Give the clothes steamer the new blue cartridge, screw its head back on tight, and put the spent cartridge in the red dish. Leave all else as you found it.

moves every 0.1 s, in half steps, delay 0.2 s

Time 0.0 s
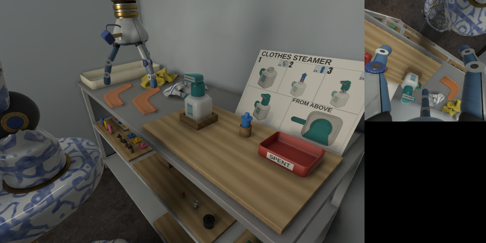C529 R469539393500600500435500576142t500418647i571541647m429541647e399463353

hold
B501495500
B505484500
B509470500
B512457500
B514449500
B515447500
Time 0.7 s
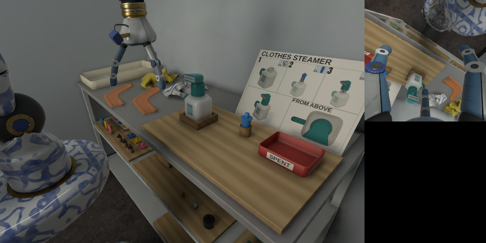C529 R476539388500600500435500576142t500418647i571541647m429541647e405463349

B515451500
B512459500
B508472500
B504487500
hold
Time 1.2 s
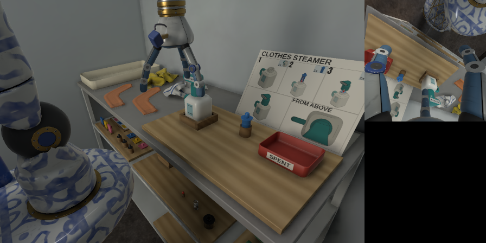C529 R498539374500600500435500576142t500418647i571541647m429541647e427463335

hold
hold
hold
hold
R502500514500514500500t500503500i498499500m502499500
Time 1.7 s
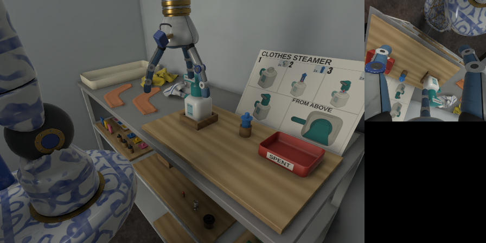C529 R499539373500600500435500576142t500418647i571541647m429541647e429463333

R506500525500528500500t500508500i493496500m507496500
R507500523498524500500t500512500i490494500m510494500
R503498519500520500500t500510500i491495500m509495500
R508498542500546500500t500508500i491495500m509495500
R516498571500578500500t500506500i491495500m509495500
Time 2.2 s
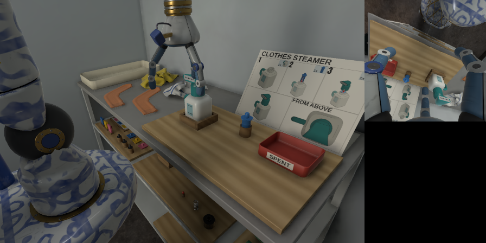C529 R500539377500600500447500585127t500429647i562536647m438536647e431463335

R521498590500594500500t500505500i491495500m509495500
R519498592500600498500t500506500i491495500m509495500
R519496592502602498500t500507500i492495500m508495500
R520496594502602498500t500508500i497498500m503498500
R520498594502602498500t500508500i497498500m503498500
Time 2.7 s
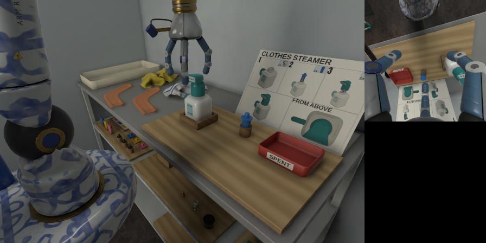C529 R504538397500600499520501598100t500439647i549528647m451528647e440464346

R520498594502602498500t500498500i497498500m503498500
R520498594502604498500t500506500i485491498m515491498
R520498594502604498500t500501500i499500500m501500500
R520498594500602498500t500504500m497502500
R521498592500600498500i506504500
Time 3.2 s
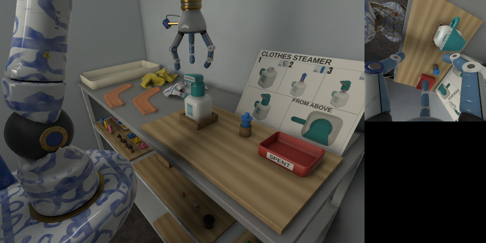C529 R509537422500600499591501541078t500447647i538522646m462522646e451469363

R518508584502590498500
R514520569502576498500
R510526542502548498500
R504526517502520498500
R502516502
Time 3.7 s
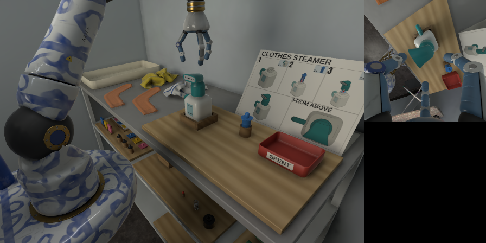C529 R513540443499600499593500463086t500449647i544526646m456526647e459482383

R500506498
hold
hold
hold
hold
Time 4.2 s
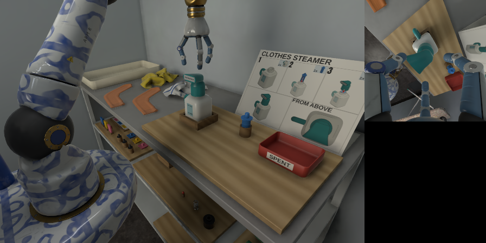C529 R514543444500600500591500459086t500449647i544526646m456526647e459483384

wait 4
R502518498500494500500
R502538498500490500500
R500558500
R500570500t500502499i498498500m502499500
R500566500500498500500t500505499i496497500m504497500
R500556500i496497500
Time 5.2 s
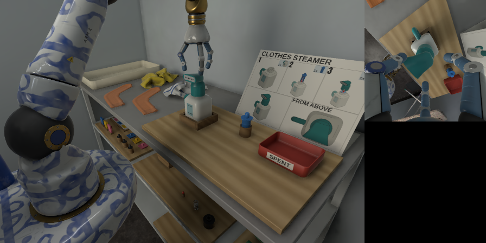C529 R514550444500600500593500463086t500449647i544526646m456526647e459483384

R498546500t500505500i496498500m504497500
R498540500t500505500i496498500m504498500
R500526500t500505500i496498500m505498500
R500512500t500505500i496498500m505498500
R500506500t500505500i496498500m505497500
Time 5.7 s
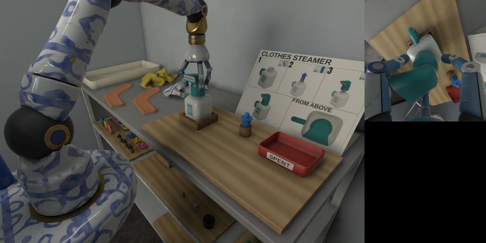C529 R514565444500600500593500464074t500456646i539522646m461522647e460485386

R500504500t500504500i496498500m504497500
R500504500t500505500i496498500m505497500
R500504498t500504500i496498500m505497500
Rt500504500i496498500m505497500
R500500500t500504500i496497500m505497500
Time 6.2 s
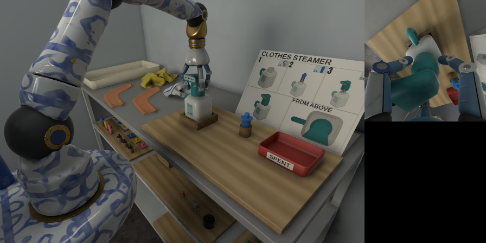C529 R514567444500600500593500464060t500463646i533519647m468519647e460485387

Rt500499500i496497500m501500500
Rt500505498i494496498m507496497
R500500500500496500500t500515495i482490493m519489492
R500500500500472500500t500524491i472484486m530483485
R500498500500444500500t500525490i470482484m531482483
R500498498500418500500m532483483e507498493
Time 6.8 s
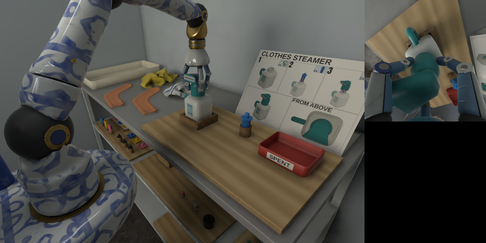C529 R514568444500600500594500465051t500467646i529517646m472516646e460485387

R500498498500400500500i474480486m534486483
R500498498500392500500
R502498498500390502500t500523491
R502498498500388502500
R502498500500388500500
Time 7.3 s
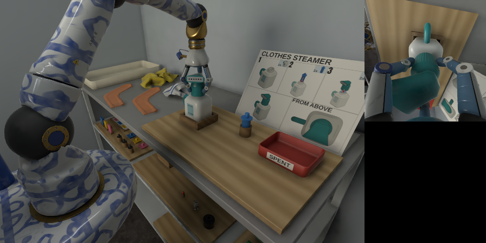C529 R514568444500600500593500538049t500468646i528517646m472515646e463485384

R500498500500388500500i471482485m531484484
R500498500500390502500
R500498500500390502500
R500498500500388500500
R500498500500388500500
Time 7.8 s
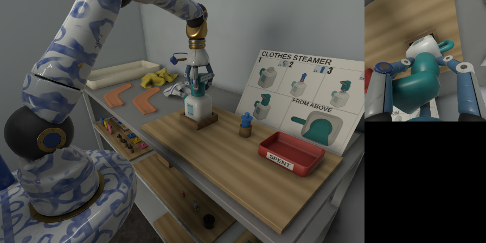C529 R514568444500600500516500599049t500468646i529516646m473516646e467485381

R500498500500390500500
R500498500500390500500
R500498500500390500500i470483485
R500498500498390502500
R500498500498390500500
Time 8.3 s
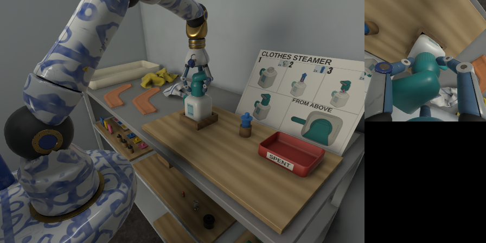C529 R514567444500600500424500565049t500468646i529516646m473516646e472485377

R500498502500388500500
R500498500500390500500
R500498500500396502500
R500498500500410500500t500518494i477486489m524487489
R500498500500446500500t500506498i492495497m509495497
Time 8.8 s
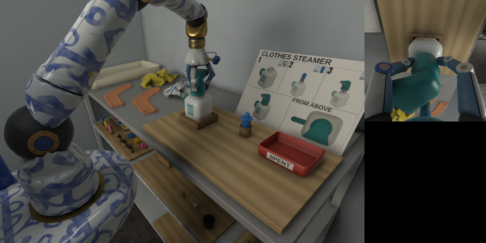C529 R514567444500600500405500470049t500468646i529517646m473516646e477487374

R500496500500480500500t500499500i501500500m500500501
Rt500499500i501500500m499501500
Rt500498500i501500500m499501500
Rt500498500i501500500m499501499
Rt500494500i504502500m495503499
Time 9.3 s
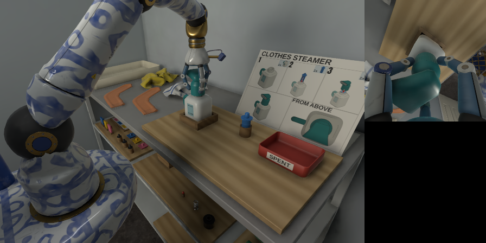C529 R514567444500600500426500432053t500466646i531518647m471517647e479488373

Rt500489501i510506500m489506500
Rt500486500i512507500m487507500
Rt500490500
Rt500494500
R500496500
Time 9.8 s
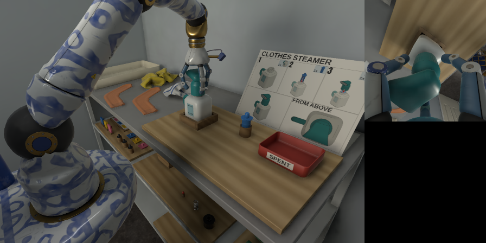C529 R514567445500600500426500432079t500453646i541524647m459524647e479488373

R500488500
R500480500
R500474500
R500470500
R500460500
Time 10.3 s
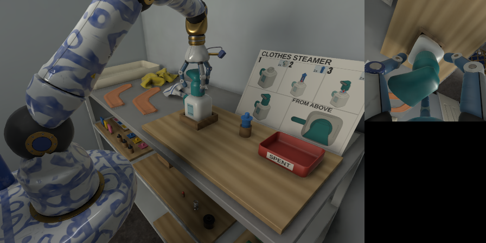C529 R514564444500600500426500433086t500449647i544525647m456525646e478487373

R500450498
R500440498
R500438500
R500450500
R500468498500512500500
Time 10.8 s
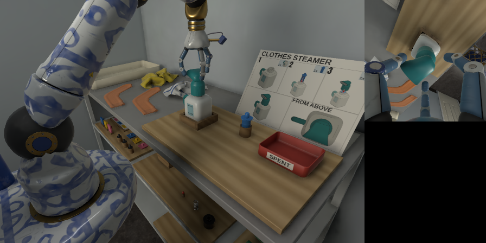C529 R514551444500600500426500432086t500449647i544526647m456525646e477486372

R500486498500548500500
R500496500500584500500
R500500502500602500500
R500500500500606500500
R500500500500608500500
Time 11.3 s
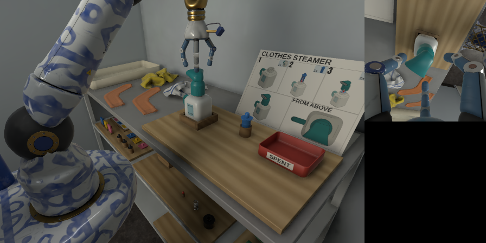C529 R514545444500600500405500469086t500449647i544526647m456525646e474485373

R500500500500608500500
R500500500500608500500
R500500498498608500500
R500500498498608500500
R500500500500608500500
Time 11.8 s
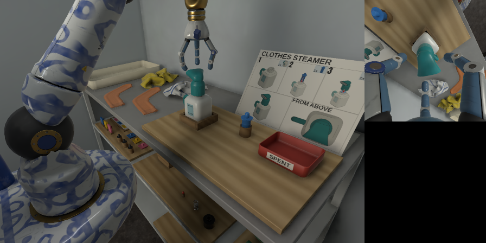C529 R514545444500600500422500563086t500449647i544526647m456525646e470483375

R500498500500608498500
R500498500500608498500
R500498500500608500500
R500500500500608500500
R500500500500608500500
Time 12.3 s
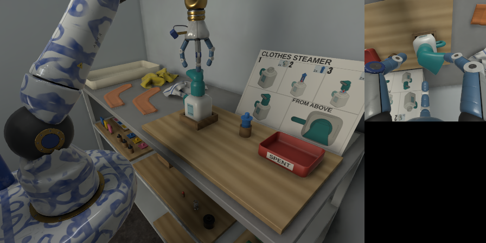C529 R514545444500600500511500599086t500449647i544526647m456525646e467483378

R500500500500608498500
R500498500500608498500
R500498500500608500500
R500500498500608500500
R500500498500608498500
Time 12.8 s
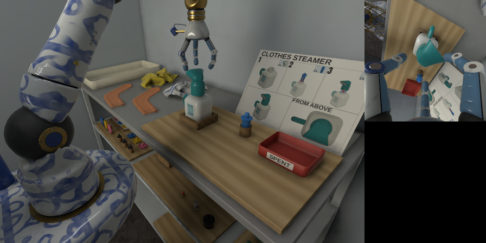C529 R514545444500600500589500545086t500449647i544526647m456525646e464483381

R500500500500606498500
R500500500500606500500
R500500500500608500500
R500498500500608498500
R500498500500608498500
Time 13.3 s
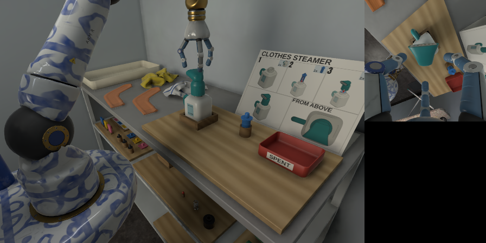C529 R514545444499600500586500450086t500449647i544526647m456525646e461483383

R500500500500608498500
R500500500500608500500
R498500500500608500500
R500500500500608500500
R500500500500600498500
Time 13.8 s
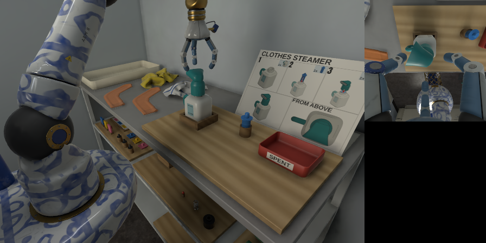C529 R514545444500600500504500400086t500449647i544526647m456525646e458484386

R500500498500576498500
R500500500500556500500
R500500498498546500500e482514526
R500506500498538500500e465524545
R498518502500522500500
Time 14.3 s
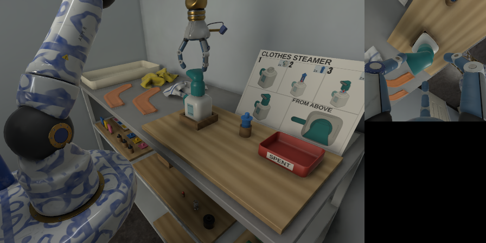C529 R514545444500600500436500423086t500449647i544526647m456525646e455484388

R500536500e483512518
R502554498
R500562500t500504500i497498500m504498500
R498556500t500505500i496497500
R500546498t500505500i496497500m504498500
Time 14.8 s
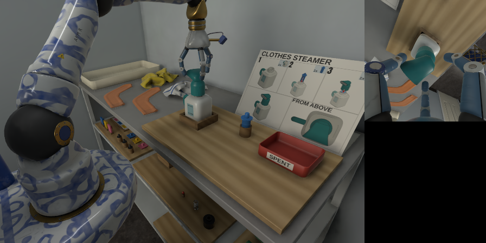C529 R514555444500600500426500433085t500449647i544526647m456525646e449489395

R500538500t500505500i496498500m504498500
R500530500t500505500i496498500m504497500
R500518500t500505500i495498500m504497500
R500508500t500505500i496498500m504498500
R500506500t500505500i496497500m504498500
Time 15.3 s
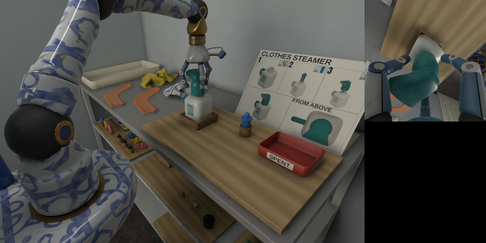C529 R514565444500600500426500433071t500457647i538522647m462522646e449491398

R500506498t500505500i496497500m504498500
R500504498t500505500i496497500m504498500
R500502500t500505500i495498500m504498500
Rt500505500i495498500m504498500
Rt500501500i495498500m504498500
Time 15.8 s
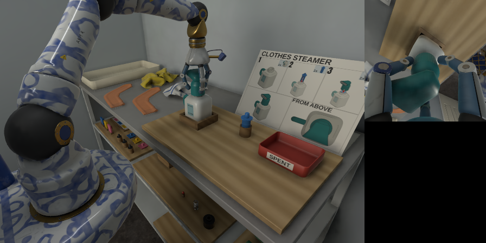C529 R514567444500600500426500433057t500465647i532518647m468519646e449491398

Rt500502499i498498499m502499499
Rt500512496i486492495m514492495
R500500500500490500500t500522492i475485488m525485489
R500500500500464500500t500526489i469482483m530482484
R500498500500438500500i470482484m530483485
R498498500500416500500
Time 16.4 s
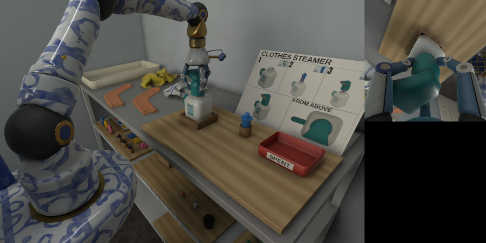C529 R514567444500600500430500428049t500469646i528516646m471516646e449491398

R498498500500400500500t500524490
R498498500500392500500
R498498500500390502500
R498498500500390502500
R498498498500390500500
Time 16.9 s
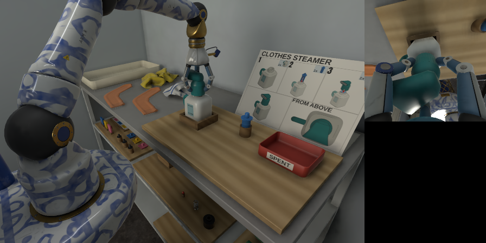C529 R514567445500600500508500400049t500469646i528516646m471516646e452488394

R498498498500390500500
R498498498500388502500
R498498498500388502500
R498498498500390500500
R500498498500390500500
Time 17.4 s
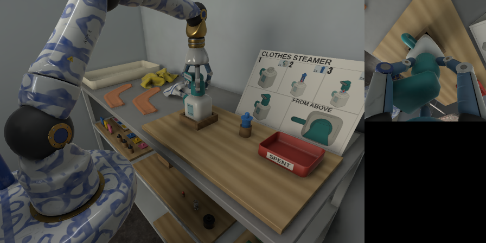C529 R514567444500600500589500455049t500469646i529516646m471517646e456486390

R500498498500390502500
R500498498500390502500
R500498498500390502500e512498490
R500498498500390500500
R500498498500390500500
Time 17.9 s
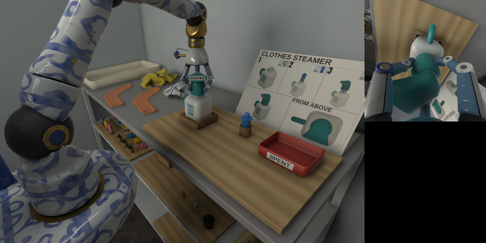C529 R514567444500600500586500552049t500469646i528516646m471516646e461485385

R500498498500388502500
R500498498498388502500
R500498498500390500500
R500498500500390500500
R502498500500390500500
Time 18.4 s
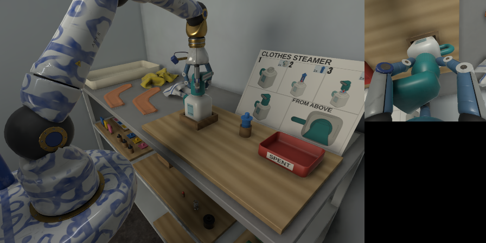C529 R514566444500600500500500600049t500469646i528516646m471516646e465484382

R502498500500390502500
R500498500500390502500
R500498500500392500500
R500498500500398500500
R500496500500416500500
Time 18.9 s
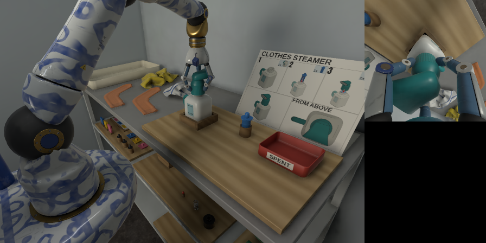C529 R514566444500600500415500553049t500469646i528516646m471516646e470485379

R500494500500452500500
R500492500
R500492500
R500494500
hold
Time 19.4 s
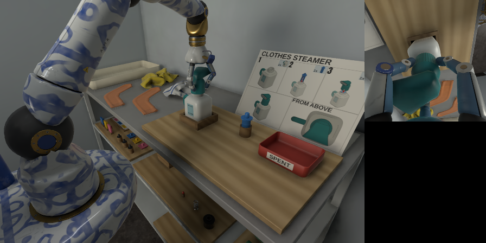C529 R514565444500600500400500507049t500469646i528516646m471517646e472485377

hold
R500480500
R499460496
R495446479
R491446454
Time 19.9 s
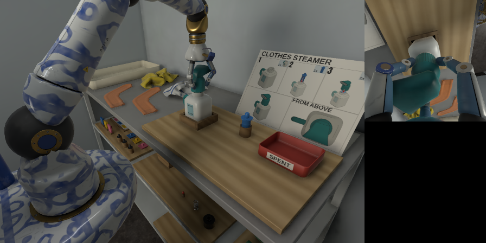C529 R514562444500600500400500507049t500469646i528516646m471517646e472485376

R487470425
R484498407
R483514398
R483520398
R484534403
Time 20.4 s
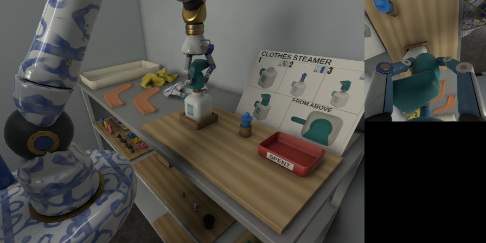C529 R511555427500600501400500507049t500469646i528516646m471517646e465475365

R485552413
R489574436i470483485m530484485
R494590461
R497600481
R499600492
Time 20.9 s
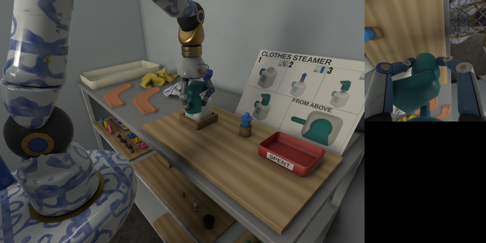C529 R508569406500600500400500507049t500469646i528516646m471517646e457469354

R498592498
R498578500
R500556502e522518526
R500536500
R500522500
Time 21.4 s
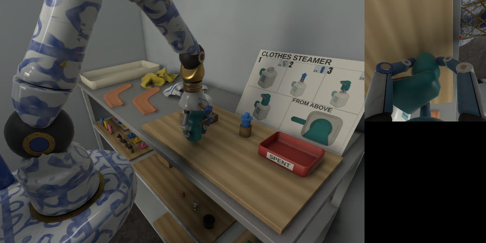C529 R507594404500600500400500507049t500469646i528516646m471517646e467474359

R500516500t500518493i476487490m524487490
Rt500506499i491495498m508495498
Rt500499500i500500501m499500500
R500500500t500499500i501500500m499501500
Rt500499500i501501500m499501500
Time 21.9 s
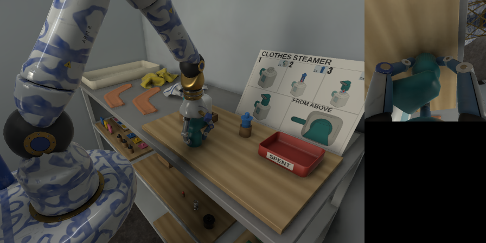C529 R507598404500600500400500507051t500468646i530517647m470517646e470477362

Rt500498500i501501499m499501500
Rt500494500i504503500m495502500
Rt500487500i510506500m490506500
Rt500485500i512507500m487507500
R500494500m491505500
R500484500
R500474500
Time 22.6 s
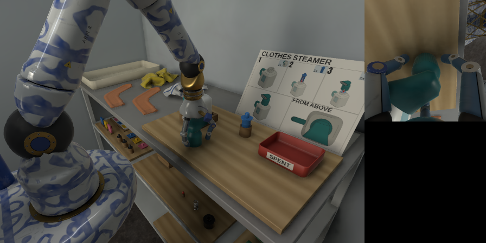C529 R507598404500600500400500507079t500452646i541523647m459524646e470477362

R500466500
R500456500
R500436500
R500418500t500505500i496498500m504498500
R500402500t500510500i491495500m509495500
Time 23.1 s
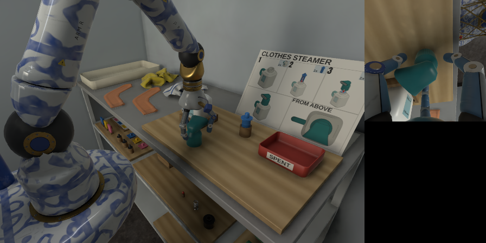C529 R507589404500600500400500507085t500450646i544525646m456525646e466474359

R501394506t500512500i490494500m510494500
R505394523t500512500i490494500m510494500
R509410548t500512500i490494500m510494500
R513440577t500512500i490494500m510494500
R518466598t500511500i490494500m510494500
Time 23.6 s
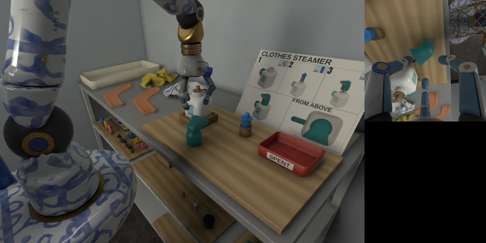C529 R508563407501600500400501507058t500464646i533519647m467519646e456468353

R520486608t500505500i496498500m504498500
R518496610t500503500i496498500m504498500
R517500606t500503499i497498499m503498499
R513504589t500501500i499500500m501500500
R509510560t500501500i498499500m502499500
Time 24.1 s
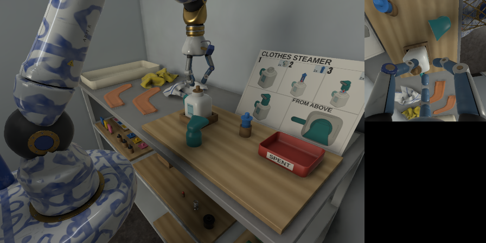C529 R512555433500600499400500507035t500476646i522513647m478513646e465476366

R505514531t500505499i493496498m506496498
R502510512t500499500i501500500m499500500
R499506504i501500501m499500501
R500502500t500497501
hold
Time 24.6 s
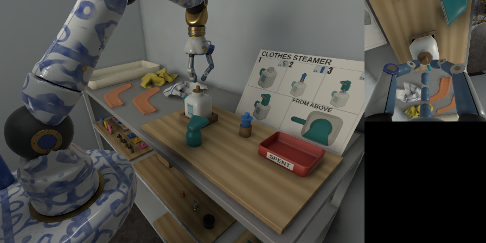C529 R514558444500600500400500507028t500478646i519511646m481511646e471484376

hold
hold
R500514500
R500528500
R502532500
R500526500t500503500i497498500m503499500
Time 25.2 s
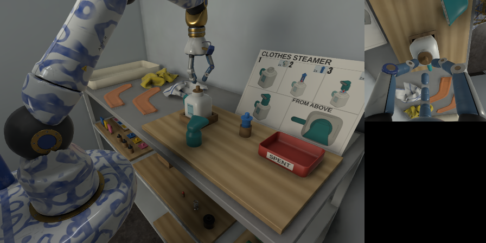C529 R514559444500600500400500507031t500476647i521511647m479512647e471484376

R500518500t500505500i495497500m505498500
R500510500t500505500i495497500m505497500
Rt500505500i494497500m505497500
R500502500t500505500i494497500m505497500
Rt500505500i494497500m505497500
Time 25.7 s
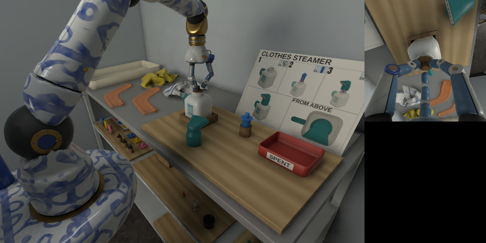C529 R514565444500600500400500507023t500481647i517509647m483510647e472485377

Rt500505500i494497500m505497500
Rt500504498i493496496m506497497
Rt500513493i482490488m517490489
R500502500t500521487i473484478m527485479
Rt500524485i471483476m529483476
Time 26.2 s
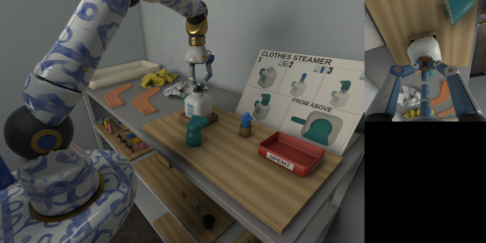C529 R514565444500600500400500507012t500486647i512507648m487507648e472485377

R500498500
R500486500t500522486m528483478
R500472500t500517490i477487484m522487484
R500450498t500516491i479488485m520488486
R500432500
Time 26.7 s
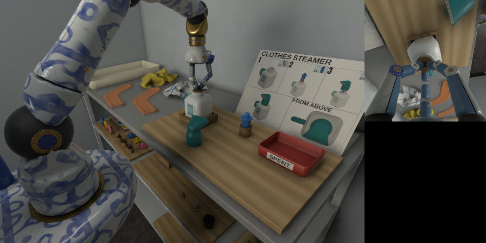C529 R514565444500600500400500507009t500487646i510506646m489507646e472485377

R500418500
R503416494t500518490i476487483m523486483
R517436466500502500500t500520488i474486480m526484480
R532462434t500523486i471484477m528483477
R544486409500504500500t500520488i474486480m526485480
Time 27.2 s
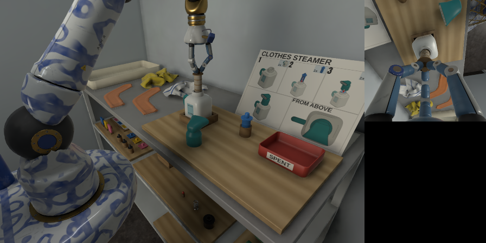C529 R514547444500600500400500507010t500487646i510506646m489507646e470483375

R547504402498506502500t500516491i479489486m520488486
R550512398498506502500t500518489i477487483m523486483
R549512400500504500500t500520488i474485480m526484480
R550514398500504500500t500522486i472484477m528483477
R547520402498504500500
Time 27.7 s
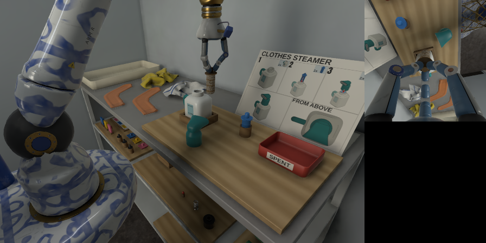C529 R525544422500600500401500511010t500487646i510506646m489507646e469477363

R543542413498504500500t500520488i474486480m526484480
R535566428498504500500t500522487i472484478m528483478
R521590455
R509602479t500522486
R501602494
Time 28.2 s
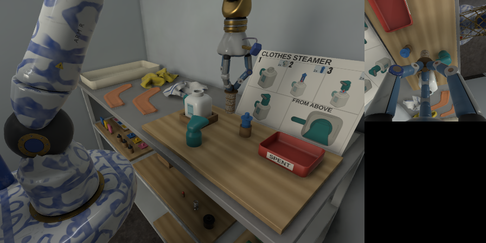C529 R537553398500600500401500515009t500487646i510506646m489507646e471475353

R500590500
R500566500
R498544500
R498526500
R500518500t500517490i478488484m522486484
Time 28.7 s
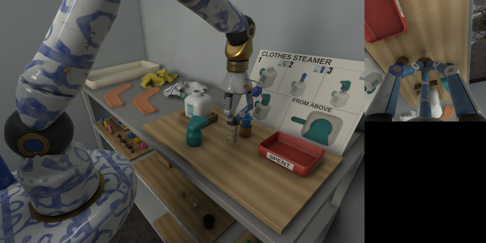C529 R539578395499600499401500515009t500487646i510506646m489507646e478479355

Rt500506497i492495496m508495496
Rt500499500i501500500m499500500
Rt500499500i501501500m499501500
Rt500499500i501501500m499501500
Rt500498499i501501499m499501499
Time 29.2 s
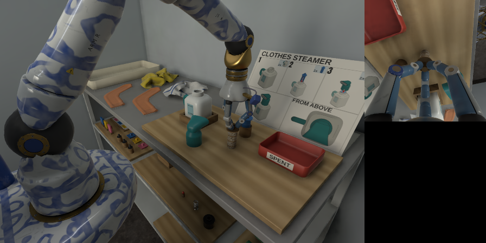C529 R539582395500600499401500515012t500486646i511506647m488507647e479481355

Rt500495499i506503499m495503499
Rt500492500i508505500m493504500
Rt500494501
hold
R500488500
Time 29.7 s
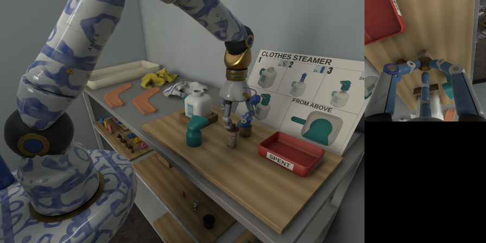C529 R539582395500600499401500515027t500478646i518510646m482511646e479481355

R500472500
R503456505
R511448510
R526456528
R547478550
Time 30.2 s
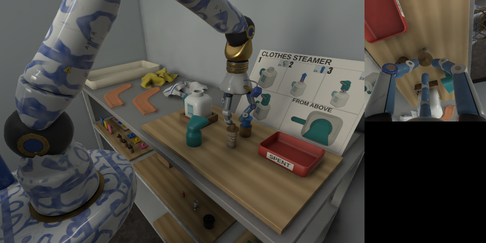C529 R539575396500600500401500515031t500476646i521512647m479512647e478479355

R561496564
R563504566
R549510552
R528520530
R512520512
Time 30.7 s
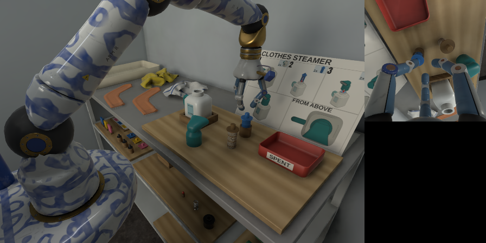C529 R552571409499600499401499515032t500476646i521512647m479512647e487489362

R504510503
R502504500
hold
hold
hold
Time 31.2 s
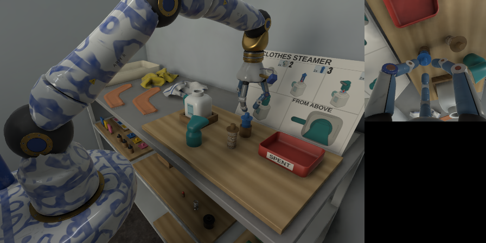C529 R555574412500600499401500515032t500476646i521512647m479512647e490495366

R501512504
R503526507e502510512
R503532507
R499528504t500503500i497498500m502498500
R500520498t500505500i495497500m504497500
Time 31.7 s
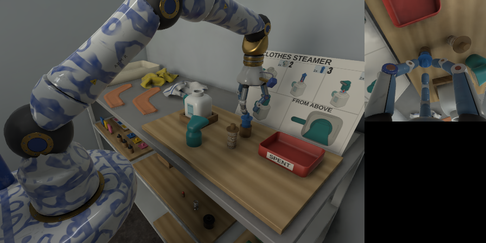C529 R555578413500600499401500515032t500476646i521512647m479512647e491496367

R500510498
R500504500t500505500i495497500m505498500
R498502500t500505500i495497500m505498500
R500502500t500505500i495497500m505498500
Rt500505500i495497500m505497500
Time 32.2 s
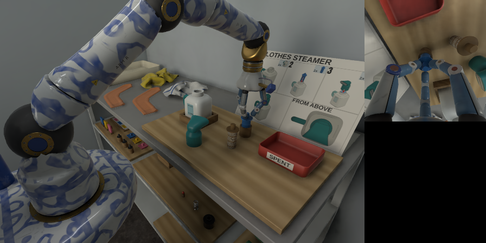C529 R555582413500600500401500515019t500483647i515509647m484509647e491497368

R500500500t500501500i499499500m505497500
Rt500505498i492496496m506496497
Rt500514492i481489487m517490488
Rt500518490i477487484m521488485
R500498500
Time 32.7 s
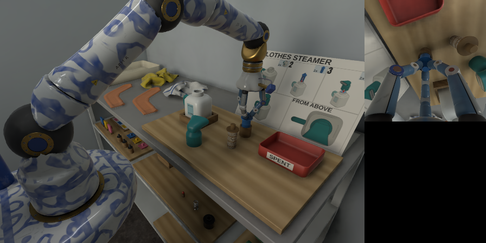C529 R555582413500600500401500515012t500486647i512507647m488507647e491497368

R500488500
R500472500
R500452500
R500432500
R498410502
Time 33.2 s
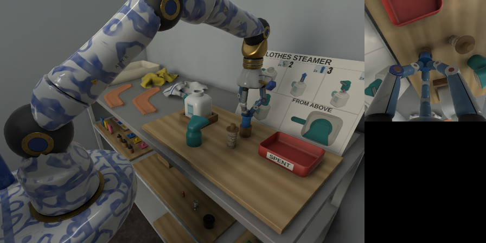C529 R555578413500600500401500515010t500487646i511506646m489507646e491496367

R493398505t500517490i477487484m521487485
R482394515t500520488i475486481m523485482
R466402525t500522487i473484479m526484480
R445420540t500523486i472484478m527483478
R431440554
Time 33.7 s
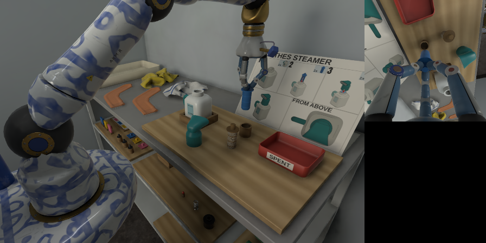C529 R552553415500600500401500515010t500487646i511506646m489507646e487492367

R420464563
R415482566t500517490i478487485m521487485
R413494566t500516491i479488486m519488486
R413498566t500517490i478488485m521487485
R418500565t500516491i479488486m519487486
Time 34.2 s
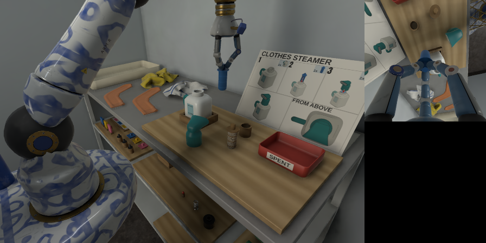C529 R533542430500600500401500515010t500487646i511506646m489507646e477486371

R427500558
R450510539
R473518518
R491514505502500500500
R498506502
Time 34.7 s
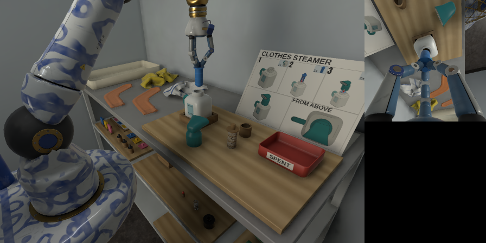C529 R515543444500600499401500515010t500487646i511506646m489507646e469483377

hold
hold
R500500498
hold
R500502500
R500510498
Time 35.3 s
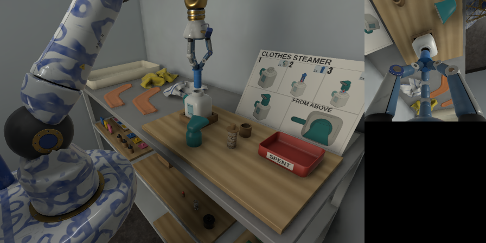C529 R514545444500600500401500515010t500487646i511506646m489507646e469483376

R501518496
R502526498
R500534500
R500548500
R500558498t500517490i478487485m521487485
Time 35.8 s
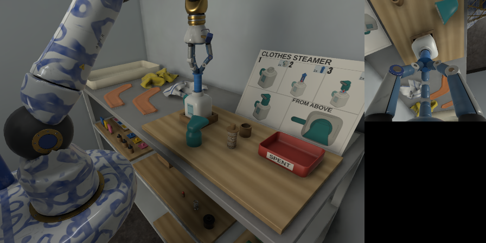C529 R514550444500600500401500515010t500487646i511506646m489507646e469483376

R500558498
R500550500t500520488i476486482m523485482
R500536500t500522487i473484480m526484480
R500522500t500518490i478487485m521487485
Rt500506497i492495496m508495496
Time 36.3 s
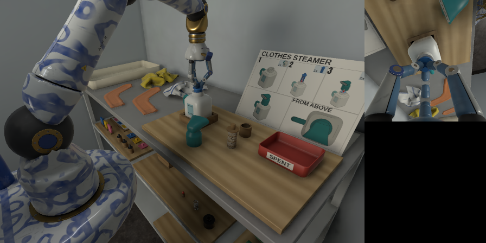C529 R514564444500600500401500515010t500487646i511506646m489507646e471484377

Rt500499500i501500500m499500500
Rt500499500i501501500m499501500
Rt500499500i501501500m499501500
Rt500498499i501501499m498501499
Rt500494499i505503499m495502499
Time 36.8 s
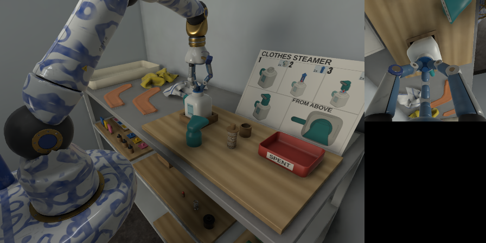C529 R514566444500600500401500515014t500485646i513507647m487508647e471485377

Rt500492500i507504500m493503500
Rt500494501
hold
R500490498t500496500i505503500m496503500
R500472498t500491500i509505500m492505500
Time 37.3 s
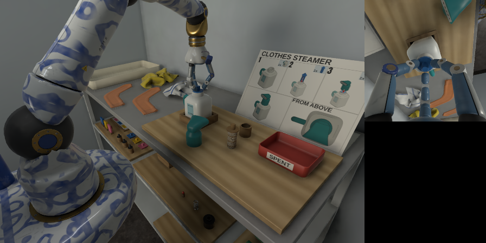C529 R514566444500600500401500515029t500477646i519511647m480511646e471485377

R499456494t500486500i512508500m488507500
R496450483t500483500i515509500m485508500
R493460463500498500500t500482500i516509500m484509500
R488484431500496500500t500486500i513507500m487507500
R484506407500494502500t500492500
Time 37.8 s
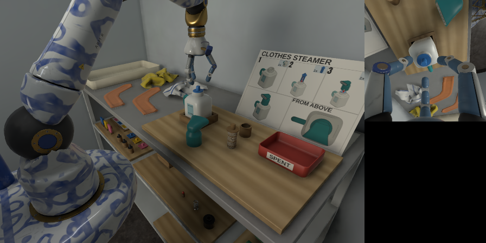C529 R514557441500600500401500515063t500460647i534520647m466519647e469482375

R481514396498494502500
R481516394498494500500
R481520396498494500500
R483534409500494502500
R489556436
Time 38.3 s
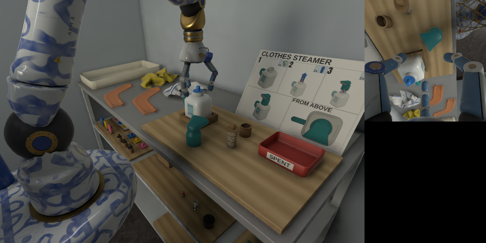C529 R509559416501600501400501510086t500449647i544525647m456525647e460471359

R493562463498498502500
R498550484
R501532496
R500516500
hold
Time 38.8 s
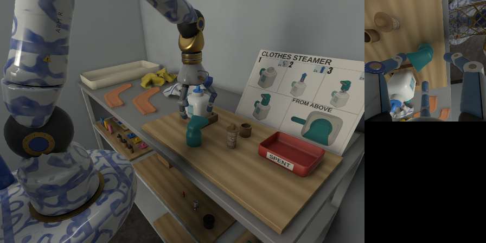C529 R507572404500600500400500507086t500449647i544525647m456525647e457469354

hold
hold
R500518500500502500500
R498540500500506500500
R498560500
R500570500t500503500i498499500m503499500
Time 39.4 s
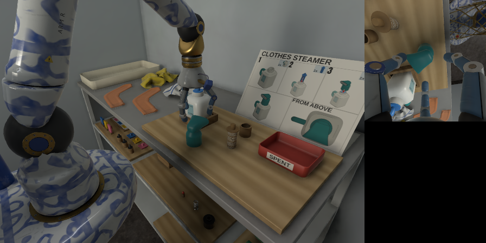C529 R507574404500600500400500508086t500449647i544525647m456525647e459469355

R500566500t500505500i496498500m505498500
R498556500t500505500i496498500
R498546500t500505500i496498500m504497500
R500538500t500505500i496498500m504497500
R500526500t500505500i496498500m504497500
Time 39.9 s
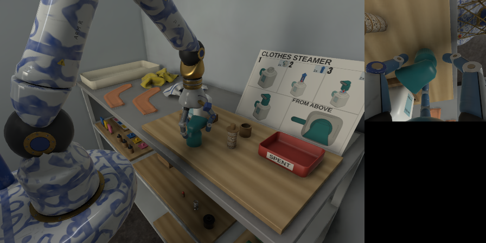C529 R507591404499600500400499510078t500453647i541524647m460524647e466474360

R500514500t500505500i496497500m504498500
R500506498t500505500i495497500m504498500
R500504500t500505500i495497500m504498500
R500504500t500505500i495497500m504498500
R500504500t500505500i495497500m504497500
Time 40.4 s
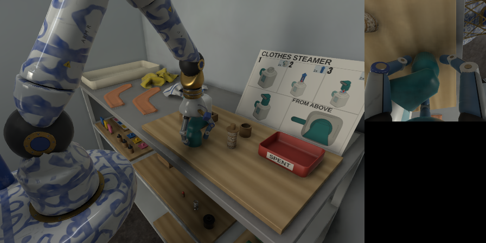C529 R507597404500600500400500510065t500461647i536520647m465520647e469476362

Rt500505500i495497500m504497500
Rt500501500i495497500m504497500
Rt500504499i494497499m505497499
Rt500514495i483490493m517491493
R500498500t500524491i472484486m528485487
R500488500t500526489i469482483m531483484
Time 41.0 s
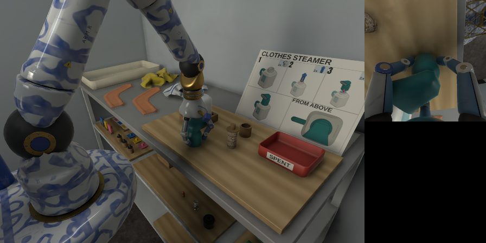C529 R507598404500600500400500510052t500466647i530517647m470517647e470477362

R500472500
R500450500t500524490
R500430500
R500412500
R500402500
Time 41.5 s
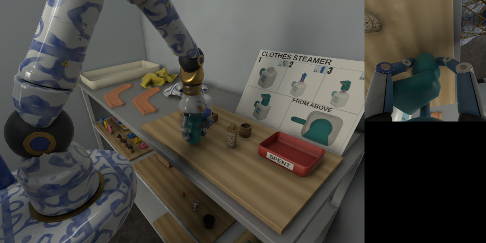C529 R507592404500600500400500510049t500469646i528516646m471517646e467474360

R501398504
R504398515
R507408535500504500500
R511424560500508500500
R514450581500510502500
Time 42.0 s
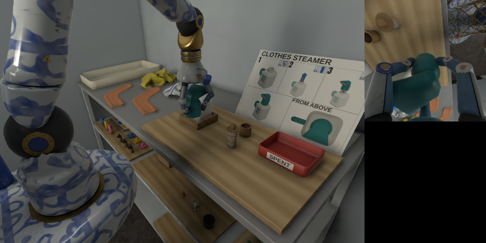C529 R507567405500600500400500510049t500469646i528516646m471517646e456468353

R518474596500510502500e538530558
R519488604500510500500e542540569
R517494604500510500500
R516498593500512498500
R514502581502510498500
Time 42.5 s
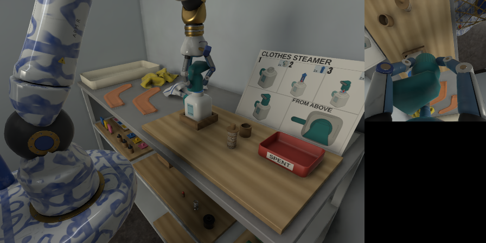C529 R511554426500600500402500518049t500469646i528516646m471517646e462474364

R508510556502506498500
R504516527
R503512509
R502506502
R500502500
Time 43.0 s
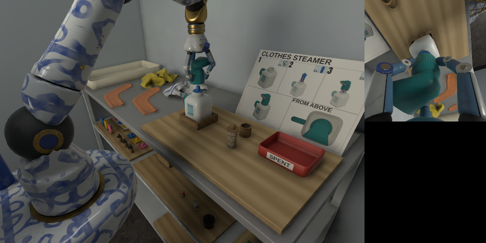C529 R514556444500600499403500525049t500469646i528516646m471517646e469484377

hold
hold
R500512498
R500524498
R500530498
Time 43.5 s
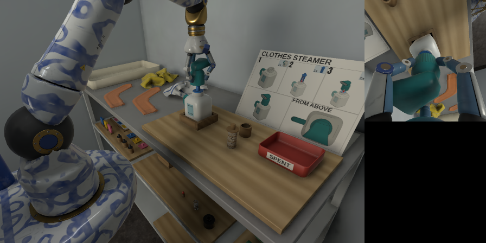C529 R514557444500600500403500525049t500469646i528516646m471517646e469484377

R502526498
R500522498
R500518500
R500516500
R500516500
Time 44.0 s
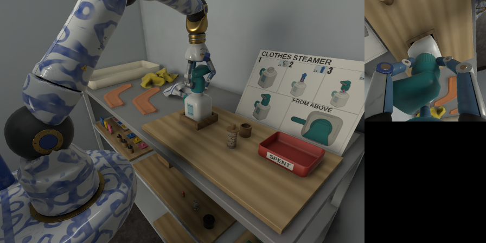C529 R514564444500600500403500525049t500469646i528516646m471517646e470484377

hold
hold
hold
R500502500500528500500
R500502498500558500500
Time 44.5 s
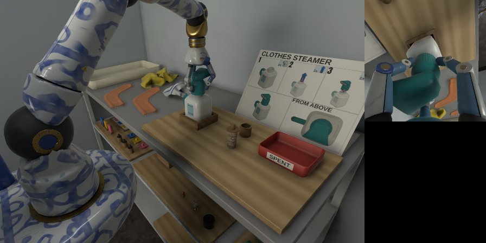C529 R514566444500600500403500525049t500469646i528516646m471516646e471485378

R498502498500582500500
R498502498500594500500
R498502498500604500500
R498502500500608500500
R498502500500608500500
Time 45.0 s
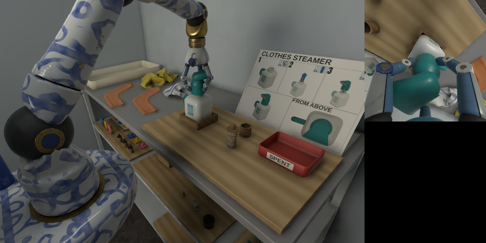C529 R514567444500600500436500577049t500469646i528516646m471517646e468484379

R498502500500608500500t500523490i469484484m531483484
R498502500500608500500
R498502500500608500500
R498502500500608500500
R498502500500608500500
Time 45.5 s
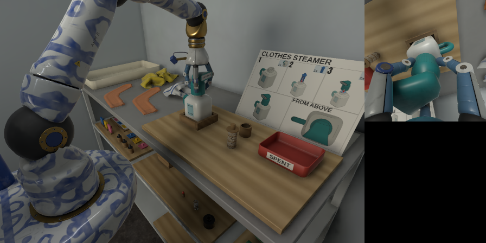C529 R514567444500600500529500596049t500469646i528517646m471517646e464484382

R498502500500608500500
R500502502498608500500
R500502502498606500500
R500502500500606500500
R500502500500608498500
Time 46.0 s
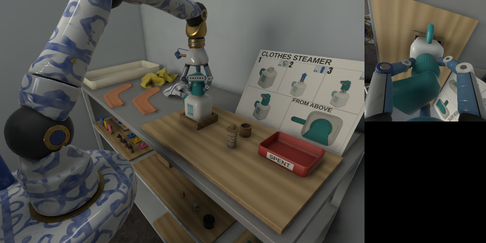C529 R513567444500600500596500528049t500469646i528517646m471517646e460485386

R500502500500608500500e479508521
R500502500500608500500
R500502500500606500500
R500502500498606500500
R502502500498608500500
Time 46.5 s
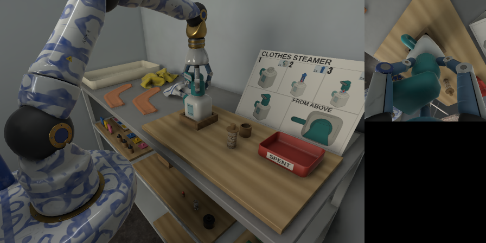C529 R514567445500600500576500435049t500469646i528517646m471517646e456486390

R500502500500608500500
R500502498500606498500
R500502498500606500500
R500502498500606500500
R500502498500600500500
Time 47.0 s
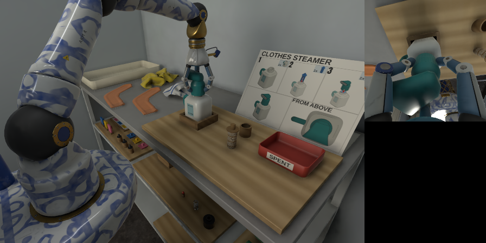C529 R514567445500600500488500401049t500469646i528517646m471517646e452489395

R500502498498586500500t500517494i476487489m524487489
R500502500498552500500t500506498i491495497m509495497
R500500500500520500500t500499500i501500500m500501500
Rt500499500i501501500m499500500
Rt500499500i501501500m499500500
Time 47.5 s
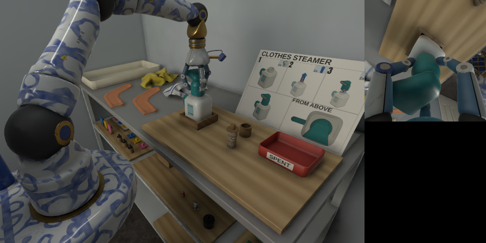C529 R514567445500600500426500432050t500468646i529517646m471517646e449491398

Rt500498500i501501500m498501500
Rt500494500i504503500m495502500
Rt500487500i509506500m490506500
Rt500485500i512507500m488507500
hold
hold
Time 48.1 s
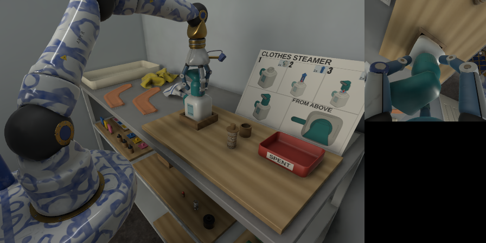C529 R514568444500600500426500433070t500457646i537521647m463522646e449491398

R500492498t500498501
R500482498
R500476500
R500474500
R500464500
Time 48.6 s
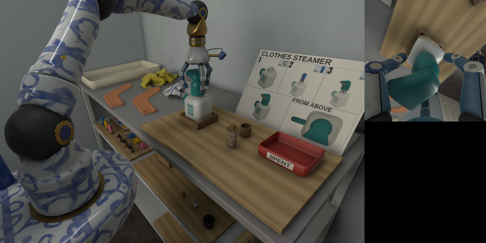C529 R514565444500600500426500433086t500449647i544525647m456526646e449491398

R498452500
R498442500
R500436500
R500442498
R500458498
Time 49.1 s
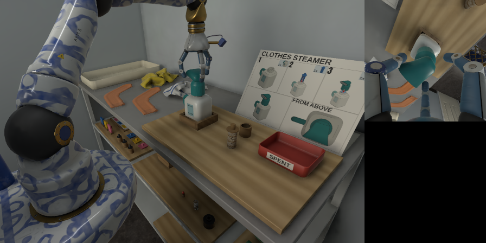C529 R514553444500600500426500433086t500449647i544525647m456526646e449489395

R500476500500470500500
R500492502500430500500
R500498500500406502500
R500500500500396502500
R500500500500392500500
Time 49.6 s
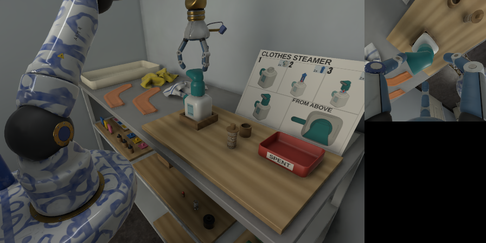C529 R514545444500600500452500412086t500449647i544525647m456526646e451487393

R500500500500392500500
R500500498500392500500
R500500500500392502500e507494491
R498500500500392502500
R500500500500392500500
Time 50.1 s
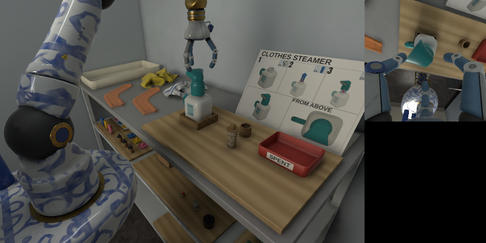C529 R514546444500600500547500412086t500449647i544525647m456526646e454485389

R500500498502392500500
R500498500500392502500
R500498500500392502500
R500500500500392500500
R500500498500392500500
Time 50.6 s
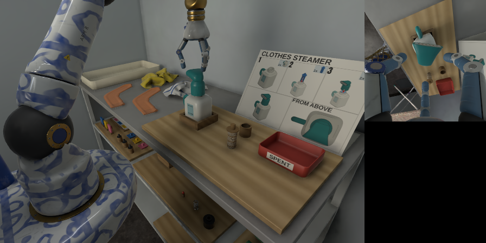C529 R514545444500600500600500492086t500449647i544525647m456526646e457483386

R500500500500392500500
R502500500500394502500
R500498500500394502500
R500498500500392500500
R500500500500392500500
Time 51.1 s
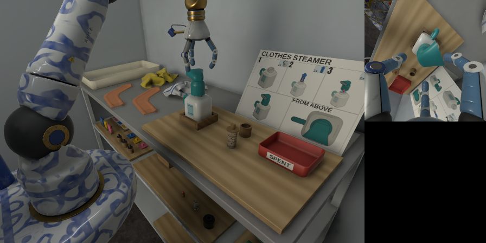C529 R514546444500600500561500579086t500449647i544525647m456526646e460482383

R500500500500392500500
R500500500500392502500e507502495
R500500500500392502500
R500500500500392500500
R500500500500392500500
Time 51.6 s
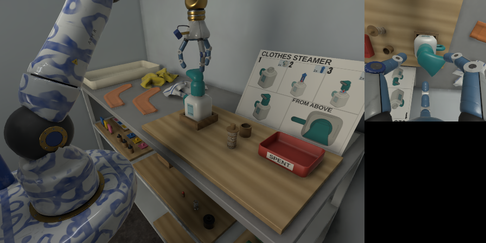C529 R514545444500600500467500594086t500449647i544525647m456526646e463482381

R498500500500392500500
R500500500500392500500
R500498500500392500500
R500500498500392500500
R500500500500392500500
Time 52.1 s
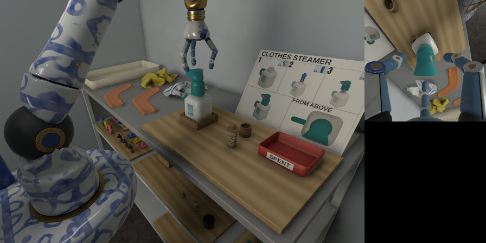C529 R514545444500600500403500523086t500449647i544525647m456526646e466482378

R500500500500398500500
R500500500500406500500
R500512500500436500500
R500528500500472500500
R500546498
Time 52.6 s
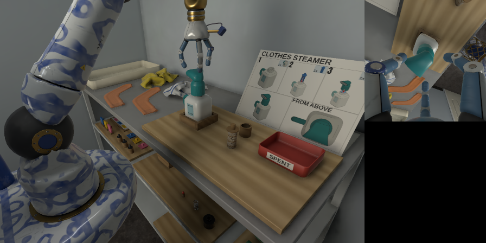C529 R514546444500600500422500437086t500449647i544525647m456526646e470483376

R500558498t500501499i499500500m501499500
R500558500t500505499i496498500m504497500
R500552500t500505500
R500542500t500505500i496497500m504497500
R500536500t500505500i496497500m504498500
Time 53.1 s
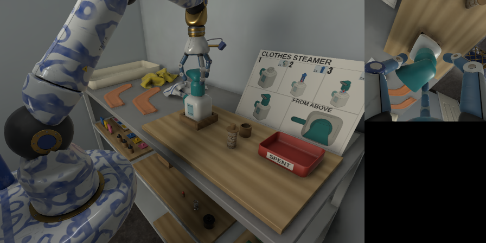C529 R514559444500600500426500432081t500452646i542524647m458524646e471484376

R498526500t500505500i496497500m504498500
R500514500t500505500i496498500m504498500
R500506498t500505500i496498500m504498500
Rt500505500i495498500m504498500
R500502500t500505500i496498500m504498500
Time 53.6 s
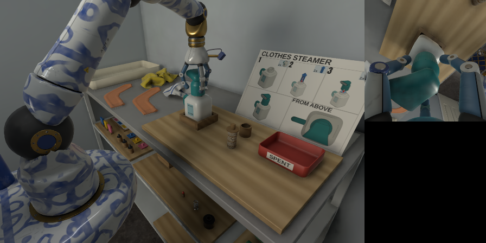C529 R514566444500600500426500432067t500460646i536521647m464521646e472485377

R500504500t500505500i496498500m504498500
R500504500t500505500i496497500m504498500
Rt500499500i496497500m504498500
Rt500499500i496497500m504498500
Ri500500499m504498500
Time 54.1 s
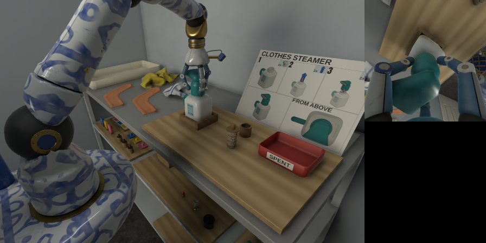C529 R514567444500600500426500433054t500466647i531518647m469518646e473485377

Rt500508498i491495497m508496498
R500500500500520500500t500517495i479489492m519489492
R500500500500546500500t500525490i469483484m529483484
R500500500500572500500t500525490i469483484m530482484
R502500500500588500500
R500498500500598500500e480498515
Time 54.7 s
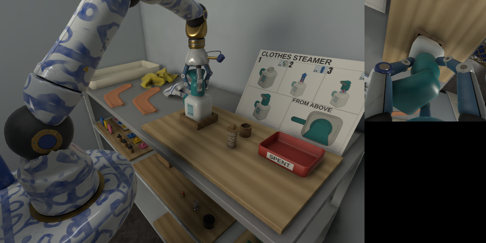C529 R514567444500600500413500451049t500467646i529516646m472516646e472485377

R500498500500604500500m529483485
R500498500500606500500
R502498500500604500500
R502498500500604498500
R502498500500606498500
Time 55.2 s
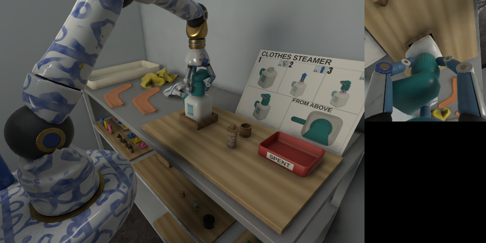C529 R514568444500600500408500540049t500468646i529516646m472516646e468485381

R502498500500606500500
R502498500500606500500
R502498498500604498500
R502498498500604498500
R502498498500606498500
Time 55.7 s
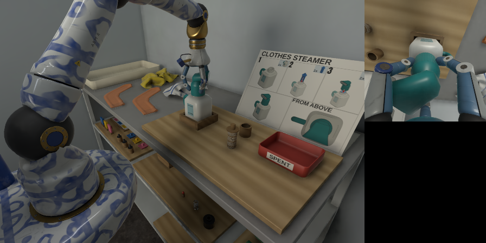C529 R514568444500600500481500598049t500468646i529516646m473517646e464485384

R502498498500606500500
R500498498500606500500e479504517
R500498498500606498500
R500498498498604498500
R500498498500604500500
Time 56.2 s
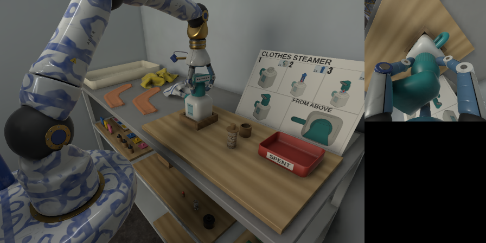C529 R514568444500600500570500571049t500468646i529516646m472516646e460486387

R500498498500602500500
R500498498500598498500
R500498498498586498500i468484484
R500498498498572500500
R500498498500558500500
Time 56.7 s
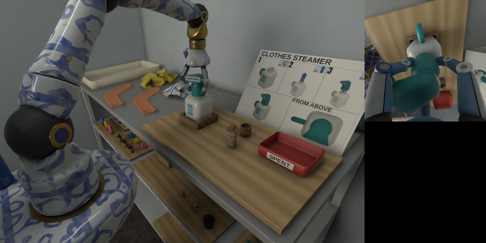C529 R514568444500600500599500487049t500468646i529516646m473517646e456487391

R500498498500546500500
R502498498498536500500
R502498498498530500500i466487484m525480486
R502498500500522498500
Ri463491483m521477486
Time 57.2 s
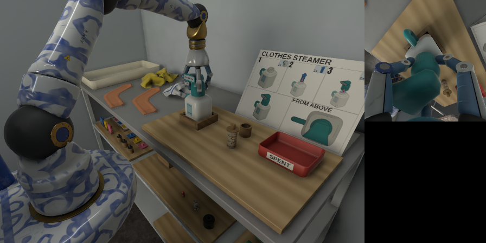C529 R514568444500600500584500446049t500468646i532513646m476519646e454488393

hold
Ri462492483m520474486
Rt500522491i465490484m522478486
Rt500510497i485495496m510490496
R502496498t500501500i501500500m501500500
Rt500499500i501501500m500501500
R502496498t500499500i501502500m499501500
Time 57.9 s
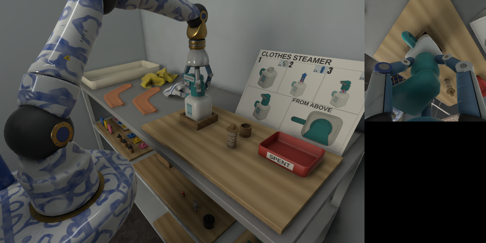C529 R514568444500600501581500441050t500466646i531511646m476520646e453488393

R500488500498492500500t500499500i501502500m499501500
R500478500500478500500t500498500i503503500m497501500
R500470500500472500500t500491499i507507500m489503500
R500464500500474500500t500484499i510510500m484504500
R500448500500484502500t500488500i508509500m485503500
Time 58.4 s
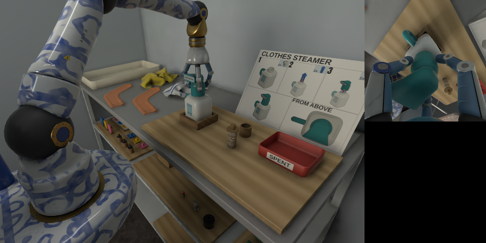C529 R514565444500600500584500446056t500463647i534513646m474522646e453487392

R500428500t500495500i505506500
R506416487
R512418472t500502500i498500500m501499500
R527444443t500507500i493497500m506496500
R541480417t500512500i489495500m510493500e503478468
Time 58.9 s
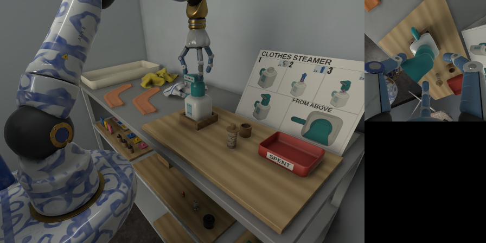C529 R515550443500600500590500457085t500449646i544524646m457526646e454484389

R549500404t500512500i489494500m510494500
R549504400498500500500t500511500i490494500m510494500
R548506398t500511500i490494500m510494500
R547506400t500511500i490494500m510494500
R547516402t500505500i496498500m504498500
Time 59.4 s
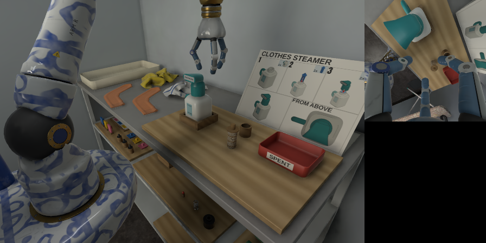C529 R525543422500600500590500457058t500463646i531518646m468519646e456479379

R546532408t500507498i490494497m510494497
R535560426t500502500i498499500m502499500
R523586453t500503500i496497499m504497499
R511596477t500511496i487492494m513492494
R503596492t500501501i500500501m500500501
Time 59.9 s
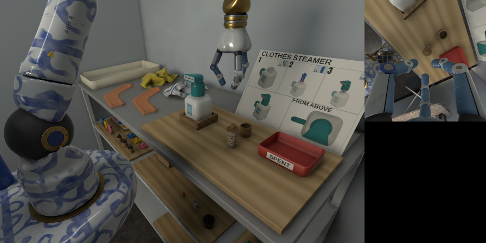C529 R537551398500600500590500457031t500475645i520511645m480512645e461477372

R498578500t500502499i497498499m503498499
R498552500t500495503i507504504m494504504
R498528500m496503502
R500512500
hold
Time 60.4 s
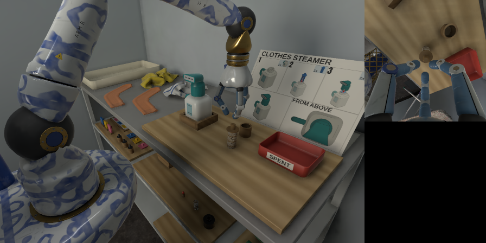C529 R538573395500600500590500457023t500479645i516509645m484509645e465480376

Ri501501500
hold
hold
R502514498
R504528499
R502532498
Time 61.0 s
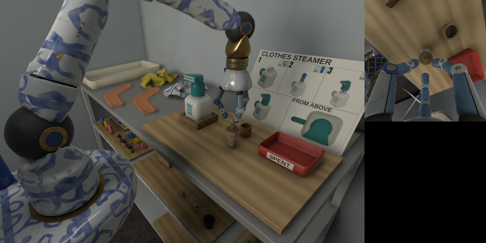C529 R538574395500600500590500457031t500476647i520512647m480512646e466481376

R500526500t500504500i497498500m502499500
R500518500t500506500i495497500m504498500
R500510500t500506500m504497500
R500506500t500506500i495497500m504497500
Rt500506500i495497500m504497500
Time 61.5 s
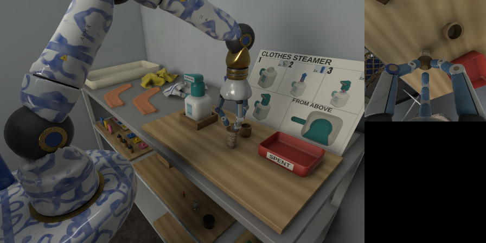C529 R539581395500600500590500457024t500481647i517510647m482510647e468483378

Rt500506500i495497500m504498500
Rt500506500i495497500m505498500
Rt500500499i499500499m502499500
Rt500510494i487492492m511493493
Rt500519488i476486483m522487484
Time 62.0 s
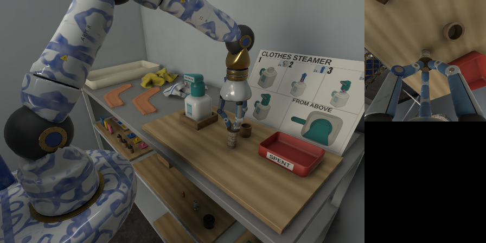C529 R539582395500600500590500457013t500487648i513508648m487508647e468483378

Rt500522487i473484480m525486481
Rt500517491i478487486m521489487
R500488500i479487485
R500474500
R500452498
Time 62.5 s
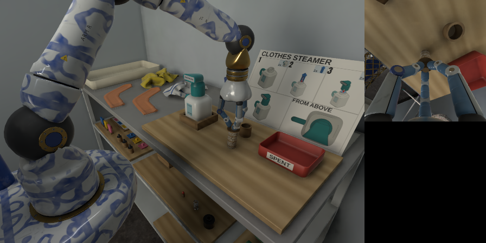C529 R539582395500600500590500457010t500489646i511507646m488506646e468483378

R505436497e485486492
R528434488
R554444478t500518490i477486484m522488485
R580468467t500520488i475485481m525487482
R590490463t500522487i472483479m527486480
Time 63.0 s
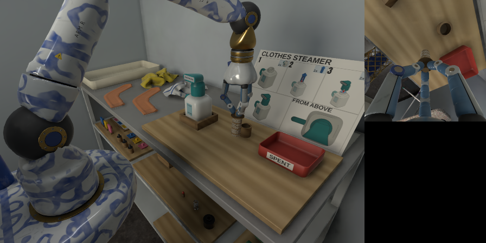C529 R543568393500600500590500457010t500489646i511507646m488506646e466481376

R595504462t500523486i471482477m528485478
R595504462
R587504462
R573504469
R550510479
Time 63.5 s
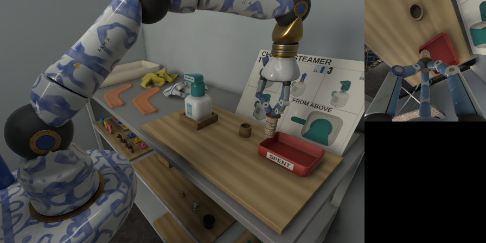C529 R567565384499600500590500457009t500489646i511507646m488506646e485493373

R526516490
R509512497
R502506498t500517490i477486484m523489485
Rt500516491i479486485m521490486
hold
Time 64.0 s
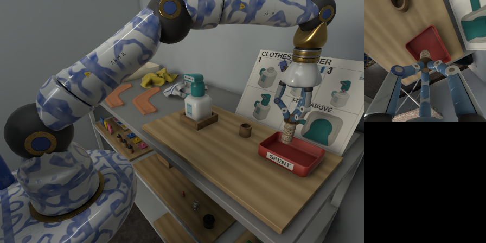C529 R576568380500600500590500457009t500489646i511507646m488506646e495503369

hold
R500512500
R500528500
R500542500
R498546500
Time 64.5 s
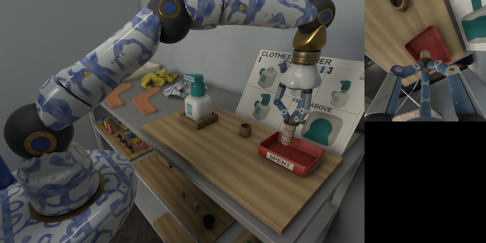C529 R576570380500600500590500457010t500489646i511507646m488507646e495503369

R500538500
R500526500t500518490i476485483m524488484
R500518500t500517491i478486484m523489485
R500514500t500512494i484489490m516492491
Rt500504498i494496497m506497497
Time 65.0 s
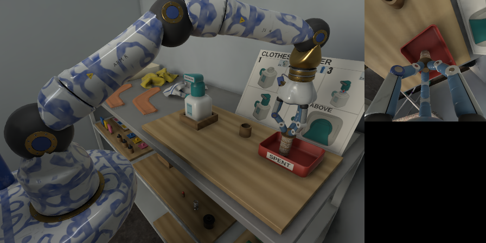C529 R576580380500600500590500457009t500489646i511507646m488507646e496505371

R498500500t500500499i500501500m499500500
Rt500499500i501501500m499501500
R500498500t500499500i501501500m499501500
Rt500498500i502501500m499501500
Rt500493500i505502500m496503500
R500500500t500491500i507504500m493504500
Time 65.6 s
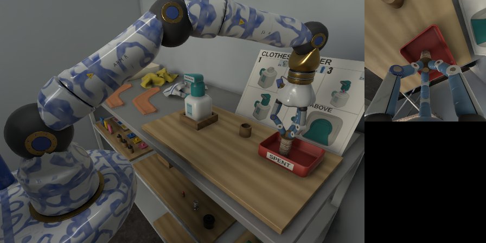C529 R576581380500600500590500457014t500487647i513508647m486508646e496505371

Ri505503500m495503500
R500490500t500497500i502501500
R500474500t500494500i505503500m495503500
R500458500t500489500i510505500m490506500
R500446500t500484500i514508500m486508500
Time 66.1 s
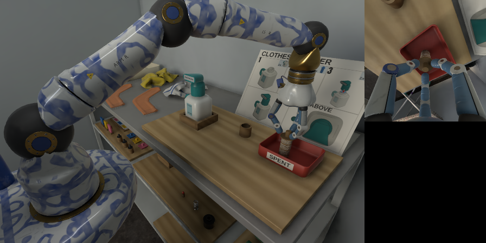C529 R576580380500600500590500457030t500478647i520511647m480511646e496505371

R498432498t500483500i515509500m485509500
R497414495t500488500i511507500
R487404490
R473404480
R456414467t500499500
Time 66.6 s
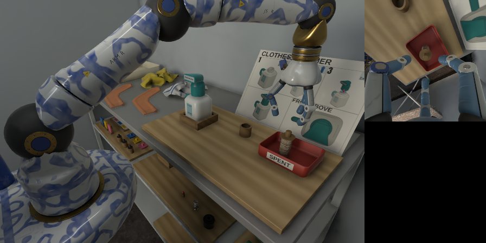C529 R575564379500600500590499457069t500457647i536521647m463521646e495501368

R445428459e449440490
R449448462e453450493
R462464472500500502500e465464493
R478480483
R491492493
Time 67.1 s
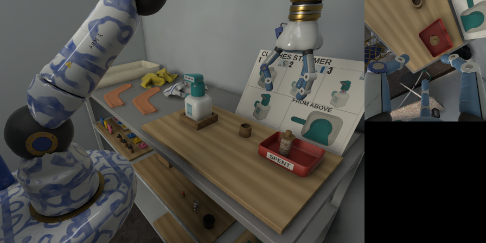C529 R565544371501600500590499457074t500455647i539523647m461522646e483488365

hold
hold
hold
hold
hold
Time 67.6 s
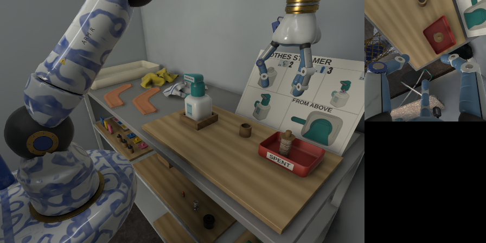C529 R562541369500600500590500457074t500455647i539523647m461522646e481485364

hold
hold
R500500500
hold
hold
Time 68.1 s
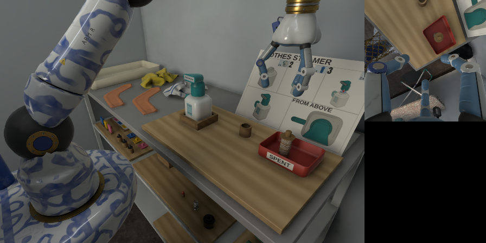C529 R562541369500600500590500457074t500455647i539523647m461522646e481485364

hold
hold
hold
hold
hold
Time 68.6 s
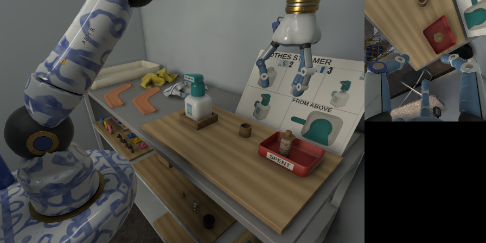C529 R562541369500600500590500457074t500455647i539523647m461522646e481485364

done
